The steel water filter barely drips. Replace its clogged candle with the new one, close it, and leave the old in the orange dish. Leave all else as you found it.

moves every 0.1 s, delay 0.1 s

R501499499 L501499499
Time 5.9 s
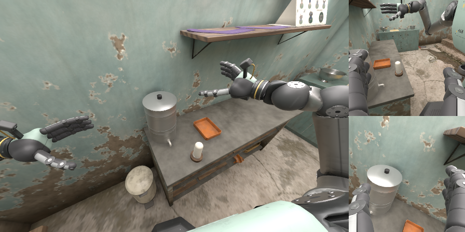C543 R542548355436516575565459564126t500425645i523574647m500574647r477574647e628593275 L429571297597512520519511402126t500576645i523426647m500426647r477426647e363582205

R501497499 L501498498
R500493499e500494500 L500493498e500493500
R500487498e499488500 L500487498e500485500
R501481498e499482500 L500480499e499479501
R501476498e502476502 L501476499e499479502
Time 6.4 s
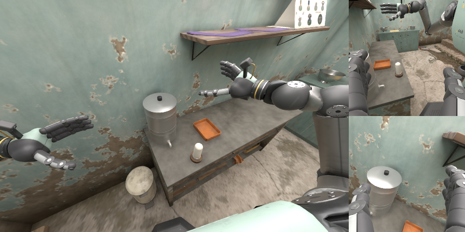C543 R542548355436516575565459564126t500425645i523574647m500574647r477574647e628593275 L429571297597512520519511402126t500576645i523426647m500426647r477426647e363582205

R501474499e503473503 L501474499e499479502
R500477499e501477502 L501477498e500480501
R500479499e500479500 L500479498e500479501
R500479499e499480499 L500479499e500479501
R501477498e500479500 L500477499e500478501
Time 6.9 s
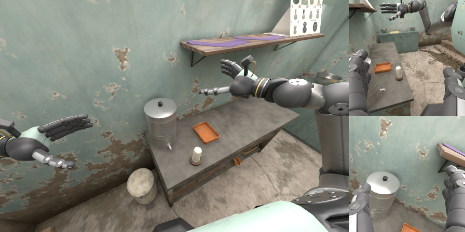C543 R542547355436516575565459564126t500425645i523574647m500574647r477574647e629591275 L429570297597512520519511402126t500576645i523426647m500426647r477426647e363582206

R501477498e500478500 L501477498e500478501
R501477499e500477500 L501477498e499477500
R501478499e500479500 L501478499e499477500
R500480499e499481500 L500480499e499478501
R500479498e500479500 L500479499e500479501
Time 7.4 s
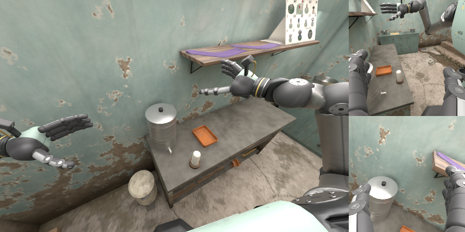C543 R542547355436516575565459564126t500425645i523574647m500574647r477574647e629591276 L429569297597512520519511402126t500576645i523426647m500426647r477426647e363582206

R500478498e500479500 L500478498e500479501
R501478498e499479500 L501478498e500478500
R501481499e498483499 L501481498e500478500
R501487499e497488498 L501487499e500480499
R501493499e498494499 L500493499
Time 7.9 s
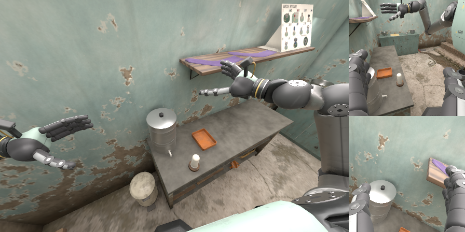C543 R542548355436516575565459564126t500425645i523574647m500574647r477574647e628593275 L429571297597512520519511402126t500576645i523426647m500426647r477426647e363582205

hold
hold
hold
hold
hold
L501499498 B505502500
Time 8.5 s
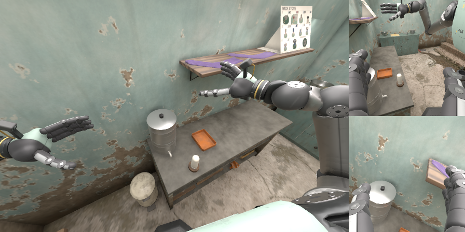C543 R542548355436516575565459564126t500425645i523574647m500574647r477574647e628593275 L429571297597512520519511402126t500576645i523426647m500426647r477426647e363582205

B517506500
B531510500
B538512500
B538512500
B530510500
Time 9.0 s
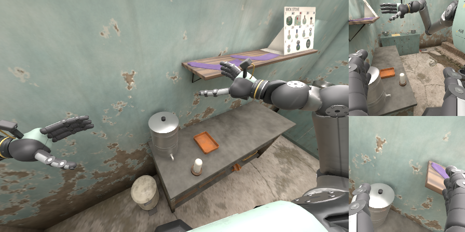C543 R542548356436516575565459564126t500425645i523574647m500574647r477574647e626593277 L429571298597512520519511402126t500576645i523426647m500426647r477426647e361582208

B515505500
hold
hold
R506497492
hold
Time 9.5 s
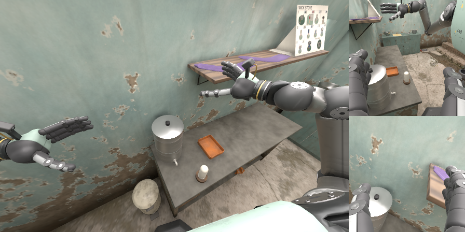C543 R543548354436516575565459564126t500425645i523574647m500574647r477574647e628593275 L430570296597512520518512402126t500576645i523426647m500426647r477426647e363582205

hold
hold
hold
hold
hold
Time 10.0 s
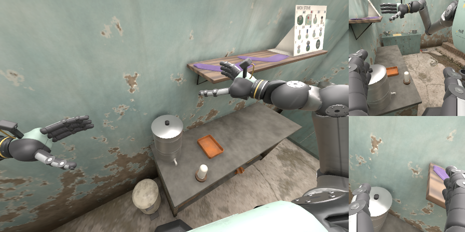C543 R542549355436516575565459564126t500425645i523574647m500574647r477574647e629593274 L429571297597512520519511402126t500576645i523426647m500426647r477426647e364581204

hold
L500499500i500497499r500497499
Li500488494r500488494
Li500482490r500482490
R500499499 Li500481489r500481489
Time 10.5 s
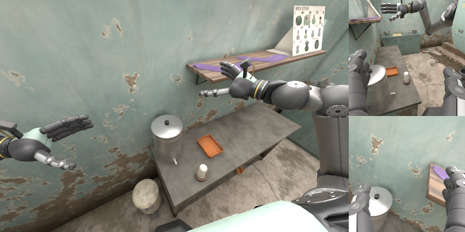C543 R542548356436516575565459564126t500425645i523574647m500574647r477574647e628593275 L429571297597512520519511402126t500576645i523416642m500426647r477416642e363581205

Li500486491r500486491
Li500490492r500490492
Li500492494r500492494
hold
R500500499t500501500i500499500m500499500r500499500 L501500500t500499500m500501500
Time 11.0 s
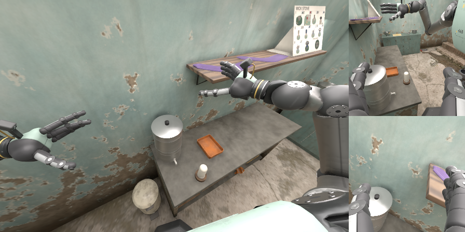C543 R542548356436516575565459564126t500425645i523574647m500574647r477574647e628593275 L429571297597512520519511402126t500576645i523399630m500426647r477399630e363581206

R495500496499497497500t500504500i500496500m500496500r500496500 L507506504501498502500t500495500m500505500
R489500492498493492500t500508500i500492500m500492500r500492500 L515513511501495505500t500492500m500508500
R483499489498488488500t500510500i500490500m500490500r500490500 L524520518502491508500t500490500m500510500
R478500487498484486500t500510500i500490500m500490500r500490500 L531525523503488509500t500489500m500510500
R477501486498483486500t500508499i500490499m500490499r500490499 L537531528504486510500t500491500m500510500
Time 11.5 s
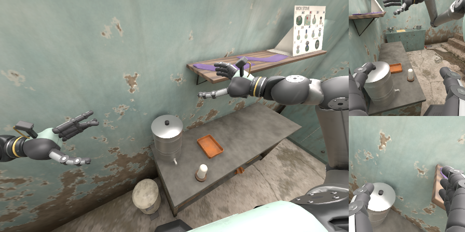C543 R535549352428529563546452575109t500435646i523562647m500562647r477562647e634577279 L439580305593521531528516405109t500565645i523398630m500438647r477398630e365586208

R478501487499483488500t500507499i500490499m500490499r500490499 L539535531505485511500t500493500m500510500
R482502490499485491500t500506500i500489500m500489500r500489500e505462505 L538534530505485510500t500494500m500511500
R485503494499488493500t500507500i500489500m500489500r500489500e496482514 L535531528504485509500t500494500m500511500
R483507497500488492500t500507500i500489500m500489500r500489500e485499529 L535531529503485508500t500493499m500510500
R479513501500487490500t500509500i500489500m500489500r500489500e474510542 L537533532503484507500t500493499m500504500
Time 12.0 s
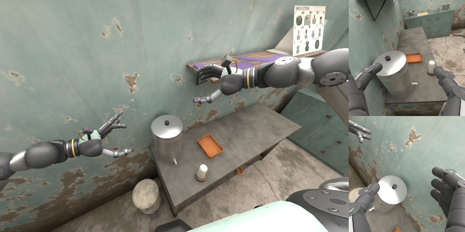C543 R526551348422543545520448583086t500443645i523548647m500548647r477548647e634562285 L456596321578531554546529416086t500556646i523398630m500452647r477398630e373601219

R477519507500488488500t500509500i500495500m500495500r500495500e469506545 L539534536502482507500t500492499m500504500
R477526514500492486500t500510500i500496500m500496500r500496500e472495538 L539534539500481506500t500492500
R480532521501496485500t500510500e475486532 L538531540496480504500t500496500i500501500m500513499r500501500
R482536526501500484500t500501500i500498500m500498500r500498500e475485529 L535527541492479501500t500502500i500499499m500501500r500499499
R484539529499503484500t500511499i500491499m500491499r500491499e473484528 L531522540488478499500t500501500
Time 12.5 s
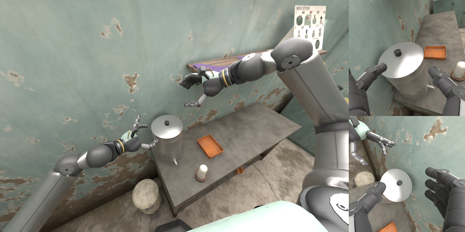C543 R515565355429561534494447584066t500455645i523540646m500540646r477540646e619559304 L475613343553538575569533435068t500548645i523400631m500461646r477400631e398622236

R485540531496505485500t500501499i500499500m500499500r500499500e471481527 L525517538486479498500t500497500e550512543
R487540531493507487500t500504499e470481526 L519512532486480497500i500497497r500497497
R489535529491508489500e470482522 L512506524486482497500
R491528523492508492500t500501500 L507501517487485497500
R494521516494508494500 L505500511490488498500i500497497r500497497
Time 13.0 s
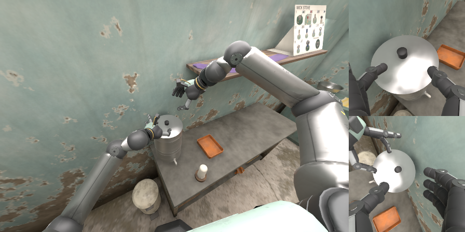C543 R508588373450581531492460592060t500460644i523538646m500538646r477538646e604550316 L485621361527558577590513459070t500546645i523400631m500458647r477400631e423626253

R496514509496505496500e486485507 L503500505494492499500
R498504503498502498500 L501498502e507499510
Le498496506
R498499497
hold
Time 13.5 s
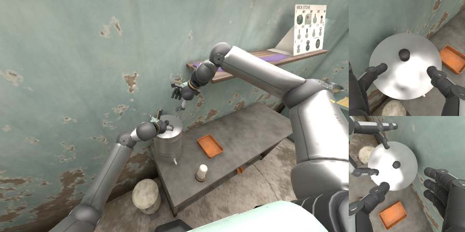C543 R507591376455584530495464593060t500460645i523538646m500538646r477538646e600545318 L486621363522561576593510465070t500545645i523400631m500457647r477400631e428625257

hold
hold
R498498498 L498498498
L497498498
hold
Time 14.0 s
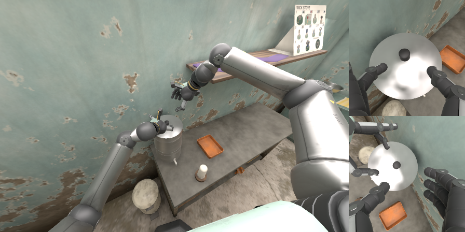C543 R507591376454584530495464593060t500460645i523538646m500538646r477538646e600545318 L486621363522561576593510465070t500545645i523400631m500457647r477400631e428625257

R499498498
hold
L500500499t500499500i500497498m500501500r500497498
L501504506500499500500t500496500m500505500
L501510513t500492500m500508500
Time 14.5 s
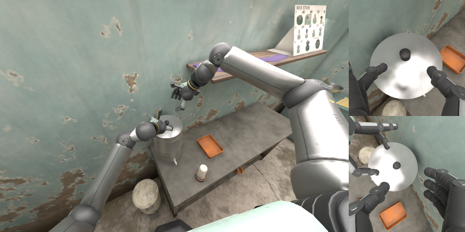C543 R507591376454584530495464593060t500460645i523538646m500538646r477538646e600545318 L486621364522561576593510465069t500545645i523399631m500458647r477399631e427624258

L501514518500499500500t500489500m500511500
L501515518t500488500m500511500
L501513518500499500500t500488500m500512500
L502512516t500488500m500512500
L503511513t500488500m500512500
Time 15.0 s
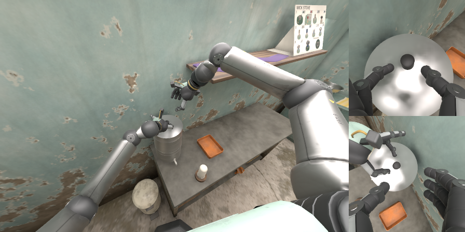C543 R507591376454584530495464593060t500460645i523538646m500538646r477538646e600545318 L488629374520562576594510467040t500531645i523397629m500473647r477397629e424620263

L502509510t500489500m500506500
L501505506t500494500m500505500
Lt500496498i500501501m500508497r500501501
Lt500489495i500505505m500521491r500505505
Lt500482492i500506505m500531485r500506505
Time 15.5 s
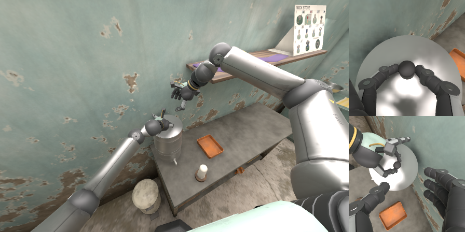C543 R507591376454584530495464593060t500460645i523538646m500538646r477538646e600545318 L489632378520562576594510467025t500523645i523398629m500480647r477398629e424619265

Lt500480492i500506505m500531485r500506505
Li500506505r500506505
Li500506505r500506505
Li500507505r500507505
hold
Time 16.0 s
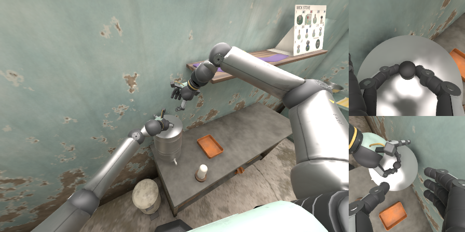C543 R507591376454584530495464593060t500460645i523538646m500538646r477538646e600545318 L489632378520562576594510467023t500522645i523407637m500482646r477407637e424619265

hold
Li500503502r500503502
Li500504502r500504502
L499498498e498497503
hold
L499498498i500504502r500504502
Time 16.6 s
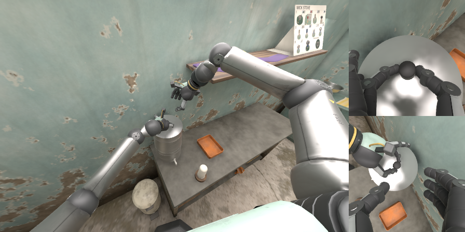C543 R507591376454584530495464593060t500460645i523538646m500538646r477538646e600545318 L489632378520562576594510467023t500522645i523415642m500482646r477415642e424618265

hold
Li500504502r500504502
L500497498
L500487498i500503501r500503501
L500476497
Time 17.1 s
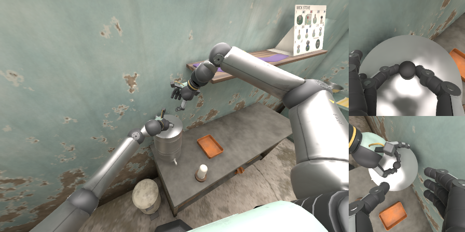C543 R507591376454584530495464593060t500460645i523538646m500538646r477538646e600545318 L489631378520562576594510467023t500522645i523420644m500482646r477420644e425618266

L502473489i500503501r500503501
L504476479500501500500
L506485466500502500500e505511486
R498500498 L508494455501503499500e499515478
R492509499498500496500 L509499448501503500500e496517472
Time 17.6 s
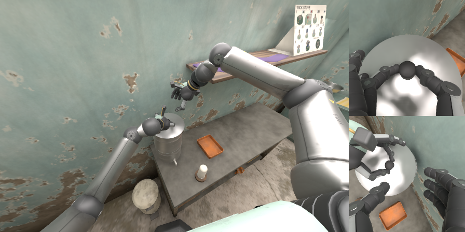C543 R507591376454584530495464593060t500460645i523538646m500538646r477538646e600545318 L491621365523561576593510465023t500522645i523422645m500482646r477422645e427623260

R485521500496499492500e471492513 L510501445500503500500e496517471
R475533503494498488500e454482518 L510502442500503500500
R471543504492498484500e439479519 L509503440500503500500
R470546504491498482500e426483517 L509504439500504500500
R474544504491497482500e422490511 L508506441500505500500
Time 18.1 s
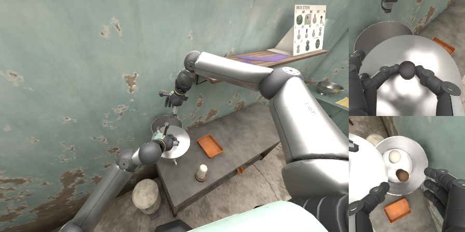C543 R495610378475595516485480597060t500460645i523538646m500538646r477538646e574537327 L497622334526561575591510460023t500522645i523422645m500482646r477422645e421630244

R480539502491496483500e420496505 L504512450500506500500
R487533500492495485500e425498498 L497518463499507500500
R492524500494496488500e437502494 L494520476498507500500
R495515500495497492500e449506492 L495519483498506499500
R499507498497498496500e471508495 L497511490
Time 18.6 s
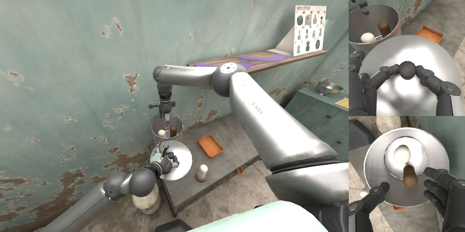C543 R489627379499600501475499597060t500460645i523538646m500538646r477538646e540537326 L497630317535562571586509449023t500522645i523422645m500482646r477422645e402623239

R501502498e489506498 L500505495500502500500
R503500499e496501499
Re495501499 L503501499
hold
hold
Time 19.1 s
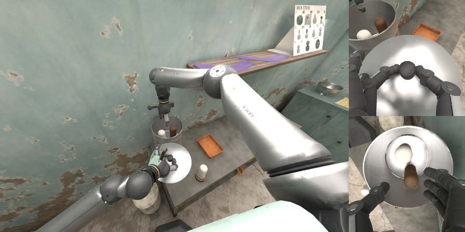C543 R489628380500600500474500597060t500460645i523538646m500538646r477538646e537537326 L496632316536562570585509448023t500522645i523422645m500482646r477422645e399622238

hold
hold
R502499497
R503499497 L502501499
hold
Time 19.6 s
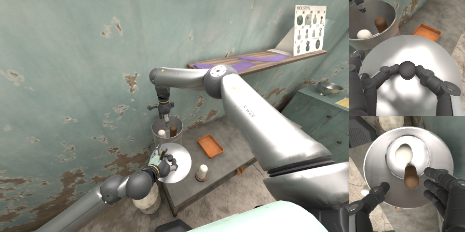C543 R489628379500600500474500597060t500460645i523538646m500538646r477538646e538537326 L496632316536562570585509448023t500522645i523422645m500482646r477422645e399622238

hold
L501500498
hold
R507501501
R518504507
R526511512
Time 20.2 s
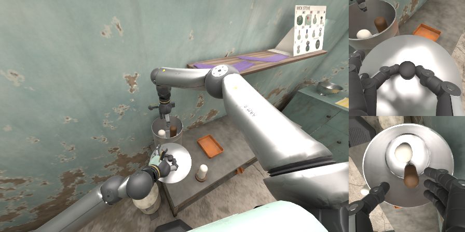C543 R493629381500600500474500597060t500460645i523538646m500538646r477538646e540538327 L497632316536562570585509448023t500522645i523422645m500482646r477422645e399621239

R527520512 L502500499
R521527509
R510532503500499500500
R503534499
R499531497
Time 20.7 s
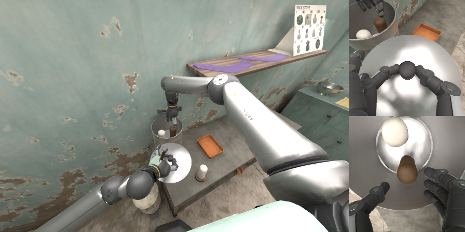C543 R501644385500600500473500596060t500460645i523538646m500538646r477538646e542547328 L496632316536562570585509448023t500522645i523422645m500482646r477422645e399621238

R500527498
R500522498
R501515498
R501507498
hold
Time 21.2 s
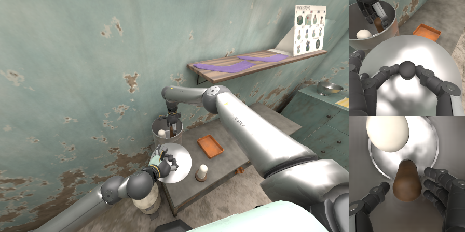C543 R501655385500600500474500596060t500460645i523538646m500538646r477538646e540555327 L497632316536562570585509448023t500522645i523422645m500482646r477422645e399621238

hold
Rt500501500i500499500m500499500r500499500
Rt500505500i500495500m500495500r500495500
Rt500508500i500492500m500492500r500492500
Rt500511500i500489500m500489500r500489500
Rt500512500i500489500m500489500r500489500
Rt500501500i500501500m500499500r500501500
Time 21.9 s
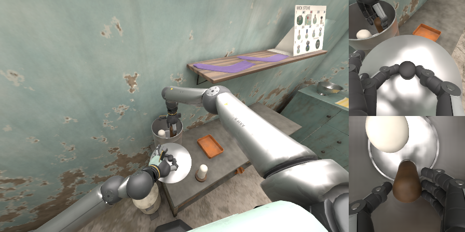C543 R501655385500600500474500596045t500468645i523528647m500531647r477528647e540555327 L497632316536562570585509448023t500522645i523422645m500482646r477422645e399621238

Rt500509498i500499499m500495499r500499499
Rt500518494i500495498m500489497r500495498
Rt500524491i500490497m500486496r500490497
Rt500522492m500485496
Rt500525491i500491498m500479495r500488497
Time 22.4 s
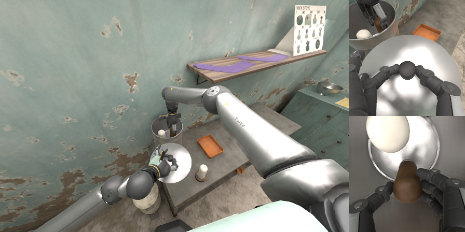C543 R501655385500600500473500596043t500471644i523521644m500532647r477526645e540555327 L497632316536562570585509448023t500522645i523422645m500482646r477422645e399621239

Rt500524492r500487497
hold
Ri500498500
R501501499i500499500
R501504499
R501506499500498500500
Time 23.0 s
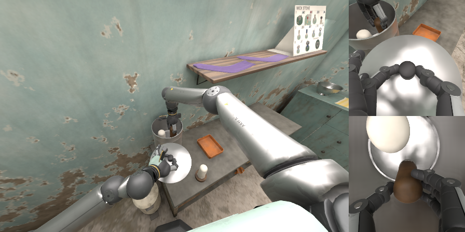C543 R501655385500600500473500596043t500471644i523516643m500532647r477526645e540555328 L497632316536562570585509448023t500522645i523422645m500482646r477422645e399621239

R501508499500494500500
R502508499499488500500
R502508499499483500500t500525491m500482496
R502508499500480500500
R502508499500479500500
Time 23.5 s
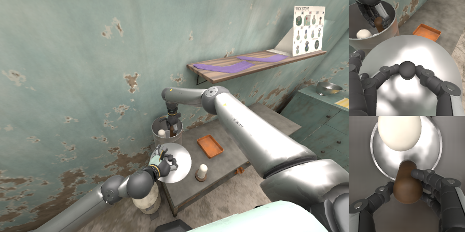C543 R501655386500600501453500588043t500471644i523516643m500532646r477525645e539554329 L496632317536562570585509448023t500522645i523422645m500482646r477422645e399622240

R503507500499479500500
R503507500499479500500
R502508500499480500500
R503507500499480501500
R503507500500480501500
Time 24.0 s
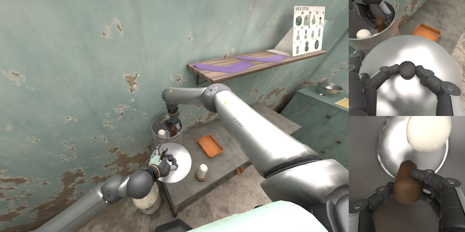C543 R501655386500600500424500565043t500471644i523516643m500532646r477525645e539552329 L496632317536562570585509448023t500522645i523422645m500482646r477422645e399622240

R503508501500481500500
R502507501500487500500
hold
R502508501
hold
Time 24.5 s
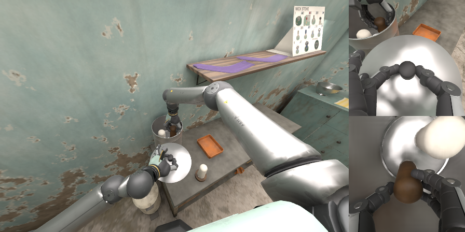C543 R501655386500600501414499550043t500472644i523516643m500532646r477526645e540551329 L496632317536562570585509448023t500522645i523422645m500482646r477422645e399622240

R501500500t500520494i500499500m500485497r500491498
R501502501t500508498m500494499r500496499
R501504502t500499500i500500499m500499500r500499500
R501496501i500501500m500501500r500501500e496506500
R502486501499499499500i500502500e496503499 Le501500500
R502474502t500501500m500501500r500501500e497494499
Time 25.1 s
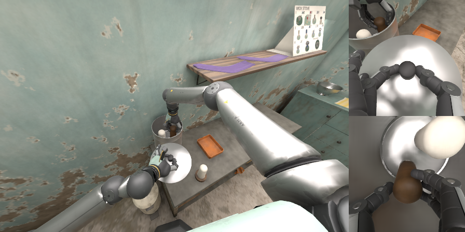C543 R501655385500600500413500550047t500469644i523517644m500533647r477527646e540552328 L497633316536562570585509448023t500522645i523422645m500482646r477422645e398621239

R501467501499500500500t500499500i500503500m500503500r500503500
R501474500t500495500i500508501m500505500r500506500
Ri500513502m500503500r500507501
R501499498t500496501i500513502m500501500
Ri500510502m500499500
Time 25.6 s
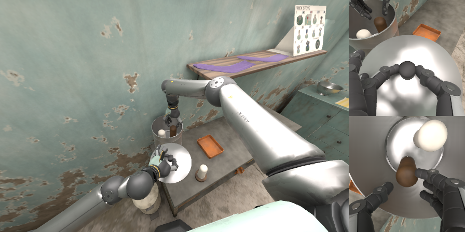C543 R501644386500600499413501550054t500465644i523529645m500537647r477533646e541547328 L497632316536562570585509448023t500522645i523422645m500482646r477422645e399621239

Rm500498500
R501499498t500499500r500501500
R501499497500508500500t500503500i500496500m500497500r500497500
R501499498501525500500t500507500i500492500m500494500r500493500
R501499498501537499500t500510500i500489500m500491500r500490500
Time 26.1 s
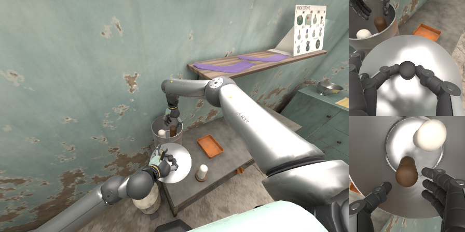C543 R501644386500600499418501557052t500465645i523532647m500535647r477533646e541548328 L497632316536562570585509448023t500522645i523422645m500482646r477422645e399621238

R501499498500542499500t500512500i500489500m500489500r500489500
R500499498500542500500t500512500i500489500m500489500r500488500
R501500498500542500500t500511500i500495500m500489500r500490500e497505500
R501499498500542500500t500505500i500495500m500495500r500495500
R500498497501542500500t500505500i500496500m500495500r500496500
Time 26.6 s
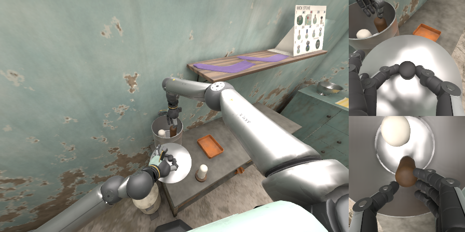C543 R502644386500600499482501598022t500480645i523519647m500520647r477518647e541551328 L497632316536562570585509448023t500522645i523422645m500482646r477422645e399621238

R500502497501534499500t500502500i500498500m500499500r500499500
R500508497500518500500t500506498i500497499m500496499r500497499
R500512497t500501500i500499500m500497500r500499500
R501513498t500503499i500498499m500498499r500498499
R500510498500489500500t500499500i500500501m500500501r500500501
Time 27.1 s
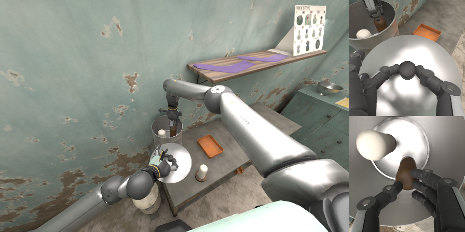C543 R501648387499600500522501598012t500484644i523515646m500514645r477515646e541556328 L497632316536562570585509448023t500522645i523422645m500482646r477422645e399621239

R500509496500467500500t500499500m500501501
R500509497500451500500t500501500i500499500m500502501r500499500e494495500
R501509497499445500500t500505499i500497499m500499501r500497499e494495500
R501509498499443500500t500509497i500495498m500497500r500495498
R501509498499444500500t500510497i500495498
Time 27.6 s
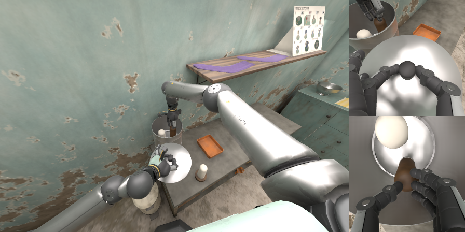C543 R501648387500600500453500588012t500484644i523513646m500515645r477513646e539552328 L496632317536562570585509448023t500522645i523422645m500482646r477422645e399622240

R501509498499444500500
R501509498499443501500e498503498
R502508497499443501500t500504499i500501500e499507501
R502508498499443500500t500502500m500499501r500501500e498507499 Le501500500
R502508498499444500500t500499501i500503501m500500502r500502501e496505498
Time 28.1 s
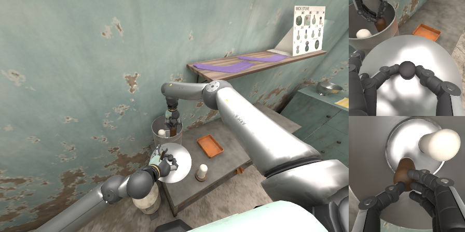C543 R501649387500600500400500505005t500490642i523510645m500513644r477510645e539551328 L496633317536562570585509448023t500522645i523422645m500482646r477422645e398621240

R502508497499444500500t500497502m500501502r500503501e497505499
R502508498500444500500t500496502i500503501e500506499
R503509499500444500500m500502502e499506501
R503509499499444500500t500495503r500502501e499506500
R503509499500444500500e500505500 Le501500500
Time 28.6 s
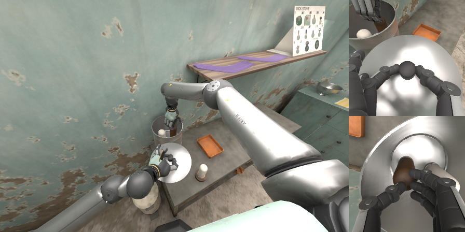C543 R501648387501600500443501418005t500490642i523513646m500513644r477513646e539549328 L496632317536562570585509448023t500522645i523422645m500482646r477422645e401624239

R502509499500443501500m500502502e502506501
R502509500499443501500t500494503e500504500 Le495492502
R502509500500444500500i500501501e500505500
R502509500500443500500e499504500
R501509500500443501500e501504500
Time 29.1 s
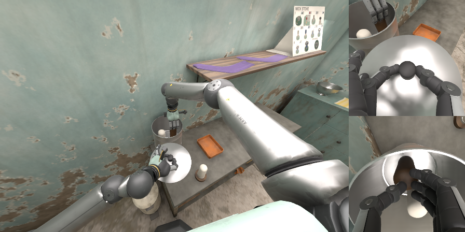C543 R501648387501600501541501409006t500491642i523514646m500515645r477514647e540549329 L496632317536562570585509448023t500522645i523422645m500482646r477422645e399621240

R501509501500443501500e500506500 Le502502500
R501509500499444501500e499508500
R500509500499443501500e498508500
R500509501500444501500e500507499
R499509500500444501500e499504500
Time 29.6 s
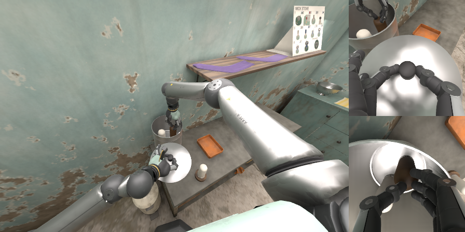C543 R501647387500600501600500499007t500491642i523514647m500515645r477514647e540549329 L496632317536562570585509448023t500522645i523422645m500482646r477422645e399622240

R499510500499454501500e496500500
R499510499499475501500e497501499 Le501500499
Re499505500
hold
hold
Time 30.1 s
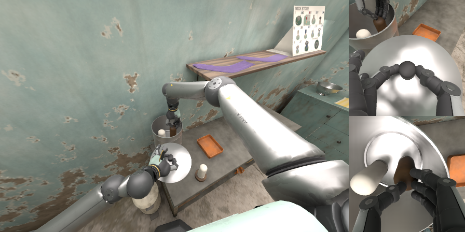C543 R501647387500600501592500539007t500490642i523514647m500515645r477514647e540547329 L496632317536562570585509448023t500522645i523422645m500482646r477422645e399622240

R498501499t500493503i500501500m500501502r500501500
R498494499499502501500t500491503i500503500m500503502r500503500
R498493499500522500500t500490502i500505500m500505502r500506500
R500494498501543500500t500492501i500506500m500505501r500506500
R501497496501553500500t500494500m500504500
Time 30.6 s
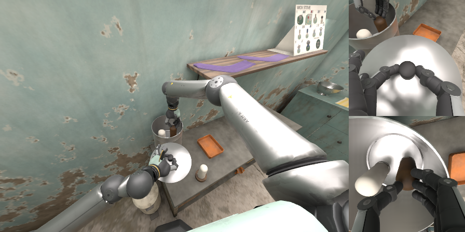C543 R501646386499600500599500517019t500482645i523518647m500518647r477518647e542547327 L497632316536562570585509448023t500522645i523422645m500482646r477422645e400622238

R502498496500555500500
R502499497500556499500
R501500499500556499500
R500500499500556499500e492507498
R500500498500556499500 Le500499501
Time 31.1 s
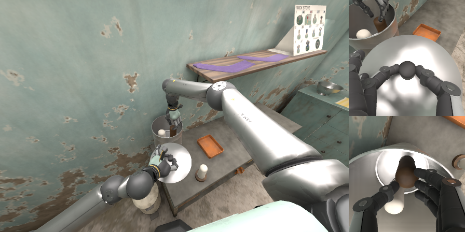C543 R501645386500600500557500418026t500477645i523521647m500521647r477521647e542552328 L496631316536562570585509448023t500522645i523422645m500482646r477422645e400622238

R500498498501556499500e493501498
R501499497501556500500e495500499 Le498495501
R501499497501555500500e496501500
R501499498500556500500e493502498
R501500498500556499500
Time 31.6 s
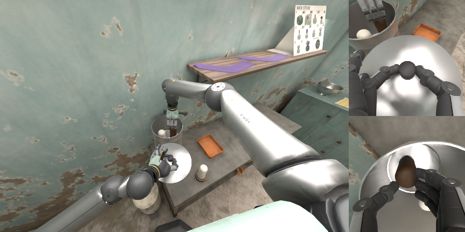C543 R501646386501600500458501409026t500477645i523521647m500521647r477521647e541552328 L496632316536562570585509448023t500522645i523422645m500482646r477422645e399621239

R500499498500556499500e491503497
R501499497500556500500e495499500
R502499498501556500500e495500499 Le500499500
R502500498501556499500e494502499
R501499498500555499500e492503498
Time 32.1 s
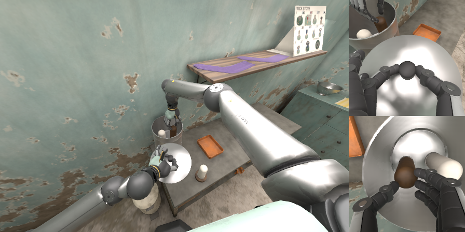C543 R501646386501600500402501481026t500477645i523521647m500521647r477521647e540552327 L497632316536562570585509448022t500522645i523422645m500482646r477422645e399621238

R501498498500556500500 Le502502500
R501499498501556500500e498503500
R502500498500556499500e497500499 Le499497501
R501500498500552499500
R500499497500532500500e497503499
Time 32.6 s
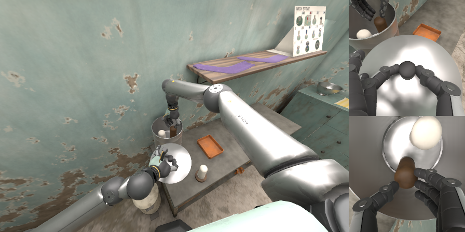C543 R501646386500600499433501574026t500477645i523521647m500521647r477521647e540553327 L496632316536562570585509448022t500522645i523422645m500482646r477422645e399622238

R501498497500512500500
hold
hold
hold
hold
R501506499t500503500i500496500m500497500r500496500
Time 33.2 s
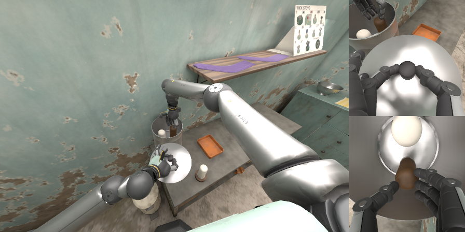C543 R501646386500600499449501586026t500477645i523521647m500521647r477521647e540552327 L497632316536562570585509448022t500522645i523422645m500482646r477422645e399621239

R501512499501496500500t500505500i500494500m500495500r500495500
R501510498500477500500r500495500
R502504497500456500500t500501500i500499500m500499500r500499500
R502505497500446501500t500505498i500499499m500497499r500498499
R503505498499443501500r500499499
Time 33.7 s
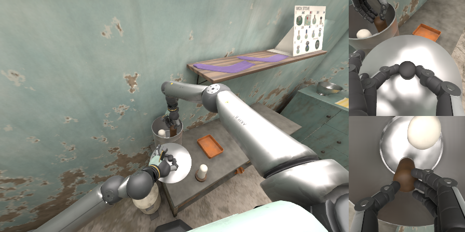C543 R501648387500600500412500548023t500479645i523516647m500520647r477516647e540552328 L497632317536562570585509448022t500522645i523422645m500482646r477422645e399621239

R502505498499443500500
R502505499500443500500e497500498
R502504499500443500500e498505501
R502504499500443501500e499505501
R501505500499444501500e497503499 Le502500499
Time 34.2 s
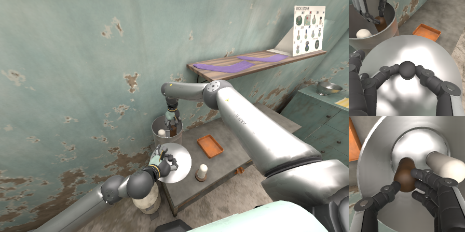C543 R501649387501600500415501448023t500480644i523516646m500522646r477515646e540551328 L497634317536562570585509448022t500522645i523422645m500482646r477422645e397620240

R501505499500443500500e498503500
R501504498500443500500e499505500 Le507511498
R501505499500443500500e499504500
R501505499500442500500e499504499
R501505498500442501500e500504501
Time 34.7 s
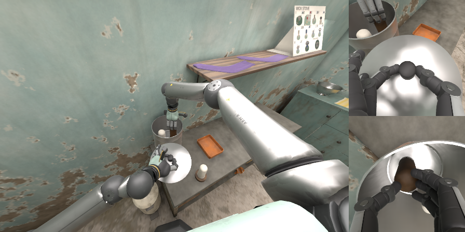C543 R501648387501600501502501400024t500481644i523516646m500523646r477515646e540549328 L496632317536562570585509448022t500522645i523422645m500482646r477422645e399621239

R501505499499443501500e499503500 Le502502499
R501505499500443501500e499503501
R501505498500443500500e500505500 Le506509498
R501505499500444500500e498505500
R501505499500444501500e500504501
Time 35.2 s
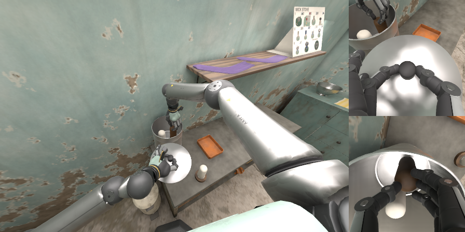C543 R501648387500600501588500452024t500482644i523516646m500523646r477515646e541549328 L496632317536562570585509448022t500522645i523422645m500482646r477422645e399621239

R501505499499443501500e498504501
R501505499500443501500e498505500 Le501500500
R501505499500446501500e498501500
R500505499500466501500e497501499 Le499497501
hold
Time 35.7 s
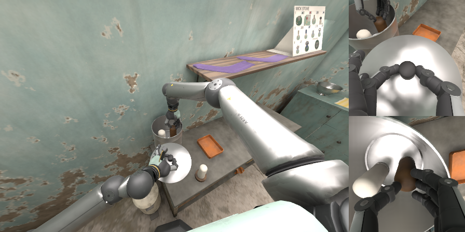C543 R501648387499600500592500539024t500481644i523516646m500523646r477515646e541548328 L496632317536562570585509448022t500522645i523422645m500482646r477422645e399621240

hold
hold
R500498499500499500500
R500492499500503500500t500501500i500501500m500495500r500502500
R500491499500521500500t500497501i500504501m500498500r500504501
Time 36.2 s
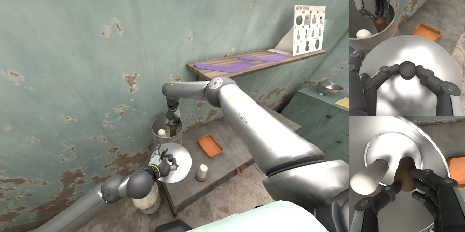C543 R501646386500600500592500540019t500483644i523516646m500519646r477515646e541546328 L496632316536562570585509448022t500522645i523422645m500482646r477422645e399621239

R500494497500540500500t500494502i500506501m500502501r500506501
R501497496500549500500t500495501m500503500
R501499497501552500500i500503500m500502500
R501499498501551500500
R501500498500551500500
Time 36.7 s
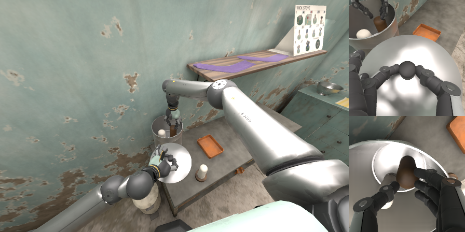C543 R501645386499600501590501456026t500478645i523521647m500521646r477521647e543551328 L497632316536562570585509448022t500522645i523422645m500482646r477422645e399621239

R501499499500551499500e491507497
R500500498500551499500e490502499
R500498498500551499500
R501499497500551500500e495503499
R501499497501552500500e496500500
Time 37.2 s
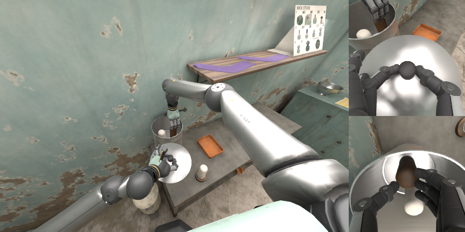C543 R501646386500600500516500401026t500477645i523521647m500521646r477521647e542553328 L497632316536562570585509448022t500522645i523422645m500482646r477422645e399621239

R501499498501552499500e493500499 Le503502499
R501500498500551499500e490503498
R501500498500551500500e493503499
R500497499501552500500e494501499 Le502501500
R501499498500551499500e492502497
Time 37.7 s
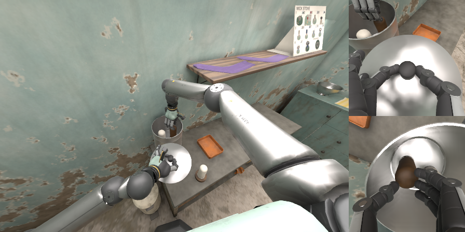C543 R501646386501600500428501431026t500477645i523521647m500521646r477521647e541553328 L497633316536562570585509448022t500522645i523422645m500482646r477422645e398621239

R501500497500551499500e493503498 Le505506499
R501498498501551500500
R502499498500552500500e495503499
R502501498500552500500e495501500
R501498498501551499500e496500499
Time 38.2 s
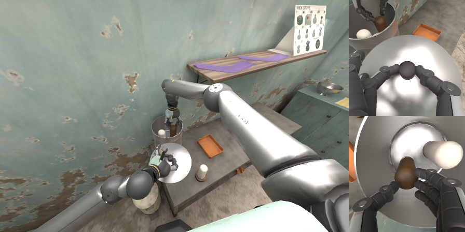C543 R501645386500600499402501520026t500477645i523521647m500521646r477521647e540552327 L497632316536562570585509448022t500522645i523422645m500482646r477422645e399621239

R501499497500551499500e495501498
R501499498500552500500 Le502502499
R501499498501548500500e498502500
R502499498500530500500 Le500498500
R501500497500511500500
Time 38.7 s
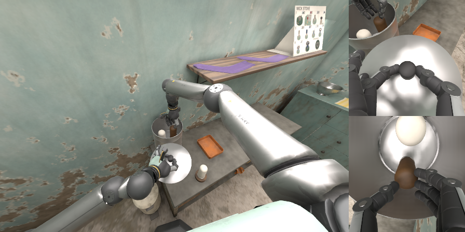C543 R501646387500600499448501585026t500477645i523521647m500521646r477521647e540553328 L497633316536562570585509448022t500522645i523422645m500482646r477422645e398621239

hold
hold
hold
R501499498
R501503498t500503500i500496500m500497500r500496500
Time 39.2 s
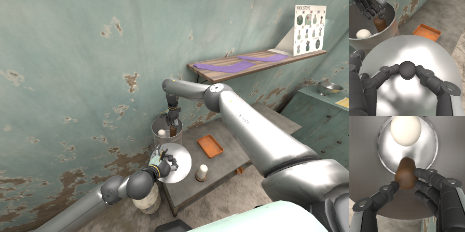C543 R501645386500600499450501586026t500477645i523521647m500521646r477521647e541553328 L497632316536562570585509448022t500522645i523422645m500482646r477422645e399621238

R501510498t500505500i500495500m500495500r500495500
R501511498500487500500i500495500r500495500
R502506498500465500500t500501500i500499500m500500501r500499500e494498498
R502506497499450500500t500505498i500499499m500498500r500498499e493493498
R502506498499444500500r500499499 Le502502500
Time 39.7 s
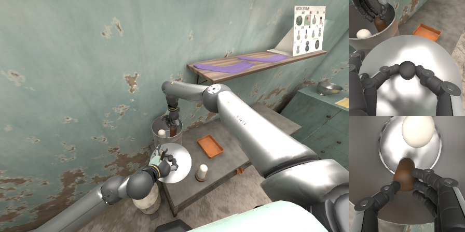C543 R501647387500600500418500558021t500479645i523517646m500519646r477517647e539551328 L496632317536562570585509448022t500522645i523422645m500482646r477422645e399622239

R502506498499443500500m500498500e495498498
R503506498500442500500e498503499 Le500499500
R503506498500443500500e499504500
R503506499499444500500e496504499
R502506498499443500500e497505499 Le501501500
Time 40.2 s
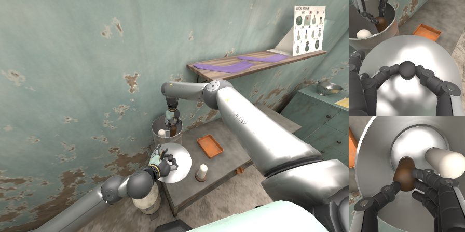C543 R501647387501600500409500458021t500481644i523516646m500520646r477515646e539549328 L496632317536562570585509448022t500522645i523422645m500482646r477422645e400622239

R502506498500443500500e499506500
R502506499500443500500e499505500
R502506499500443500500e499504500 Le501501500
R502506499500443500500e499505500
R502506499500443501500e501502500
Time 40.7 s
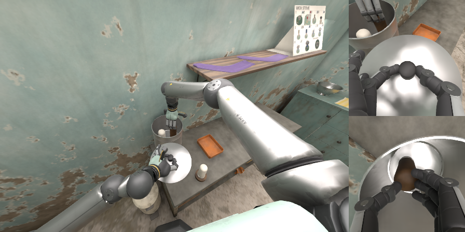C543 R501647387501600500491500400021t500482644i523516646m500521646r477515646e540549328 L496632317536562570585509448022t500522645i523422645m500482646r477422645e399622240

R502506499500443501500e501503500 Le501500499
R502506499500444500500e499505500
R502506499500443500500e498503500
R502506500500443501500e500504500
R501507500500443501500e500507500
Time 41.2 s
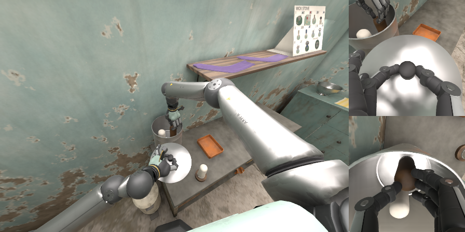C543 R501647387500600500582500442021t500483643i523516646m500522646r477515646e540548328 L497632317536562570585509448022t500522645i523422645m500482646r477422645e399621239

R501507500500443501500e500505500 Le502502500
R501507500500443501500e499504500
R501507500500442501500e500503500
R501507500499456501500
R501507500499478501500
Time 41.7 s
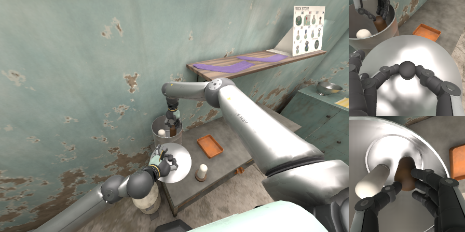C543 R501647387500600500594500535021t500482644i523516646m500521646r477515646e540548329 L496632317536562570585509448022t500522645i523422645m500482646r477422645e399621240

R500507500500493501500
hold
hold
R500499500t500501500m500496500r500501500
R500492500500503500500t500499500i500502500m500497500r500503500
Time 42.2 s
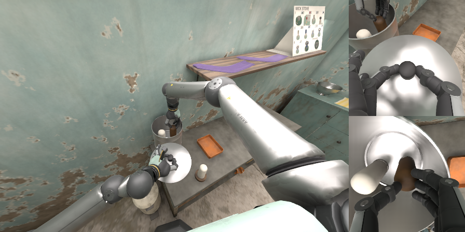C543 R501647387500600500591500541021t500482643i523516646m500521646r477516646e540547328 L496632317536562570585509448022t500522645i523422645m500482646r477422645e399621240

R500491499500521500500t500496501i500504501m500499500r500505501
R501494497500541500500t500494502i500505501m500502501r500505501
R501497496500550500500t500495501m500502500
R501498497501551500500m500502500
R501499498501552500500
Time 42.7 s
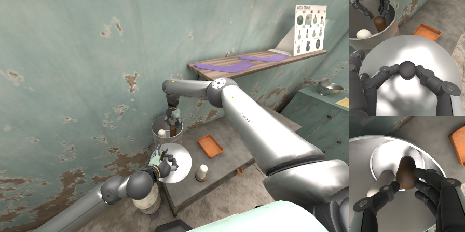C543 R501645386499600501596501473025t500477645i523521647m500521647r477521647e543549328 L497632316536562570585509448022t500522645i523422645m500482646r477422645e399621239

R501500498500552499500
R500500498500551499500e491508498
R500500498500551500500e494502500
R501499498500552500500 Le503502499
R501499498500551499500e492502498
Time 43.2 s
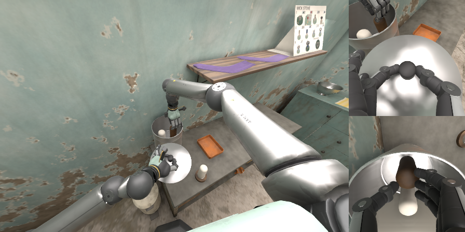C543 R501645386500600500523500403027t500477645i523521647m500521647r477521647e542552328 L497632316536562570585509448022t500522645i523422645m500482646r477422645e399621239

R501499497500552499500 Le502502500
R501498498501552499500e493500498
R500499498501552500500
R501502497500551499500e492505497
R501499498500552500500e493501499
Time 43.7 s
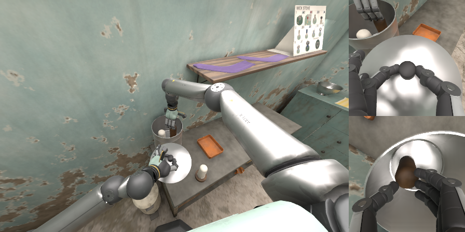C543 R501645386501600500433501426027t500477645i523521647m500521647r477521647e541552328 L497632316536562570585509448022t500522645i523422645m500482646r477422645e399621239

R500498498501552500500e493500498 Le501500500
R502499498500552499500e493502498
R501499498500552499500 Le504504499
R501498498501551500500e496502500
R501499498501552500500e497500499 Le496493502
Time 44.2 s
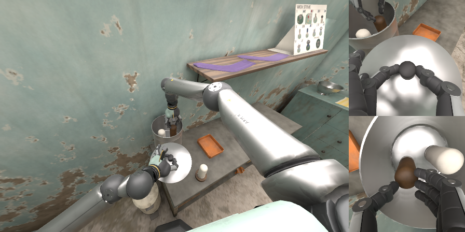C543 R501645387501600500400501503027t500477645i523521647m500521647r477521647e540552327 L497632316536562570585509448022t500522645i523422645m500482646r477422645e398621239

R502501497500552500500e497502500
R501499498500551500500e496502499 Le504506499
R501498498500552499500
R501499497500552499500e495503499
R501499498501552500500e500499501
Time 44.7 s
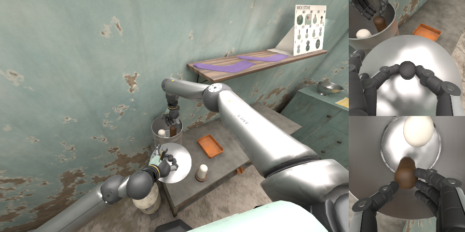C543 R501645386500600499446501584027t500477645i523521647m500521647r477521647e540552327 L497632316536562570585509448022t500522645i523422645m500482646r477422645e399621239

R502499498501548500500 Le502501499
R502500497500531500500
hold
R500498498
hold
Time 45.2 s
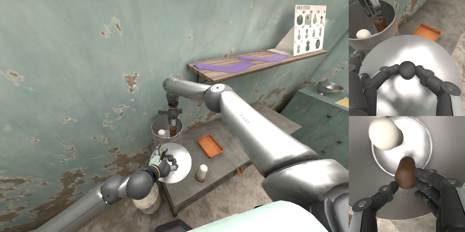C543 R501645386499600499489501599027t500477645i523521647m500521647r477521647e541553328 L497632316536562570585509448022t500522645i523422645m500482646r477422645e399621238

hold
hold
hold
R501499497
hold
hold
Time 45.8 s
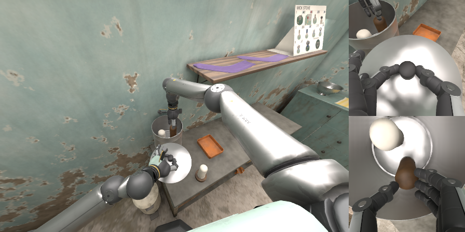C543 R501645386499600499489501599027t500477645i523521647m500521647r477521647e541553328 L497632316536562570585509448022t500522645i523422645m500482646r477422645e399621238

hold
R501506498t500503500i500496500m500497500r500496500
R502512498500497500500t500504500i500495500m500495500r500495500
R501510498500479500500t500504500i500495500r500495500
R501505497500459500500t500504500i500496500m500501501e493495500
R501505496499449500500t500502500i500499500m500500501e493492498
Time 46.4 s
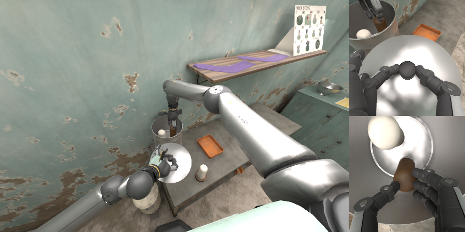C543 R501647387499600500468500595022t500479645i523517647m500518646r477517647e540553328 L497632316536562570585509448022t500522645i523422645m500482646r477422645e399621239

R502505497499447500500t500505498i500498499m500499500r500498499
R502506497499447500500m500498500
R502506497499447500500e494500499
R502505498499448500500e494504499
R502505498500448500500e496505499 Le501500500
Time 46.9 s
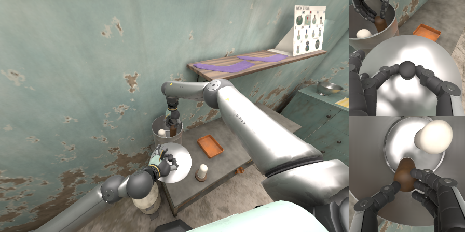C543 R501647387500600499404500528022t500480644i523514646m500520646r477515646e539549328 L496632317536562570585509448022t500522645i523422645m500482646r477422645e400622239

R502505498500447500500e498506499
R502505498499447500500e496506499
R502506498499447500500e497504499 Le500500500
R502506499500447500500e497504501
R502506499500447500500e498505500
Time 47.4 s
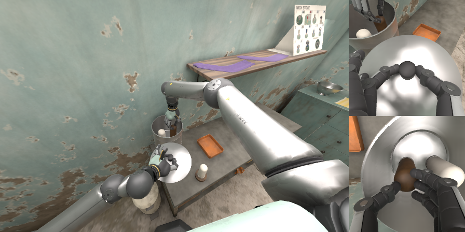C543 R501647387500600500423500436022t500481644i523514646m500520646r477515646e540548328 L497632317536562570585509448022t500522645i523422645m500482646r477422645e399621239

R502506499500446500500e499506500
R501506499500446500500e498505500
R501506499500447500500e498503500
R501506499500447501500e501504500
R501506499500451501500e501504500
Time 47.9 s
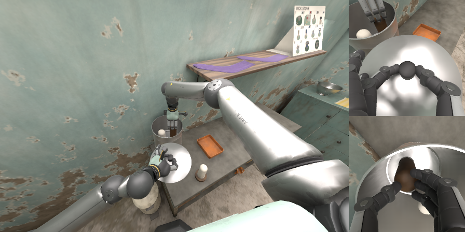C543 R501647387500600501520501402022t500481644i523514646m500521646r477515646e540548328 L496632317536562570585509448022t500522645i523422645m500482646r477422645e399621239

R501506498500469500500e499505500
R501506498500488500500
hold
hold
R501499498t500502500i500501500
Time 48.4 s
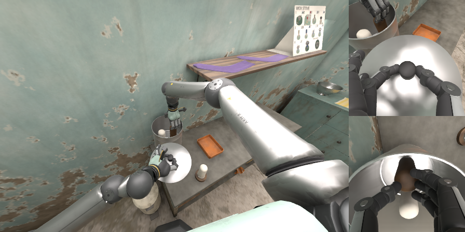C543 R501647387500600501546500411022t500481644i523514646m500521646r477515646e541548328 L496632317536562570585509448022t500522645i523422645m500482646r477422645e399622239

R501493499500503500500t500497501i500506501m500501501r500506501
R501493499501517500500t500486501i500516501m500511500r500516501
R501495498501531500500t500479502i500522501m500519501r500522501
R501498497500538500500t500481501i500518500m500516500r500519500
R501499498500537500500m500510500
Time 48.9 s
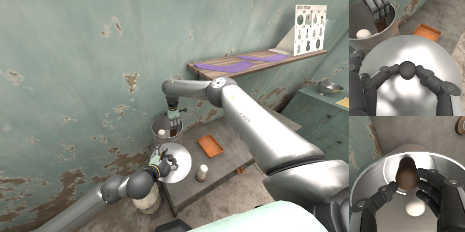C543 R502645386500600501517501401045t500469645i523531647m500532647r477531647e542549328 L497632316536562570585509448022t500522645i523422645m500482646r477422645e399622238

R500505498500523500500
R500512498i500502500
R500515499
R500515498
R500512498
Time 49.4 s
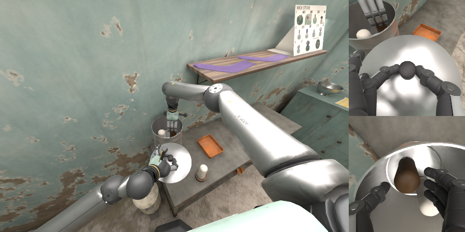C543 R501650386500600500489500401060t500460645i523538647m500538647r477539647e540554327 L497632316536562570585509448022t500522645i523422645m500482646r477422645e399621238

R501510498
R501506499
hold
hold
R502499498
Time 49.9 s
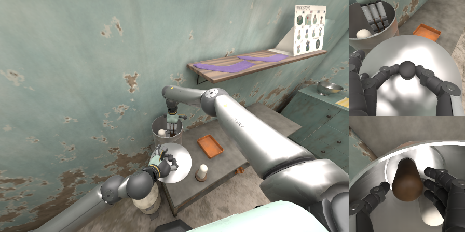C543 R501654387500600501489501401060t500460645i523538647m500538647r477539647e539557327 L497632316536562570585509448022t500522645i523422645m500482646r477422645e399622239

hold
hold
Rt500502500i500498500m500498500r500498500
Rt500505500i500495500m500495500r500495500
Rt500509500i500491500m500491500r500491500
R501499498t500511500i500489500m500489500r500489500
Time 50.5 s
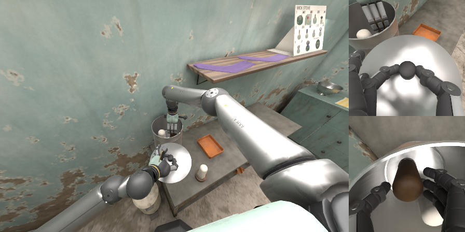C543 R501654387501600501489501401052t500464645i523534647m500534647r477535647e539557327 L497632316536562570585509448022t500522645i523422645m500482646r477422645e399621239

Rt500511500i500489500m500489500r500488500
Rt500505498i500499499m500497499r500499499
Rt500514495i500496498m500491497r500497498
Rt500525490i500491497m500485496r500492497
R501499498500499500500t500526490i500489497m500483496r500490497
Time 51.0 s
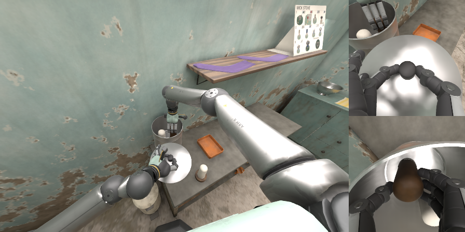C543 R501654387500600500489500401043t500472644i523526646m500533647r477525645e539557327 L497632316536562570585509448022t500522645i523422645m500482646r477422645e399621238

R501498498500493500500t500528489i500486496m500478494r500489497
R501498498501487500500i500485497m500477495r500490498
R501498498501484500500i500486496r500491498
R501498498500483500500
R501498498500483500500
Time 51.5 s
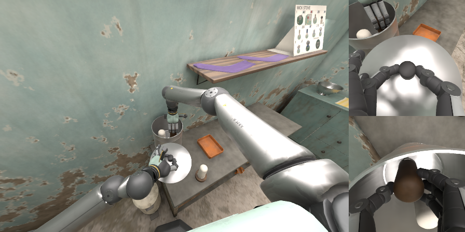C543 R501654387501600500512500401042t500472644i523525646m500532647r477522645e538556327 L497632316536562570585509448022t500522645i523422645m500482646r477422645e399621238

R501499498501483500500t500525491i500488497m500478495r500493498
R501499498501483501500t500519494i500491498m500482496r500496499
R502498498500483501500
R502499498500484500500
R502499499501484500500t500522493i500490498m500480496r500494499
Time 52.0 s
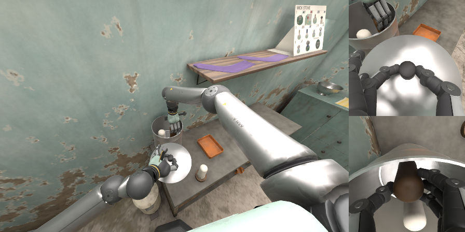C543 R501654387500600500542500409043t500472644i523525646m500532647r477522645e539554327 L497632316536562570585509448022t500522645i523422645m500482646r477422645e399621238

R502499499501483500500t500525491i500488497m500479495r500493498
R502499499500484500500t500528489i500486496m500477494r500491497
R502499499500490500500
hold
hold
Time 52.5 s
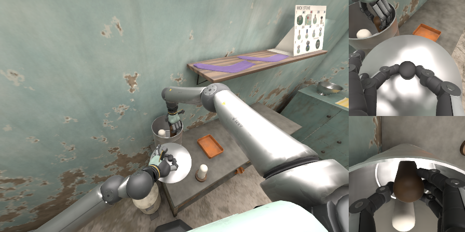C543 R501654387500600500561500421042t500472644i523525646m500532647r477522645e538552327 L497632316536562570585509448022t500522645i523422645m500482646r477422645e399621239

hold
R502497499
R502495499
R502493499
R501499498500500500500
R501499498
hold
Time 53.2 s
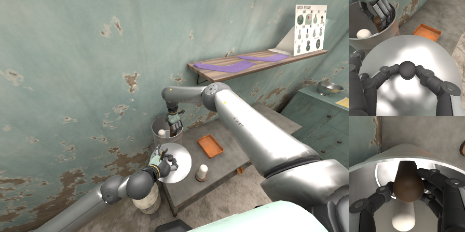C543 R501654386501600500561500421042t500472644i523525646m500532647r477522645e538552327 L497632316536562570585509448022t500522645i523422645m500482646r477422645e399621238

hold
hold
hold
R502498499501500501500t500524491i500488496m500479495r500492498
Rt500511497i500494499m500490499r500496499
Rt500499500i500500501m500500501r500501500e499507499
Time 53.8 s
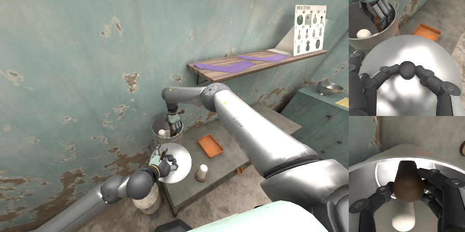C543 R501654386500600500561500421043t500472644i523525646m500533647r477522645e539552327 L497632316536562570585509448022t500522645i523422645m500482646r477422645e399621238

R501498499500502500500i500501500m500501500
R501499499500509500500r500501500
R501499499501516500500t500500499i500501500m500500499
R501499499501520500500t500499500i500502500m500501500r500501500
R501499498500520500500t500494500i500507500m500505500r500507500
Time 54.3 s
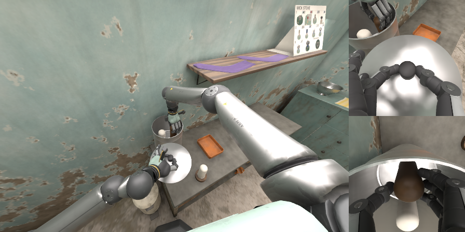C543 R501654387500600501547501412047t500470644i523527646m500535647r477525646e539554327 L497632316536562570585509448022t500522645i523422645m500482646r477422645e399621239

R501499498500520500500t500491500i500510499m500506499r500511500
R500499498500521500500t500493500i500508500m500505499r500512500
R501499498500521500500t500496501i500504501m500501500r500506501
R501499497500520500500i500501501m500498500
R501499497500520500500m500497500
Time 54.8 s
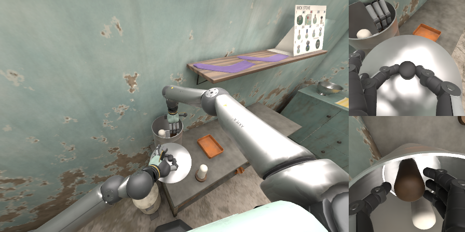C543 R501654387500600501510501401060t500462645i523537647m500541647r477537646e539557327 L497632316536562570585509448022t500522645i523422645m500482646r477422645e399621238

R502499498500519499500m500496500r500499500
R501499498500511500500
R501498498500504500500
hold
hold
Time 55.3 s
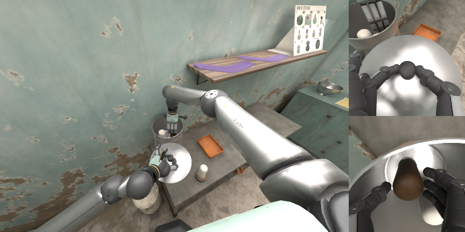C543 R501654387501600500488501401056t500463645i523536647m500537647r477536646e538558327 L497632316536562570585509448022t500522645i523422645m500482646r477422645e399621239

hold
R502499498
Rt500504500i500496500m500496500r500497500
R502499499t500507500i500493500m500493500r500493500
Rt500510500i500490500m500490500r500490500
Rt500506500i500493500m500500499r500489500
Rt500506499i500494499m500500499r500495500
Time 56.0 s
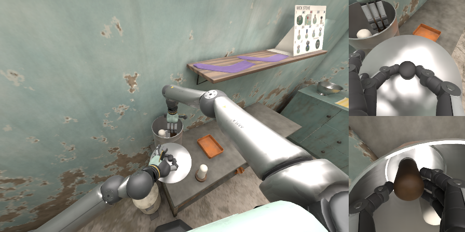C543 R501654387501600500488500401046t500470645i523528647m500534647r477527646e538558327 L497632316536562570585509448022t500522645i523422645m500482646r477422645e399621239

Rt500502499i500495499r500496500
Rt500511497i500494498m500492499r500497499
Rt500521493i500489497m500486498r500491497
Rt500521493m500485498
Rt500520493i500489497m500485497r500493498
R501498497500496500500i500488497m500484497
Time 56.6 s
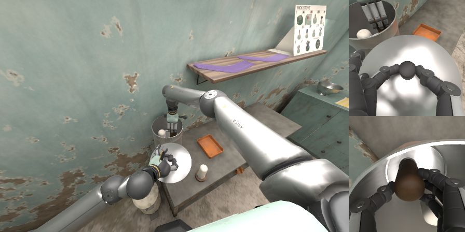C543 R502654387501600500488500401043t500474644i523525646m500535646r477522645e538558326 L497632316536562570585509448022t500522645i523422645m500482646r477422645e399621238

R501498498500489500500t500521492
R501499498500484500500m500483497
R501498498501483500500t500522492i500488497r500493498
R501498498501483501500i500487497
R502499498500483501500t500523492m500482497r500492498
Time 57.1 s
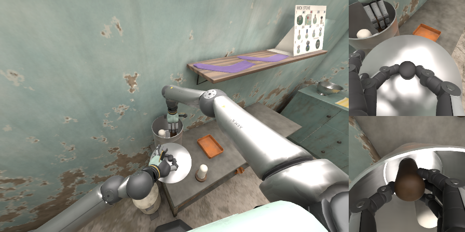C543 R501654387501600501512501401043t500474644i523525646m500535646r477521645e539557327 L497632316536562570585509448022t500522645i523422645m500482646r477422645e399621239

R501499498500483500500t500523491
R500499498500483500500t500524491i500486496
R500499498500483500500m500481496r500491498
R501499498500483500500t500525490
R501499498501483501500i500485496m500480496r500491497
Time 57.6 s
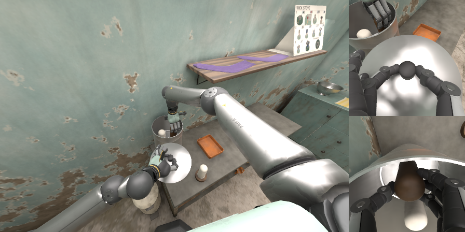C543 R501654387501600500545500411042t500475644i523525646m500535647r477521646e538555327 L497632316536562570585509448022t500522645i523422645m500482646r477422645e399621239

R502499498501483501500t500526490
R502499498500487500500r500490497
R501499498500494500500t500527489i500485495m500479495
Ri500484495
hold
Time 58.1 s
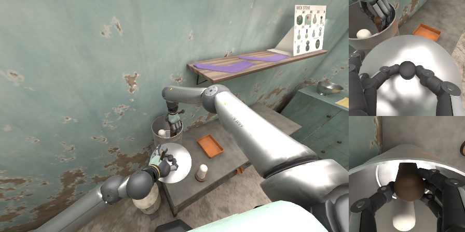C543 R501654387500600501561501421042t500475644i523525646m500534646r477521645e539553327 L497632316536562570585509448022t500522645i523422645m500482646r477422645e399621239

hold
R501498498
R501496498
R501494499
R501493498
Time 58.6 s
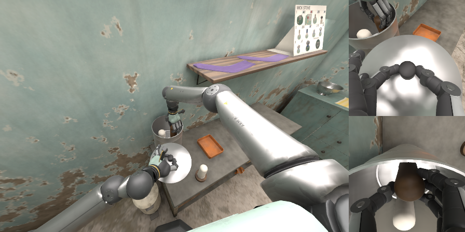C543 R501653387500600501561501420042t500475644i523525646m500534647r477521645e540553327 L497632316536562570585509448022t500522645i523422645m500482646r477422645e399621238

R501494498
R501495498
hold
hold
hold
R501485498
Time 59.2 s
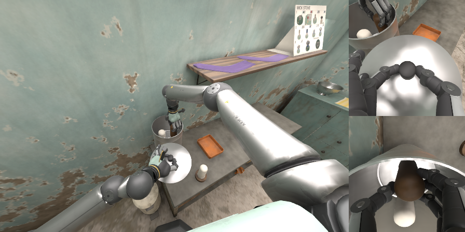C543 R501652387500600501561501420042t500475644i523525646m500534647r477521645e540552327 L497632316536562570585509448022t500522645i523422645m500482646r477422645e399621238

R501471498
R501463498
R501465497i500487496r500489497
R501471497501504502500
R501476496502509505500
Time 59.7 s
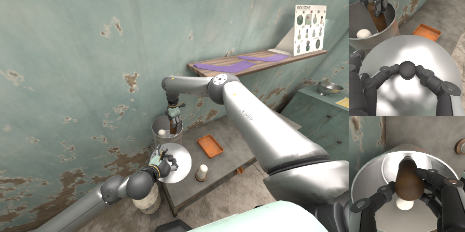C543 R501637387499600501560501420042t500475644i523521646m500534646r477523646e545541328 L497632316536562570585509448022t500522645i523422645m500482646r477422645e399621238

R502476496504517509500t500526489i500491497r500486495
R502473495505525514500
R502469493505532520500
R501466491504537524500
R501467491501540528500e567511487
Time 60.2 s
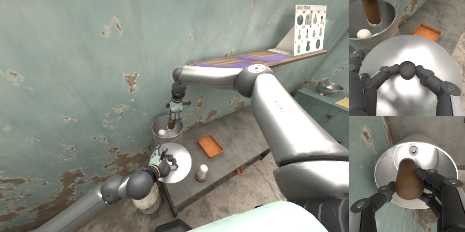C543 R501623385477596515518519403041t500475644i523521646m500534646r477523646e576539327 L497632316536562570585509448022t500522645i523422645m500482646r477422645e399621238

R502470492499540530500
R506475494499540529500
R510481495498539527500
R515489496499538525500
R520496498501538524500
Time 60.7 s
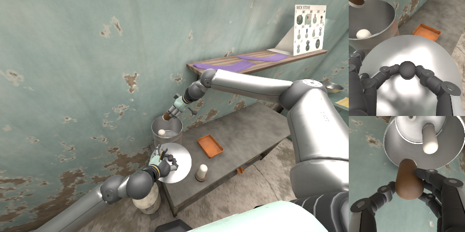C543 R504610383452577543440506421041t500475644i523521645m500534646r477523646e605549316 L496632316536562570585509448022t500522645i523422645m500482646r477422645e399622238

R523502499503536521500e527518481
R526508500505535519500t500525490i500492498e521517484
R527512502508532518500e518519485
R528516503509530517500
R529518503507528518500
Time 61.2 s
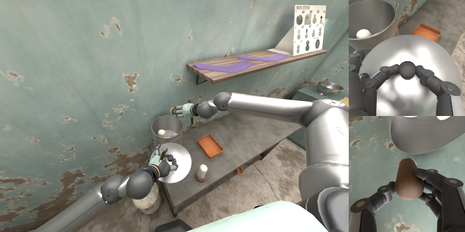C543 R518613385466555576406481472041t500475644i523521645m500534646r477523646e617560307 L496632316536562570585509448022t500522645i523422645m500482646r477422645e399622239

R529520503505527518500
R531523504503528520500
R532526504501529521500
R530527504499529521500
R528527504497529520500
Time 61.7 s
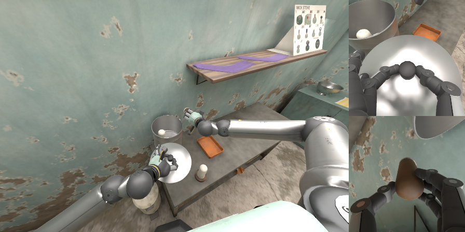C543 R538628388497544590420445524041t500475644i523521645m500534646r477523646e617572303 L496632316536562570585509448022t500522645i523422645m500482646r477422645e399622239

R523525504495526517500
R520523503495524514500
R522525502496525517500e490535491
R525529501497527521500e491536486
R529531499500528527500
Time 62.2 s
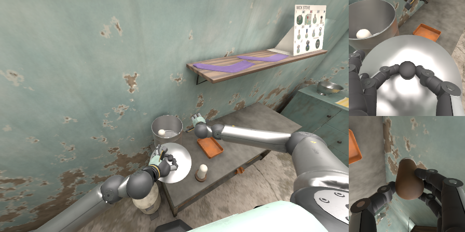C543 R550642390521554582457430557041t500475644i523521646m500534646r477523646e613590298 L496632316536562570585509448022t500522645i523422645m500482646r477422645e399621239

R530533497502528532500
R530532495505525536500
R529530493507523540500e515514468
R530527492507521544500e520507465
R529527490506518546500e521502463
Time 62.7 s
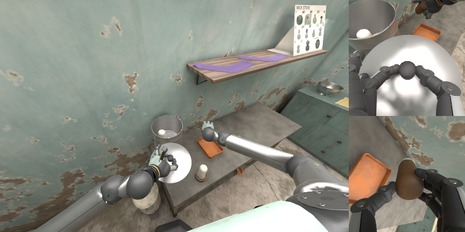C543 R566661388518563575537425555041t500475644i523521646m500534646r477523646e619600281 L496632316536562570585509448022t500522645i523422645m500482646r477422645e399622238

R528527489505516547500i500493498m500480495r500486494e520498465
R526527489504515547500e515499470
R522526491501513542500e508503476
R518524492500510535500e501507482
R512522494500508526500e496511488
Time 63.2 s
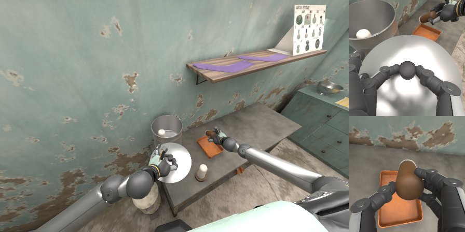C543 R581678383484560578594484531041t500475644i523522646m500534646r477523645e625601266 L496632317536562570585509448022t500522645i523422645m500482646r477422645e398622239

R508522495499505517500t500526489i500492498m500479495r500485495 Lt500480491
R503521497500502508500
R500519498
R498511498
R499502499
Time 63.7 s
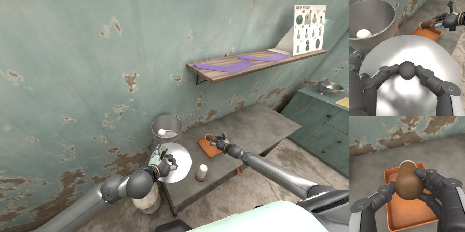C543 R583688382478557579596500527041t500475644i523521646m500534646r477523645e621607264 L496632317536562570585509448022t500522644i523422645m500482646r477422645e399622239

hold
hold
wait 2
R498498499
R498497500
hold
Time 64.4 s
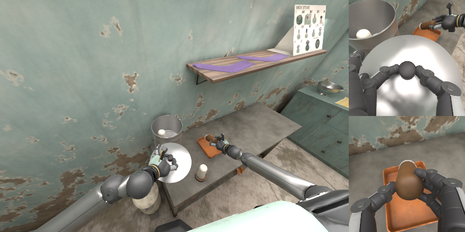C543 R583689383478557579596499527041t500475644i523521646m500534646r477523645e621607264 L496632317536562570585509448022t500522644i523422645m500482646r477422645e399622239

hold
hold
R499508501501500501500t500524491i500493498m500481495r500487496
R499518504501501501500t500520493i500495499m500483496r500489497
R498522505500501501500t500517494i500497499m500484496r500491497
R499521505499501500500t500515496i500498500m500485497r500491498
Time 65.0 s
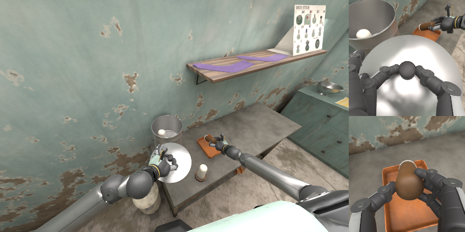C543 R583694384478557579596500526042t500475644i523522646m500534646r477523645e616612266 L496632317536562570585509448022t500522644i523422645m500482646r477422645e399622239

R500521500497501499500t500514496m500486497
R501520495496500499500t500513497i500499500r500492498
R502520491494500498500t500512497m500487498
R502519490493500498500e496500508
R502517490492500498500t500512497m500488498r500493498
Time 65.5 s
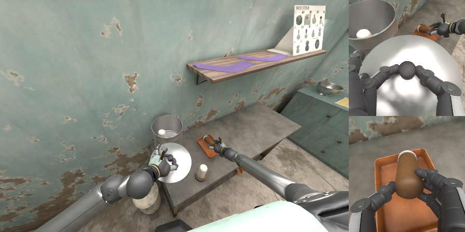C543 R584705384480562576597501526042t500474645i523523647m500534646r477524646e612615270 L496632317536562570585509448022t500522644i523422645m500482646r477422645e399622239

R502516491492500498500m500489498
R501515491493500498500i500495499m500490498r500492497
R500513491493500498500
Rt500512497
R499502496i500492499m500491499
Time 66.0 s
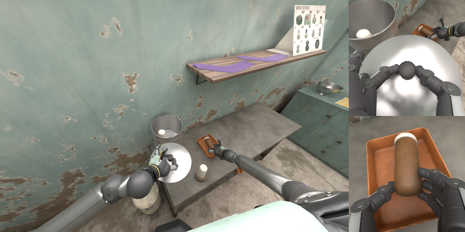C543 R585712380482570569597501525043t500472645i523527647m500533646r477525646e610615271 L496632317536562570585509448022t500522644i523422645m500482646r477422645e399622239

hold
hold
R500498499501500500500
hold
hold
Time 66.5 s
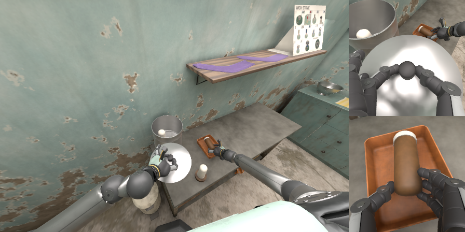C543 R585712380482570569597500525043t500472646i523527647m500532647r477524646e610615271 L496632317536562570585509448022t500522644i523422645m500482646r477422645e399622239

hold
R499498499
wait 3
R500501497499500500500t500509498i500495499m500494499r500495499
R500503496498499500500t500503500i500499500m500498500r500499500
Rt500499500i500501500m500501500r500501500
R499500496499500500500
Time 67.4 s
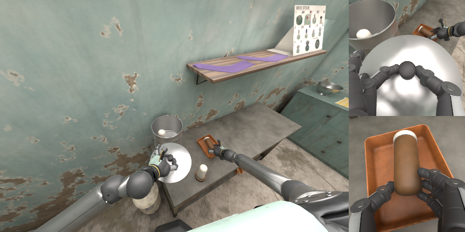C543 R585713380482571568597500526045t500471646i523527647m500533647r477525646e610615271 L496632317536562570585509448022t500522644i523422645m500482646r477422645e399622239

R500488495t500499500i500501500m500501500r500501500
R501475494i500502500m500501500r500501500
R501467495500500500500t500497500i500504500m500503500r500503500
R499468494499497498500t500492499i500508500m500507500r500508500
R494469493498490492500t500490499i500510500m500510500r500511500
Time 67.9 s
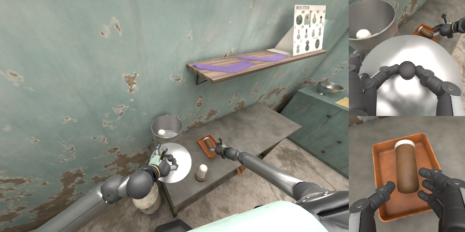C543 R584700377482573566596498529054t500466646i523533647m500538647r477530646e619608268 L496632317536562570585509448022t500522644i523422645m500482646r477422645e398622239

R487471492496483486500t500489499i500511499m500511500r500513500
R481472490494474480500t500488499i500511499m500512499r500513500e514472519
R478473488493466477500m500508500
R477475488493462477500t500494500i500505500m500503500
R475476487492459478500
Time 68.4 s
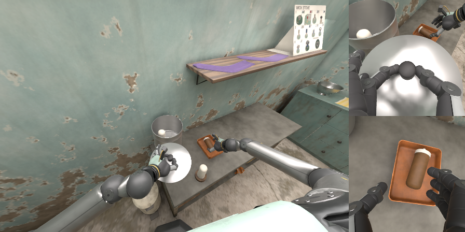C543 R575687372481585549566474571079t500454645i523544646m500550647r477544646e625596277 L496632317536562570585509448022t500522644i523422645m500482646r477422645e399622239

R475478487492458481500m500498500
R474479487492456483500m500497500
R475480485493455485500m500497500
R475480484493455488500m500497500
R476482480493456490500
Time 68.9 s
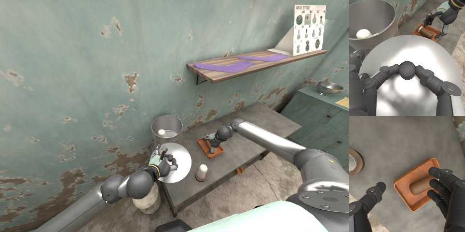C543 R562677364482596521486476596077t500453645i523545647m500547647r477545646e618591291 L496632317536562570585509448022t500522644i523422645m500482646r477422645e399622239

R477483476494455491500e483492525
R480486470497457493500m500499500e491483521
R483489464498461494500e498476517
R488493457500461493500e502477512
R492495454501461492500e502481509
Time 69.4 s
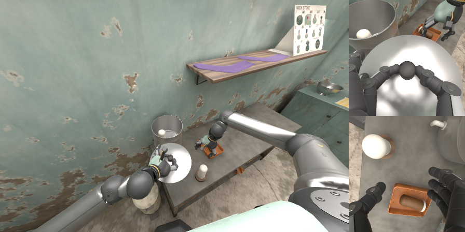C543 R553671346488599503419488558075t500453645i523545647m500546647r477545646e616582300 L496632316536562570585509448022t500522644i523422645m500482646r477422645e399621239

R495497458501464492500e500485508
R498497466501468493500e497486509
R500498475501475494500e495489509
R501499483500482495500e496491508
R500499490500490497500e496495506 Lt500481493
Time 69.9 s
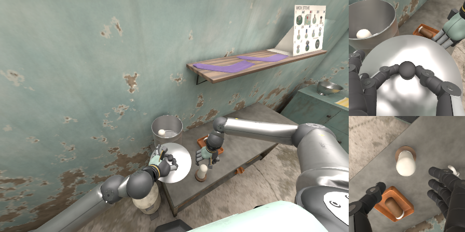C543 R552671330500600502400500508075t500453645i523545647m500546647r477545646e615575304 L496632317536562570585509448022t500522644i523422645m500482646r477422645e399622239

hold
hold
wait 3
R499500499
hold
hold
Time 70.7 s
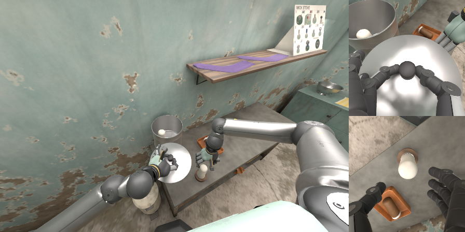C543 R552671329500600502400500505075t500453645i523545647m500546647r477545646e615574305 L496632317536562570585509448022t500522644i523422645m500482646r477422645e399622239

hold
R499513498499500500500t500503500i500497500m500497500r500496500
R499527497t500504500i500495500m500495500r500494500
R499534497499500500500m500495500
R499532498t500504500i500495500m500495500
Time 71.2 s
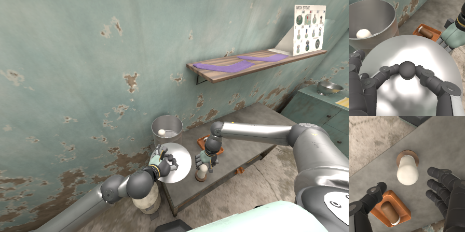C543 R552682329501600500400501505068t500456645i523541647m500542647r477540646e613579305 L496632317536562570585509448022t500522644i523422645m500482646r477422645e399622239

R499528498500500501500t500501500i500499500m500499500r500499500
R499523498t500505500i500498500m500498500r500497500
R500513499t500501500r500499500
Rt500502500
Rt500507499i500495500m500496500r500497500
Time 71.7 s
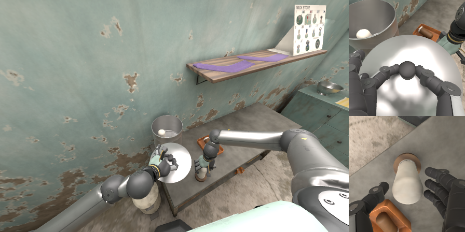C543 R552691329500600500400500505063t500459645i523539647m500539647r477538646e611584304 L496632316536562570585509448022t500522644i523422645m500482646r477422645e399622239

Rt500501500i500499500m500499500r500501500
Rr500501500
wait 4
Rt500504500i500496500m500496500r500497500
Rt500507500i500493500m500493500r500493500
Rt500510500i500490500m500490500r500490500
Rt500512500i500489500m500489500r500488500
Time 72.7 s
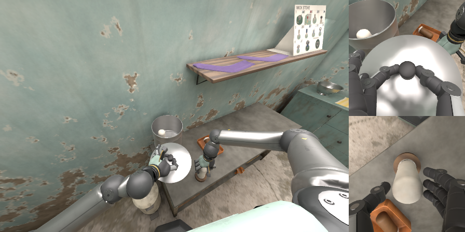C543 R552691329500600500400500505050t500465645i523532647m500533647r477533646e611583304 L496632317536562570585509448022t500522644i523422645m500482646r477422645e399622239

Rt500502499i500499499m500499499r500499500
Rt500510497i500497499m500495498r500498499
Rt500521493i500492498m500487497r500493498
Rt500529489i500487497m500482496r500487497
R499498499t500525490m500481495r500490497
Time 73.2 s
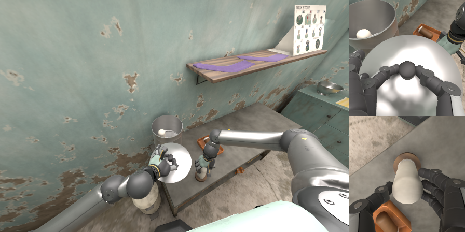C543 R552691329500600500400500505043t500473644i523523645m500534647r477525645e611584304 L496632316536562570585509448022t500522644i523422645m500482646r477422645e399622239

Rt500527489i500487497m500472493r500487497
hold
Rr500487497
Ri500488496
R500492498
R500481495
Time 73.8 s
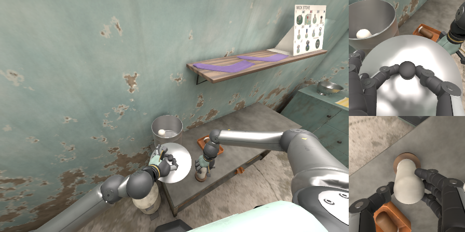C543 R552690329500600500400500505042t500473644i523522646m500533647r477523645e611583304 L496632316536562570585509448022t500522644i523422645m500482646r477422645e399622239

R500469494500499500500
R500460495500497500500
R498455501501492501500
R495453508502487503500e506477503
R491449516504482505500e507473503
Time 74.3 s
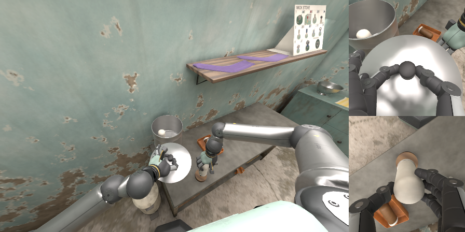C543 R551672328498600501400498497042t500473644i523522646m500533647r477523646e616574303 L496632316536562570585509448022t500522644i523422645m500482646r477422645e399622239

R487445519506478507500e507469502
R484441521507476508500e506471501
R482440521509475508500e506475499
R481440521510475508500
R481441522511475507500
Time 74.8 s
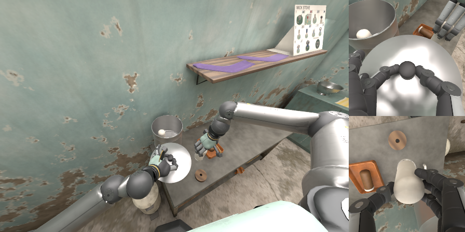C543 R543642339483598510411489455042t500473644i523522645m500533647r477523646e621559303 L496632316536562570585509448022t500522644i523422645m500482646r477422645e399622239

R478441524512474506500
R475444525513473505500e495476507
R471448528513471503500e487474514
R466454531513469501500e479473519
R463468531511470498500e468473525
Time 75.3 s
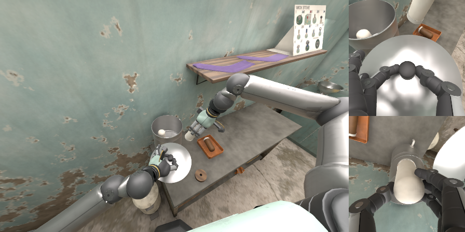C543 R530612355466592518447498415042t500473644i523522645m500533647r477523646e615547308 L496632316536562570585510448022t500522644i523422645m500482646r477422645e398622239

R461482532509471494500e457475530
R460497531507472491500e447475531
R460507532505471489500e437476530
R465513531503471487500e429482527
R472518527502471485500e425485521
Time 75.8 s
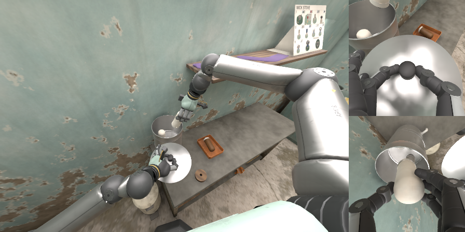C543 R508609374473596510506513401042t500473644i523522645m500533647r477523646e586534323 L496632316536562570585509448022t500522644i523422645m500482646r477422645e399621238

R480522523500472484500e423486513
R487524520499474484500
R492525517498478487500t500526490m500472492r500487496
R494529513498482489500
R497527509499487493500
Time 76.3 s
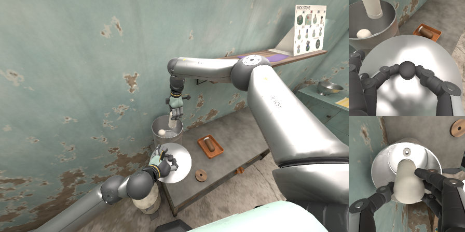C543 R502622385495600501548503413042t500473644i523522645m500533647r477523646e548534327 L497632316536562570585509448022t500522644i523422645m500482646r477422645e399621239

R499524503
R501517499500499499500
R502507498
R501500498501500500500
R501498498
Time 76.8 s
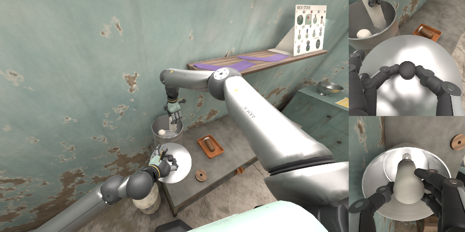C543 R501632387500600499556500417042t500473644i523522645m500533647r477523646e542540327 L497632316536562570585509448022t500522644i523422645m500482646r477422645e399621238

hold
hold
hold
hold
R502498497
R503498496
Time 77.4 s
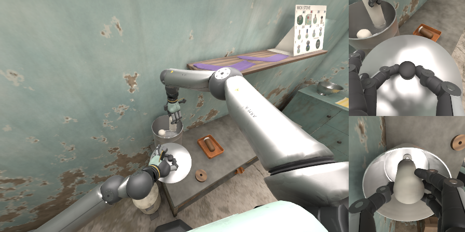C543 R501632386500600500556500417042t500473644i523522645m500533647r477523646e543539327 L497632316536562570585509448022t500522644i523422645m500482646r477422645e399621238

R502498497
hold
hold
R500513499499500499500
R498527500498500497500
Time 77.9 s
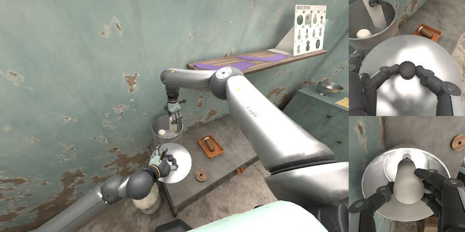C543 R501634387501600500556499417042t500473644i523522645m500533647r477523646e541541327 L496632316536562570585509448022t500522644i523422645m500482646r477422645e399621239

R497535499498500497500
R497534500499500497500
R500529499
R500523497
R503516497
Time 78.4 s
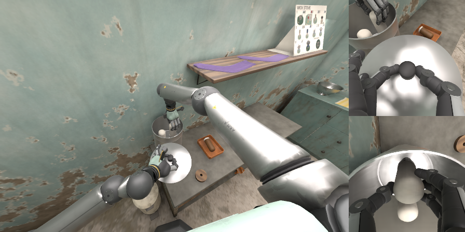C543 R501651387505600497556495417042t500473644i523522645m500533647r477523646e530556324 L497632316536562570585509448022t500522644i523422645m500482646r477422645e400621238

R502511497
R502505497
hold
Rt500526491r500487495
hold
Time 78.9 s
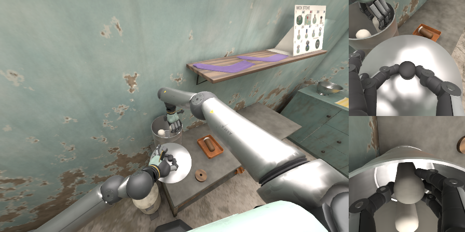C543 R501655388505600498556496417042t500473644i523522645m500533647r477523645e529558324 L496632316536562570585509448022t500522644i523422645m500482646r477422645e399621239

hold
R500500497
R500501497500501500500
R500501498500507500500
R500501498499514500500
R500502498499517500500
R500502497500518500500
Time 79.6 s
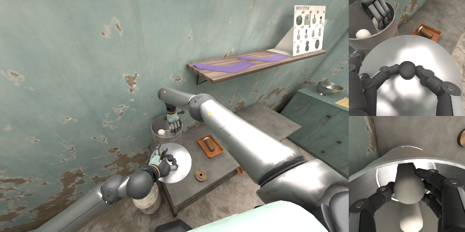C543 R501655388504600497541495409042t500474644i523522645m500534647r477523645e526561323 L496632317536562570585509448022t500522644i523422645m500482646r477422645e399622239

R500501497500518500500
R500501497500518500500
R500502497500518499500
R500501497499518500500 Lm500531484
R500501497499518500500
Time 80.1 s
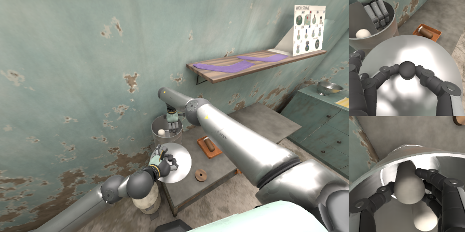C543 R501655388503600496509496400042t500474644i523522646m500533647r477523645e523564322 L496632317536562570585509448022t500522644i523422645m500482646r477422645e399622239

R500501497500517500500
R499501497500511500500t500525492i500487496m500471491
R499501497
hold
hold
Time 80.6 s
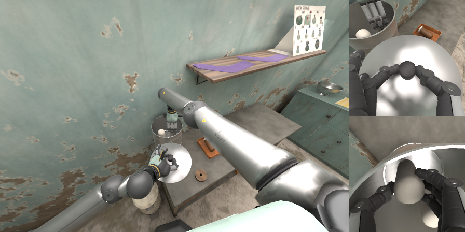C543 R501655389502600496493496400042t500473644i523522646m500533647r477523645e522566321 L496632317536562570585509448022t500522644i523422645m500482646r477422645e399622239

hold
Re508493505
Re514487508
Re513487507
R501501496e509489506
Re504495502
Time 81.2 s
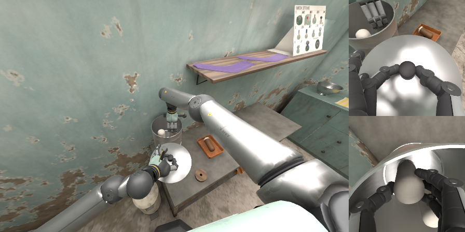C543 R501655389502600496493496400042t500473644i523522646m500533647r477523645e528559324 L496632317536562570585509448022t500522644i523422645m500482646r477422645e399621239

hold
hold
Rt500516496i500492498m500482496r500492498
R501498496t500503500i500499500m500497500r500499500
R501490495500500500500t500499500i500501500m500501500r500501500
R502481494501500501500
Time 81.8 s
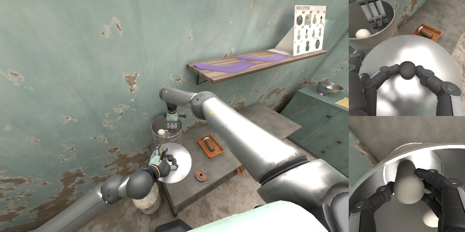C543 R501654388502600496493496400044t500472645i523523646m500534647r477524645e531557325 L496632316536562570585509448022t500522644i523422645m500482646r477422645e399621239

R502470494502500501500t500500499i500501499r500501499
R503466494502500501500i500501500m500501500r500502500
R502478494t500497500i500505501m500504500r500506501
Rt500493500i500510501m500506500r500509501
R500500498500500500500i500510500m500504499r500508501
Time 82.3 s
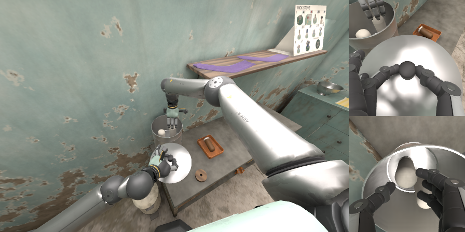C543 R501642387500600499493499400049t500470644i523526646m500536647r477527645e540546328 L496632316536562570585509448022t500522644i523422645m500482646r477422645e399621239

Ri500507500m500501499r500506501
Rm500499499
R502499498500496500500t500501500i500498500m500498500r500499500
R502499498500477501500t500505500i500494500m500495500r500494500
R501499498500456501500t500509500i500491500m500492500r500491500e496498499
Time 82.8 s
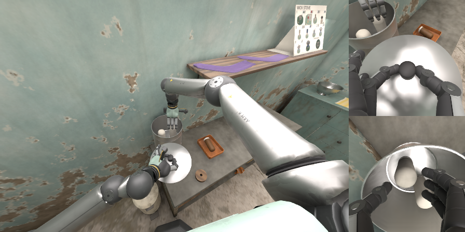C543 R501642386500600499507499400053t500466644i523532646m500537646r477532646e540545327 L497632316536562570585509448022t500522644i523422645m500482646r477422645e399621238

R501499498500446501500t500511500i500489500m500490500r500489500e496501499
R501500498500444500500t500511500i500489500m500489500r500488500e496502500
R501500498500444500500t500511500i500489500m500488500r500489500e496501499
R501499498500443500500t500506500i500495500m500488500r500495500e496503499
R501498498499444501500t500504500i500496500m500494500r500496500e497503500
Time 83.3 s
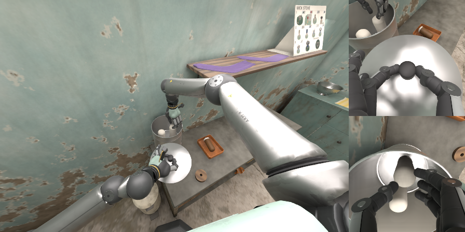C543 R501642386501600500584499446026t500479644i523518646m500523646r477518647e540544327 L497632316536562570585509448022t500522644i523422645m500482646r477422645e399621238

R501500498499448501500t500504500i500498500m500495500e496503500
R501506500500467500500t500501500i500499500m500500499r500499500
R500511502t500504499i500497499m500498499r500497499
R500514500t500501500i500499500m500498500r500499500
R500512499500504500500t500503499m500499500r500498499
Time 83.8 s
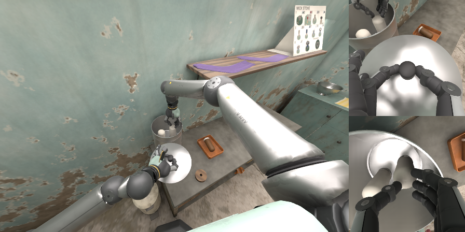C543 R501646387501600500600499503016t500483644i523515646m500517646r477515646e538548327 L497632316536562570585509448022t500522644i523422645m500482646r477422645e399621239

R501509498500523500500t500507498i500497499m500497500r500497499
R501509498500544500500t500511496i500494498m500494499r500495498
R501508498500554500500i500495498
R501508498500556500500r500497499
R500508498500556500500r500498500
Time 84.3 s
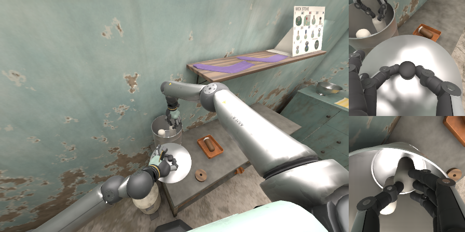C543 R501647389501600500582499443013t500487643i523510644m500518645r477510644e537553328 L496632317536562570585509448022t500522644i523422645m500482646r477422645e399621240

R500508497500557500500e495513499
R499508497500557499500t500504499i500499500e497508499 Le503503499
R499508498500557499500t500503499e497506498
R499508499500556500500t500502500i500500501m500493500r500501501e499506500 Le503504499
R499508499501557500500t500501501i500501501e502505501
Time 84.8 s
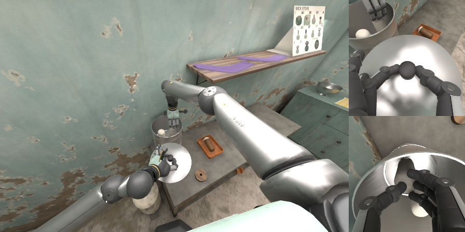C543 R501646388500600499492499400010t500491641i523509644m500518645r477509645e536554328 L496631317536562570585509448022t500522644i523422645m500482646r477422645e400622240

R499508500501556499500t500499501i500502501m500494500r500502501e500505499
R500508500501556499500t500498501r500502500e500506500 Le500501500
R500508500501557499500t500497502i500503501e502505500
R501508501501557499500t500496502m500496501r500502501e501504501
R501508501501557499500t500496502r500502501e500506501
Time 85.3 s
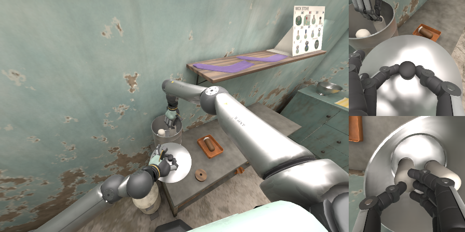C543 R501647388499600499410499456009t500490642i523512646m500518645r477511645e538555328 L496632317536562570585509448022t500522644i523422645m500482646r477422645e399622240

R502508502501556499500t500495502i500502500r500502501e500506499
R503508501500557499500m500498501e498505500
R504508501500557499500e499503500
R504508500500556499500e500505499
R505508499500557499500t500500501i500499500m500498500e500507500
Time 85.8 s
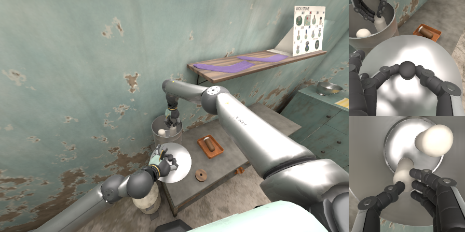C543 R501647388499600500416499554010t500487643i523514646m500516646r477513646e539555328 L497632317536562570585509448022t500522644i523422645m500482646r477422645e400622240

R505508499500557499500t500501500m500497500r500499499e498506499
R505508498500553499500e498505500
R505508498500534499500i500499500e498505499
Rm500497500
R504508497499503500500
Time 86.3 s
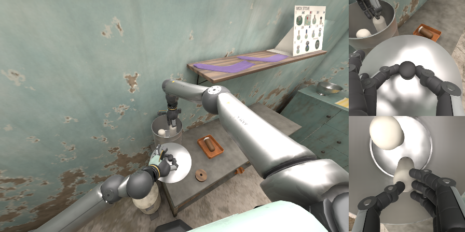C543 R501647389500600502482498598010t500488643i523513646m500516646r477512645e539554328 L497632317536562570585509448022t500522644i523422645m500482646r477422645e400622239

hold
hold
R504500497
R504494497500497499500t500498501i500502500m500499500r500502500
R504494497500477500500t500493502i500506501m500503501r500506501e503487502
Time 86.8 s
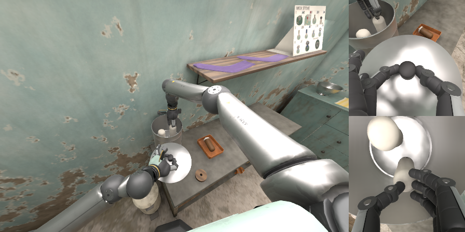C543 R501646388500600501482499598009t500488643i523512646m500515646r477512645e540554328 L497632316536562570585509448022t500522644i523422645m500482646r477422645e400622239

R503495497500456501500t500490502i500508501m500507501r500508501 Le499498500
R502497497500447500500r500507501
R500498497500445500500t500494501i500504500
R500499498499445501500
R501499499499445501500e494500500
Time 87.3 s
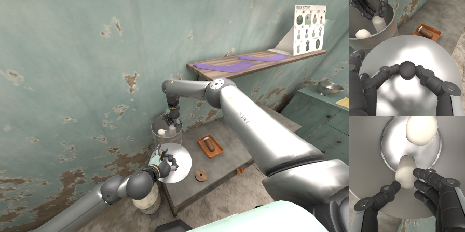C543 R501645387499600501414499551024t500479645i523520647m500521647r477520647e541547328 L497632316536562570585509448022t500522644i523422645m500482646r477422645e399621239

R501500499500444501500e495504498
R502500499500444500500e493505500
R501499498500444500500e492504499
R500499497500444501500e495504499
R500499498500444501500e494503498
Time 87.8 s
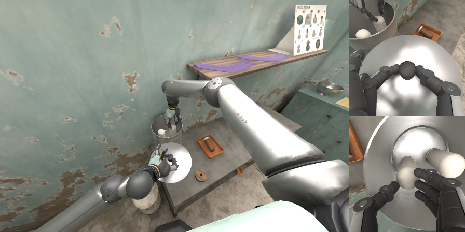C543 R501645387499600499418499443026t500478645i523521646m500521647r477521647e540547327 L497632316536562570585509448022t500522644i523422645m500482646r477422645e399622238

R501500498500445500500e492504497
R501499498500444500500e493504498
R501499498500444501500e495504499
R501499498499444501500e494504499 Le502502500
R501499498500444500500e494503498
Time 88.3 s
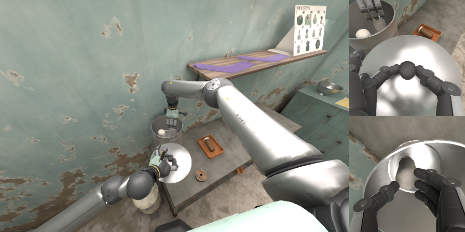C543 R501646388500600499497499400026t500478645i523521646m500521647r477521647e539549327 L497633316536562570585509448022t500522644i523422645m500482646r477422645e398621239

R501500497500444500500
R501498498500444501500e497500498
R501499498500444501500e497505498
R501499498500444501500e496505499 Le501501499
R501500498500444500500e496502498
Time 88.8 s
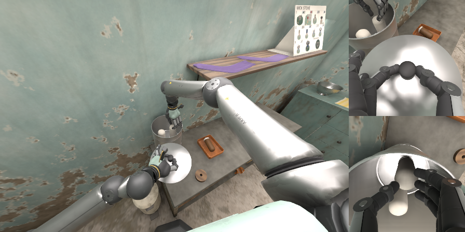C543 R501645388501600500585499448026t500478645i523521646m500521647r477521647e539548327 L497632316536562570585509448022t500522644i523422645m500482646r477422645e399621239

R501500498500448500500e496502498
R501498498500467501500
hold
R501499499500498500500
hold
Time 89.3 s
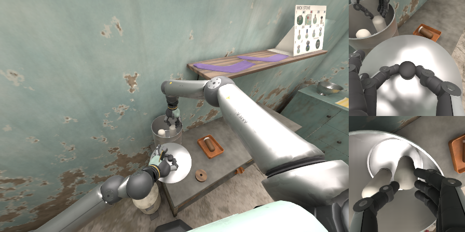C543 R501645388501600500600499506026t500478645i523521646m500521647r477521647e539547327 L497632316536562570585509448022t500522644i523422645m500482646r477422645e399622238

R501499498
hold
hold
R501507498t500502500i500499500m500498500r500498500
R500513498500504500500t500505500i500495500m500495500r500495500
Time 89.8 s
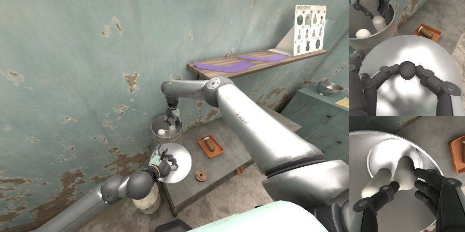C543 R501646388501600500600499506025t500478645i523520646m500521647r477520647e539547327 L497632316536562570585509448022t500522644i523422645m500482646r477422645e399621239

R500511498500524500500t500505500m500495500
R501507498500544500500t500502499i500501500m500498500r500500499
R501507499500554500500t500505498i500500499m500496499r500500499
R501507499500557500500
R501506498500557500500
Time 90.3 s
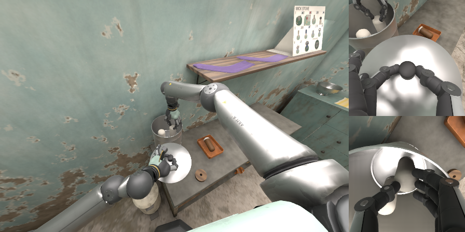C543 R501647388501600500577499436024t500480644i523517646m500522646r477517646e537554327 L496632317536562570585509448022t500522644i523422645m500482646r477422645e399622239

R501506498500556499500e493511497
R501506498500556499500e494506497
R501506498500557500500e499505499
R501506498501557500500e502505501
R501506498501557499500e500504500
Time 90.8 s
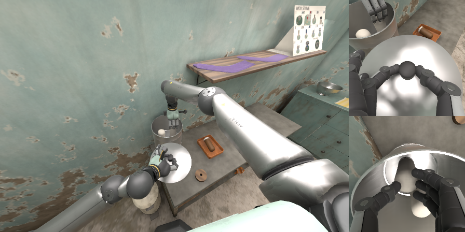C543 R501648388500600499483499401024t500481644i523517646m500523646r477517646e536555327 L496632317536562570585509448022t500522644i523422645m500482646r477422645e399622239

R501506498500556499500e498505498
R501506499500556500500e500505500
R501505499501557499500e501504500
R501505499501557499500e502504500
R501505499501557499500e501505500
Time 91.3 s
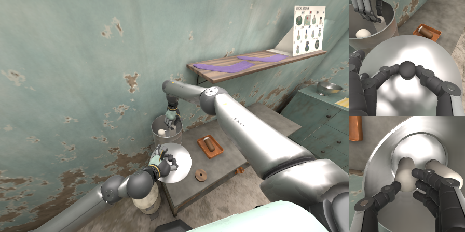C543 R501648388499600499411499455024t500481644i523517646m500523646r477517646e538555328 L496632317536562570585509448022t500522644i523422645m500482646r477422645e399622239

R501505499500557499500e498505498
R501505499500557499500e497504499
R501505499500557499500e499503498
R502505499501557499500e500504500
R502505499500556499500e497505499 Le500500500
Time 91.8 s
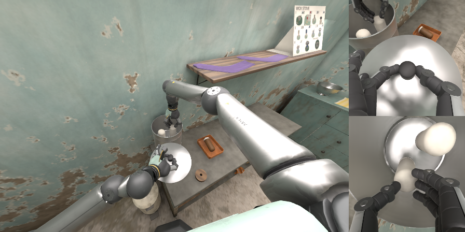C543 R501648388499600500417499556024t500480644i523517646m500521646r477517646e539555328 L497632317536562570585509448022t500522644i523422645m500482646r477422645e399621239

R502505499500556499500e495503499
R502505498500553499500e497504499
R502505498500534499500e495504499
Re494504499
hold
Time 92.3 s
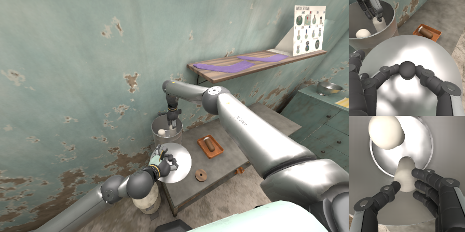C543 R501648388500600501483499599024t500480644i523517646m500521646r477517646e539555328 L496632317536562570585509448022t500522644i523422645m500482646r477422645e399622239

hold
R502498498t500504499
R502492499500497500500t500501500i500502501m500498500r500502501
R502492499500479501500t500496501i500504501m500501500r500504501e502489501
R502495497500460501500t500494501i500505501r500505501
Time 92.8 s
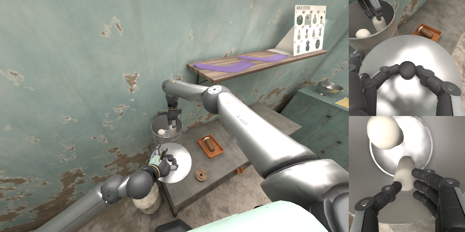C543 R501646388500600501478499598019t500482644i523518646m500519646r477518646e540552327 L497632316536562570585509448022t500522644i523422645m500482646r477422645e399621238

R502497496500451500500
R501499497500449500500r500502500
R500499498500448501500m500501500
R501500498499448501500
R501499499499448500500e492503499
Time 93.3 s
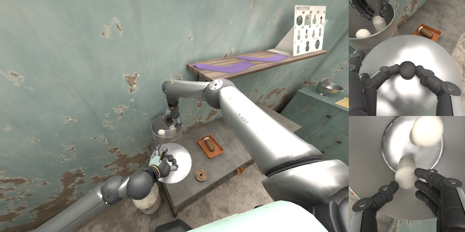C543 R501646387499600500409499541027t500476645i523522647m500522646r477522647e541547328 L497632316536562570585509448022t500522644i523422645m500482646r477422645e399621239

R501499499500449500500 Le503503500
R501499498500449501500e495505498
R500497498500449501500e495506500
R501502496499449500500e493507500
R501499498500448500500e493504498 Le500500500
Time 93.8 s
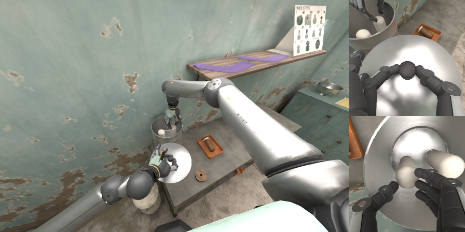C543 R501645387499600499414499450028t500476645i523522647m500522646r477522647e539547327 L496631316536562570585509448022t500522644i523422645m500482646r477422645e400623238

R501499498500448501500
R501499498500449501500e495503499
R501500498500449500500 Le501501499
R501499498500449500500e494504499
R501499498500449501500
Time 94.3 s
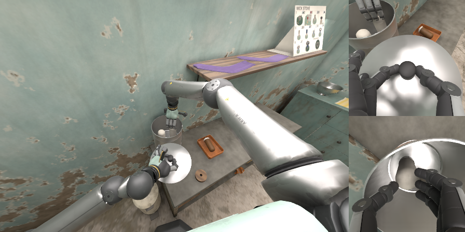C543 R501646387500600499492499400028t500476645i523522647m500522646r477522647e538548327 L496632316536562570585509448022t500522644i523422645m500482646r477422645e399622238

R501499498499449501500e494504499
R501499498500448500500e494506498
R501499498500448500500e495506499
R501499498500448501500
R501499498500448501500e498502499
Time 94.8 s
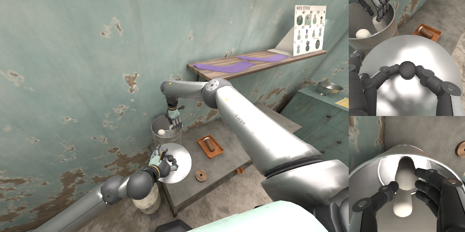C543 R501646388501600500577499436028t500476645i523522647m500522646r477522647e539547327 L497632316536562570585509448022t500522644i523422645m500482646r477422645e399622238

R501499498500448501500 Le501500500
R501500497499453500500e495504500
R501499498500471500500 Le504506499
R501498499500489500500
hold
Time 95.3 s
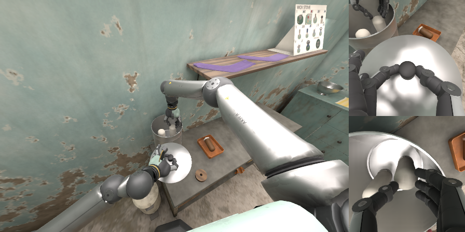C543 R501645388501600500600499505028t500476645i523522647m500522646r477522647e539547327 L497632316536562570585509448022t500522644i523422645m500482646r477422645e399621239

hold
R501507498t500502500i500498500m500499500r500498500
R501514498500504500500t500505500i500495500m500495500r500495500
R501511498500523500500e492520498
R500505498500544500500t500505500i500496500m500501500r500495500e493521497
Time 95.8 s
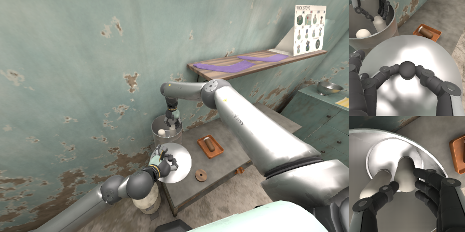C543 R501648388502600500600498499026t500478645i523518646m500521646r477520647e537551327 L497632316536562570585509448022t500522644i523422645m500482646r477422645e399621239

R500506498500554500500t500501500i500500501m500499500r500499500e493520498 Le501501500
R500506498500557500500t500506498i500498499m500497499r500499499
R501505498500557500500r500499499e494511498
R501505498500557500500r500498499e497507498
R501505497501557500500e500504500
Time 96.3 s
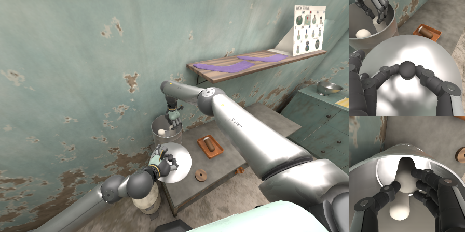C543 R501648388501600499554499416026t500480645i523515646m500524646r477518646e535556327 L496632317536562570585509448022t500522644i523422645m500482646r477422645e399621239

R501505497501556499500e499505499 Le501501500
R500505498500556499500e497505498
R500505498500556500500e499505500 Le504507498
R500505498501557500500e501504501
R500505498501557499500e499504500
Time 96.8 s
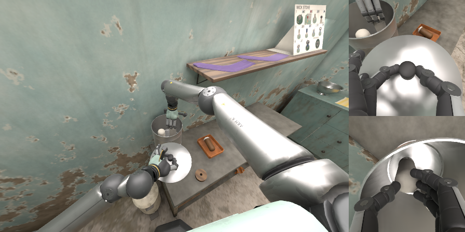C543 R501648388500600499445499416026t500480645i523515646m500524646r477518646e536556327 L496632317536562570585509448022t500522644i523422645m500482646r477422645e399621239

R500504498500557499500e498504499
R500504499500557499500e498504499
R500504499501556499500e500504500 Le500500500
R500504499501557499500e499504500
R500504500501557499500e497503499
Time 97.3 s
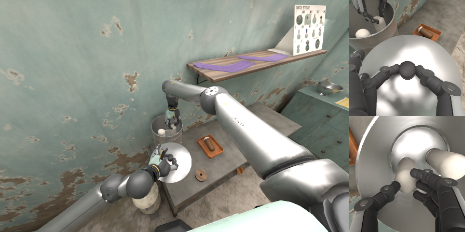C543 R501648388499600500400499495026t500479645i523515646m500523646r477517646e538556328 L496632317536562570585509448022t500522644i523422645m500482646r477422645e399621239

R500504500501557499500e498504499
R501504500501557499500e498504499
R501504500500557499500e496505498
R502504499500556500500e497504499 Le500500500
R502504499500552500500e498503499
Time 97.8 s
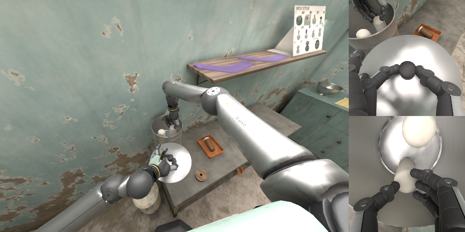C543 R501647388500600500446499584026t500478645i523515646m500522645r477516646e539555328 L497631317536562570585509448022t500522644i523422645m500482646r477422645e401622239

R502504499500534499500t500508498i500499500m500495500r500499500
R502504499500513499500
Rt500510497m500495500r500498500
hold
R502503498t500511496i500499499m500494499r500498499
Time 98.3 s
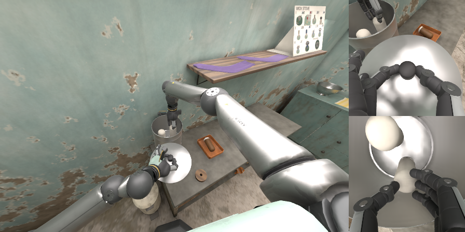C543 R501648388500600501483499599026t500478645i523514646m500522646r477516646e538556328 L497632317536562570585509448022t500522644i523422645m500482646r477422645e399622239

R502497498500500500500t500508497i500501500m500496500r500500499
R502492499500496500500t500503499i500505501m500498500r500503500e501491500
R502492499500477500500t500497501i500508502m500501501r500507502e500487500
R501495498500457501500t500494501i500507501m500503501r500506501 Le501500500
R501497497500447501500t500495501
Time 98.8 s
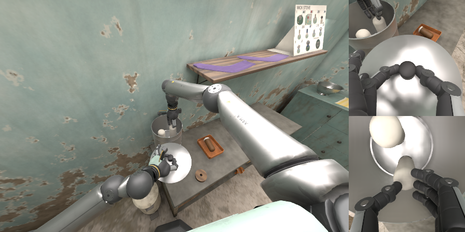C543 R501646388500600501461499592022t500481644i523519646m500520646r477519646e540551327 L497632316536562570585509448022t500522644i523422645m500482646r477422645e400622238

R501498497500445501500r500502500
R501499497500445500500
R501499498500445500500e495500500
R501499499499445501500e493506500
R501500498499444501500e494507500
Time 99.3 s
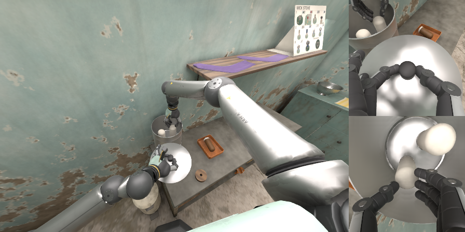C543 R501646388499600500401499514027t500477645i523522646m500521646r477522646e540548327 L497632316536562570585509448022t500522644i523422645m500482646r477422645e400622238

R500499498500444501500e494504499
R501500498500445500500e492504499
R501499498500445500500e492503498 Le500499501
R501499498500444501500e494503499
R501499498500445501500e494503499 Le499497500
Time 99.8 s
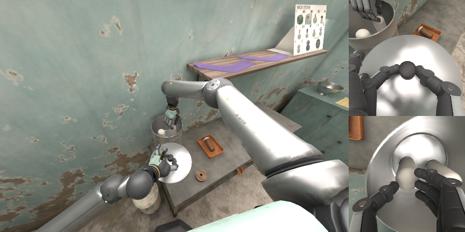C543 R501646388500600499438499422027t500477645i523522646m500522646r477522646e539548327 L497632316536562570585509448022t500522644i523422645m500482646r477422645e399620239

R501500498500445500500e493504498
R501499498500444500500e493505499
R501498498500444501500e496503500
R501499498499444501500 Le501501500
R501499498500444501500e496501500
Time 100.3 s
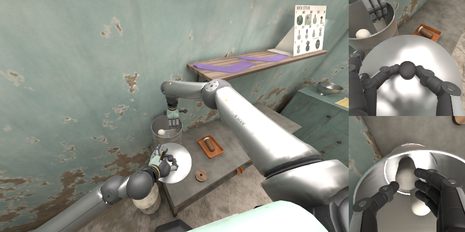C543 R501647388500600499535499407027t500477645i523522646m500522646r477522646e538549327 L497632316536562570585509448022t500522644i523422645m500482646r477422645e399621239

R501499498500444501500e497503499 Le502503500
R501500498500445500500e495504499
R501500498500444500500e496504499
R501498498500445501500e499502500
R501499497500445501500e499501500 Le500500500
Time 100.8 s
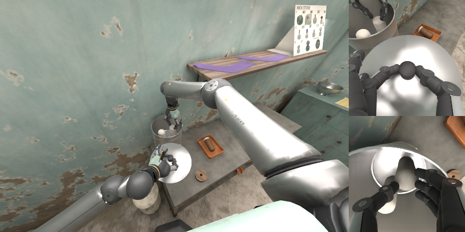C543 R501646388501600500599499484027t500477645i523521646m500522646r477522646e538548327 L497632316536562570585509448022t500522644i523422645m500482646r477422645e399621239

R501499498500448501500
R502499498500468500500
R502498498500489500500
hold
R501499499500500500500
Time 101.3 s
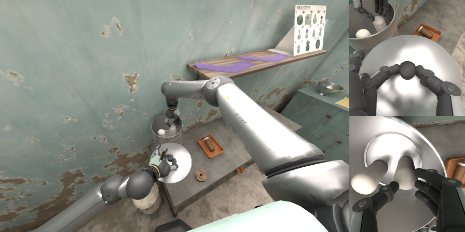C543 R501646387501600500591499542027t500477645i523522646m500522646r477522646e539546327 L497632316536562570585509448022t500522644i523422645m500482646r477422645e399621239

hold
hold
R501507498t500501500i500499500m500499500r500499500
R500514498500504500500t500504500i500495500m500495500r500495500
R500511498500523500500
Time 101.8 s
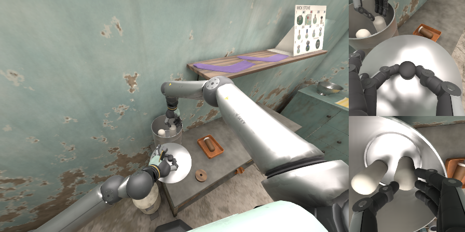C543 R501648388501600500592499540026t500478645i523520646m500522646r477520646e538548327 L497632316536562570585509448022t500522644i523422645m500482646r477422645e399621239

R500507498500543500500t500504500i500496500m500500501r500495500
R500507498500553500500t500505500i500497500
R500507498500556500500t500501500i500501500m500499500r500501500
R501507498500556500500t500504498i500499499m500495499r500499499
R501507498500555500500
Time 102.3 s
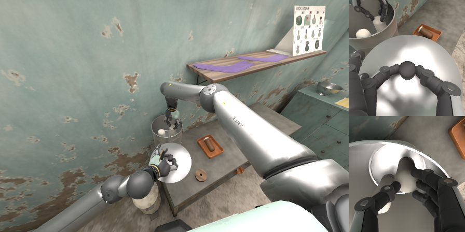C543 R501648388501600500587499451026t500480645i523516646m500524647r477516646e536555327 L496632317536562570585509448022t500522644i523422645m500482646r477422645e399621239

R501507498500555500500t500504499e493512498
R501506498500556500500i500499500e496506499
R501506498500557500500e499504499
R501506498500556500500e499505500
R500506498500556500500e499505499
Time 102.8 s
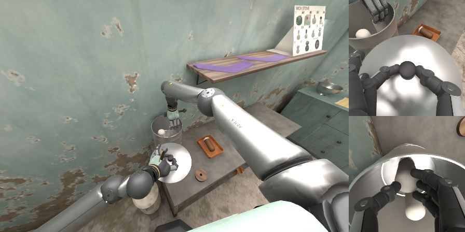C543 R501648388500600499513499401026t500481644i523515646m500524646r477516646e535556327 L496632317536562570585509448022t500522644i523422645m500482646r477422645e399622239

R500506498501556499500e499505500
R500506498501556499500e500505500
R500506498501555500500e501505501
R500506499500556500500e500504500 Le500500500
R500506499500556499500e498504499
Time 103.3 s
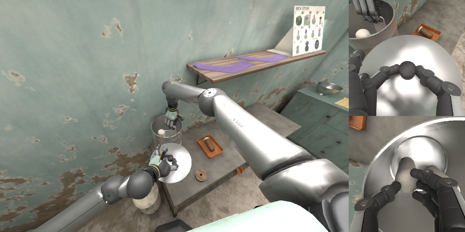C543 R501650388499600499422499438026t500481644i523515646m500524646r477516646e537557327 L496633317536562570585509448022t500522644i523422645m500482646r477422645e398621240

R499506499501555499500e500505501
R500506499501556499500e501504501
R500506499500557499500e498504498
R500506499500556499500e497505498
R501506499500555500500e499505499 Le499499500
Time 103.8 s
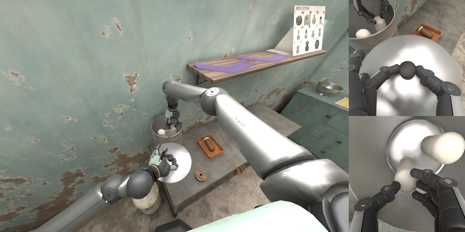C543 R501648388499600500407499536026t500479645i523515646m500523646r477515645e538556328 L496632317536562570585509448022t500522644i523422645m500482646r477422645e400622239

R501505499501556500500e500505500
R501506499501557499500e497504499 Le498497501
R500506498500553499500e495504498
R499506497500534500500e496505499 Le503504499
hold
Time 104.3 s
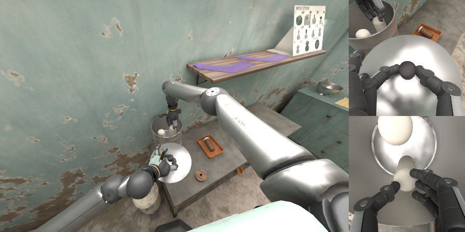C543 R501648388500600501478499598026t500479645i523514645m500523647r477515645e538556328 L497632317536562570585509448022t500522644i523422645m500482646r477422645e400622239

hold
hold
R500492499
R500482499500497500500t500499500i500506501m500500499r500505501e504484501
R501483499500478500500t500487501i500516502m500511501r500515502e504482501 Le501501500
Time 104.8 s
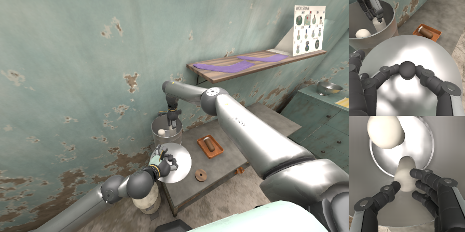C543 R501646388500600501480499598021t500482644i523514646m500520646r477515646e539553328 L496632317536562570585509448022t500522644i523422645m500482646r477422645e401623238

R502492497500458501500t500479501i500522501m500518501r500522501e500489500
R502496497500448501500t500481500i500519500e498491500
R501501497500450500500e495496500
R501507498500468500500 Le501501500
R501514498500488500500t500497500
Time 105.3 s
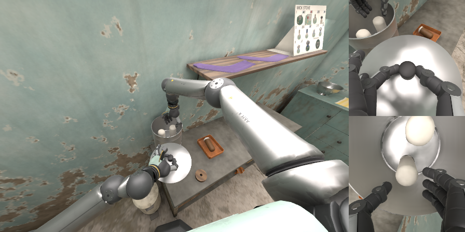C543 R501643388499600500418499557058t500462645i523537647m500537647r477537647e540547328 L497631316536562570585509448022t500522644i523422645m500482646r477422645e400622239

R501519498r500501500
R501519498
R501516497
R501512497
R501507497
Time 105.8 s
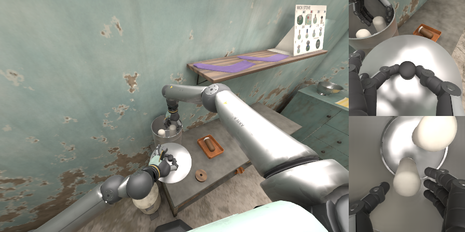C543 R501653387500600500415500553060t500460645i523539646m500538647r477538647e538554327 L497632316536562570585509448022t500522644i523422645m500482646r477422645e399621239

hold
R501499498
hold
Rt500502500i500498500m500498500r500498500
Rt500505500i500495500m500494500r500495500
Rt500509500i500491500m500491500r500491500
Rt500511500i500489500m500489500r500489500
Rt500512500i500489500m500494500r500489500
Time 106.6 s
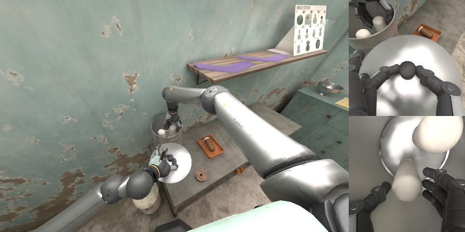C543 R501655387500600500415499553047t500467645i523531647m500531647r477531647e538554327 L497632316536562570585509448022t500522644i523422645m500482646r477422645e399621239

Rt500502500i500501500m500498499r500500499
R501501498t500511497i500498499m500492498r500498499
R501504498t500522492i500493497m500485496r500493497
R501506498t500527489i500488496m500482495r500489496
R500507498500500501500t500525490m500481495r500491497
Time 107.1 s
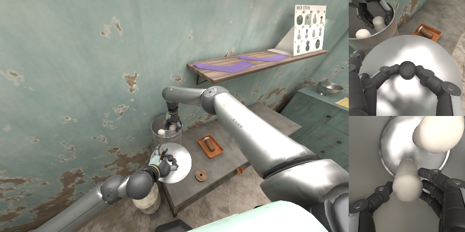C543 R501655388500600500415500553043t500471644i523525645m500532647r477523645e538555327 L496632316536562570585509448022t500522644i523422645m500482646r477422645e399621239

R499508498t500528489i500488497m500476494r500491498
R499508498t500527490r500492499
R499509498
R499510498
Rt500528490m500479496r500492498
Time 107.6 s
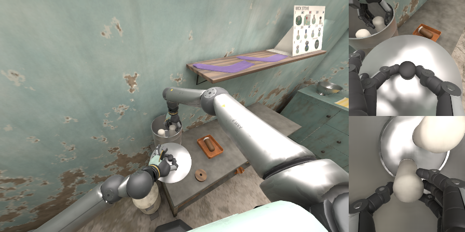C543 R501656388499600501415499553042t500472643i523524645m500532646r477520645e538556328 L496632317536562570585509448022t500522644i523422645m500482646r477422645e399622240

R499510498499504500500
R499510498499509500500
R499509498500511499500
R499509498500511499500
R499510498500509500500
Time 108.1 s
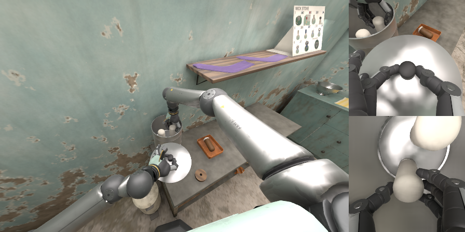C543 R501656389500600501422499563042t500472643i523524645m500532646r477520645e537557328 L496632317536562570585509448022t500522644i523422645m500482646r477422645e399622240

R499510498500506500500
R499509498500505500500
R498509498500505500500
R498509498499504500500
R499510498500504500500
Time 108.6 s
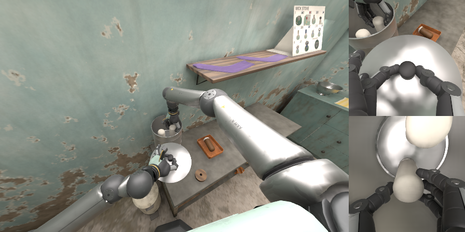C543 R501656388499600501429499570042t500472643i523524645m500532646r477520645e537558328 L496632317536562570585509448022t500522644i523422645m500482646r477422645e399622240

R498510498500505500500
R498509498500505500500
R498509498500505500500
R500500500500499500500
hold
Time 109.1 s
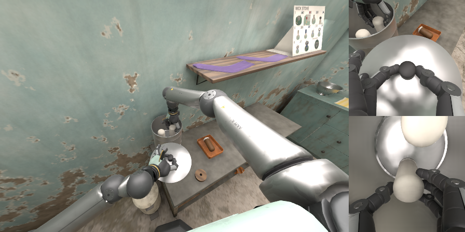C543 R501656388499600501432499574042t500472643i523524645m500532647r477520645e537558328 L496632317536562570585509448022t500522644i523422645m500482646r477422645e399622240

hold
hold
hold
R501499498500500500500
hold
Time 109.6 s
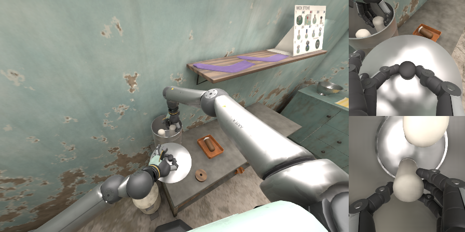C543 R502655388499600500430499572042t500472644i523524645m500532647r477519645e539557328 L496632317536562570585509448022t500522644i523422645m500482646r477422645e399622239

hold
hold
R501499498500500500500
hold
hold
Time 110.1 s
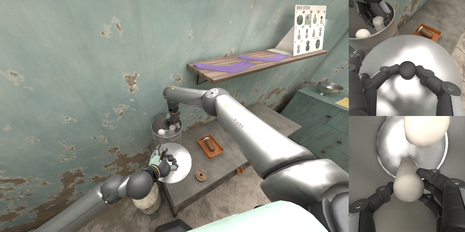C543 R502655387499600500430499571042t500472644i523525645m500532647r477519645e539557327 L497632316536562570585509448022t500522644i523422645m500482646r477422645e399621239

hold
R500500499t500519494i500491498m500484497r500495499
R500501500501501500500t500506499i500497500m500495500r500499500
R500501500501502500500t500499500i500501500m500501500r500501500
R500499500
R500490499i500501500m500501500r500501500
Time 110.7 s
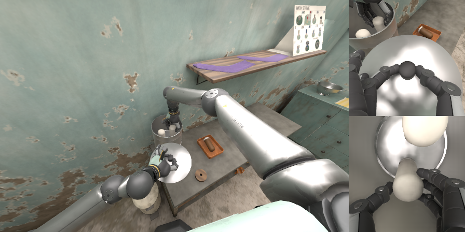C543 R502655388499600501431499572046t500469644i523526646m500533647r477520645e539557327 L496632316536562570585509448022t500522644i523422645m500482646r477422645e399621239

R500478499t500501500i500501500m500501500r500502500
R501468498t500499500i500503500m500504500r500504500
R501464497500500499500t500494500i500508501m500507500r500511501 L502498498
R504462497i500508500m500504499r500513501 L505491504501498500500
R507462496500500499500i500506500m500501499r500511501 L509484511502495500500e528513506
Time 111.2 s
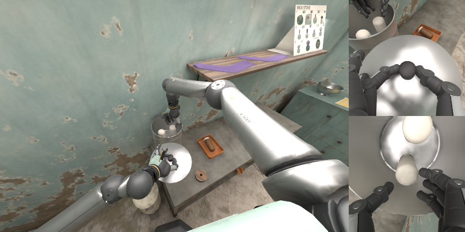C543 R502640388500600501431499572055t500465644i523532646m500538647r477529646e543547328 L497630317535561571585509449022t500522644i523422645m500482646r477422645e402623240

R521466493502500497500i500504500m500498499e522471501 L509482521502494501500e540519503
R535472490503500495500m500498500e534467500 L506484530501495501500e545519503
R547479487504500493500 L499488542500495500500e546514507
R553486486505500491500r500501500 L494492551500495500500e541507515
R555494486505501490500e535484495 L490495555500496500500e531500523
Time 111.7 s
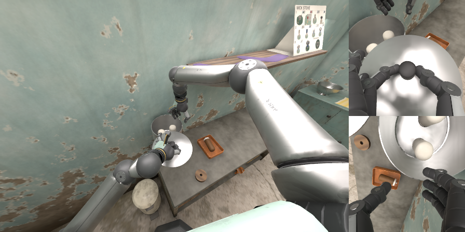C543 R520626383510599508431501572055t500463644i523536646m500536647r477535646e562532328 L497624337528561574590510458022t500522644i523422645m500482646r477422645e423631243

R553500487504502489500e525485494 L488495555500496500500e519492530
R548503489503502489500e518491496 L487495554500496500500e510486534
R541504490503502490500e513498498 L487495551500496500500e504483534
R532505492502502492500e509501499 L488495548500496500500e501481533
R523503493502502494500 L489495545500497500500e499480531
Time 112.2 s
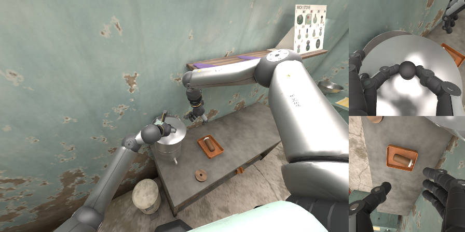C543 R546629377529595513435509575055t500463644i523536646m500536647r477535646e574527324 L491622368523562575593509464022t500522644i523422645m500482646r477422645e430624259

R512501496 L491500538501497500500e496482525
L492505530501497500500e494485518
L494513516e491491509
L495516505
L497512499
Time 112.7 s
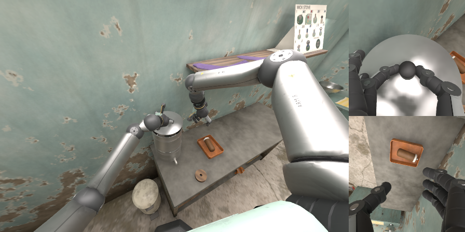C543 R548629377530594513436510576055t500463644i523536646m500536647r477535646e575527324 L488627379520562576594510467022t500522644i523422645m500482646r477422645e428618266

hold
hold
R500499498
hold
hold
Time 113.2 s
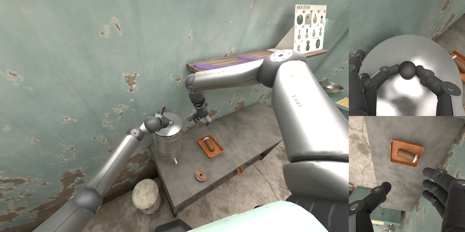C543 R548629377530594513436510576055t500463644i523536646m500536647r477535646e575527324 L488628379521562576594510467022t500522644i523422645m500482646r477422645e427618266

L498498498
R498498499 L498497498
hold
hold
hold
R499499498 L500503497
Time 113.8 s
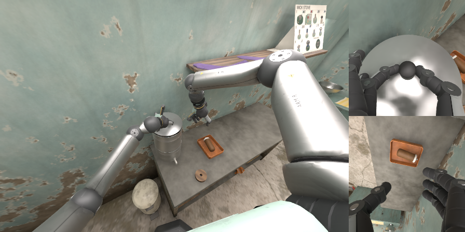C543 R548629377530594513436510576055t500463644i523536646m500536647r477535646e575527324 L488628379520562576594510467022t500522644i523422645m500482646r477422645e427619266

L500508497
L499510498
L499509498
L499505498
hold
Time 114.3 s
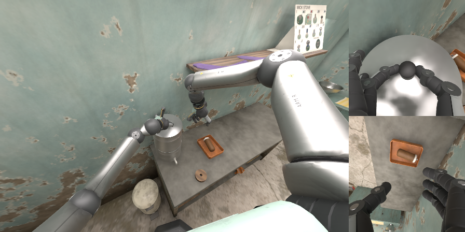C543 R548629377530594513436510576055t500463644i523536646m500536647r477535646e575527324 L488632379521562576594510467022t500522644i523422645m500482646r477422645e426619265

hold
hold
Le497496504
Le492492508
Le489489510
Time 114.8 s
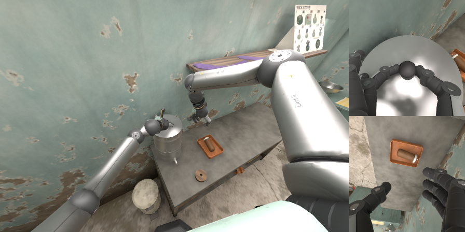C543 R548629377530594513436510576055t500463644i523536646m500536647r477535646e575527325 L488632379521562576594509467022t500522644i523422645m500482646r477422645e424618266

Lt500489497m500518493
Lt500499500m500502500
Lt500501500m500499500
hold
L498497494t500501500
L496487484m500500499
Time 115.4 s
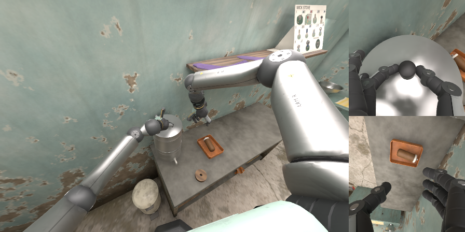C543 R548629377530594513436510576055t500463644i523536646m500536647r477535646e575527324 L488632379521562576594510467027t500524645i523422645m500479647r477422645e422616267

L494477475t500504500m500497500
L493471469t500508500i500488494m500490500r500488494
L493468467t500511500i500483491m500488500r500483491
L493466468t500513500i500482489m500487500r500482489
L493468472t500513500i500488492m500488500r500488492e552515491
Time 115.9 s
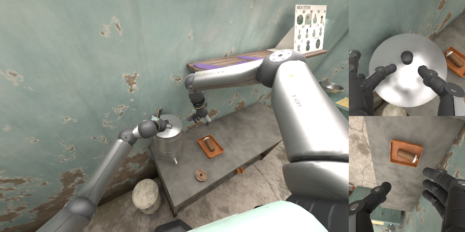C543 R548629377530594513436510576055t500463644i523536646m500536647r477535646e575527325 L484618363520561576594510467047t500534645i523407637m500468646r477407637e430624259

L495474477t500513500i500492494m500488500r500492494e561508496
L496482484t500513500i500494495m500488500r500494495e554501499
R500499499 Lm500491500e530498501
Lt500505500i500498498m500494500r500498498
hold
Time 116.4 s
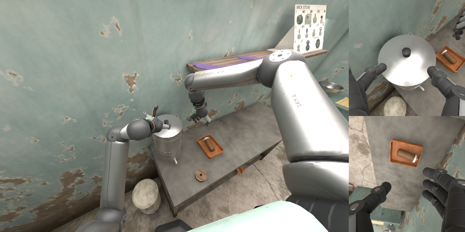C543 R548629377530594513436510576055t500463644i523536646m500536647r477535646e574527325 L482610356520562576594510467076t500548645i523399631m500454647r477399631e449627257

Li500498498r500498498
L499498498
Lr500497497
hold
hold
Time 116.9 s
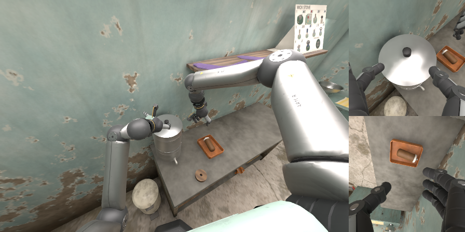C543 R548629377530594513436510576055t500463644i523536646m500536647r477535646e575527324 L482610356520562576594510467079t500549645i523399631m500452647r477400631e451627257

hold
hold
hold
hold
hold
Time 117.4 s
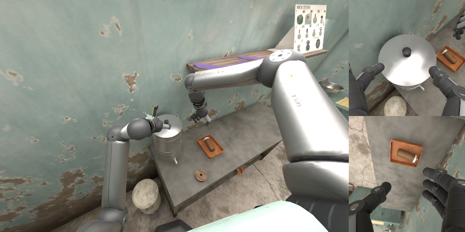C543 R548629377530594513436510576055t500463644i523536646m500536647r477535646e575527324 L482610357520562576594510467079t500549645i523399631m500452647r477400631e451627257

hold
hold
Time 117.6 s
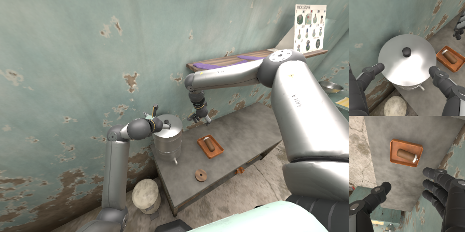C543 R548629377530594513436510576055t500463644i523536646m500536647r477535646e575527324 L482610357520562576594510467079t500549645i523399631m500452647r477400631e451627257

hold
L499499498
done
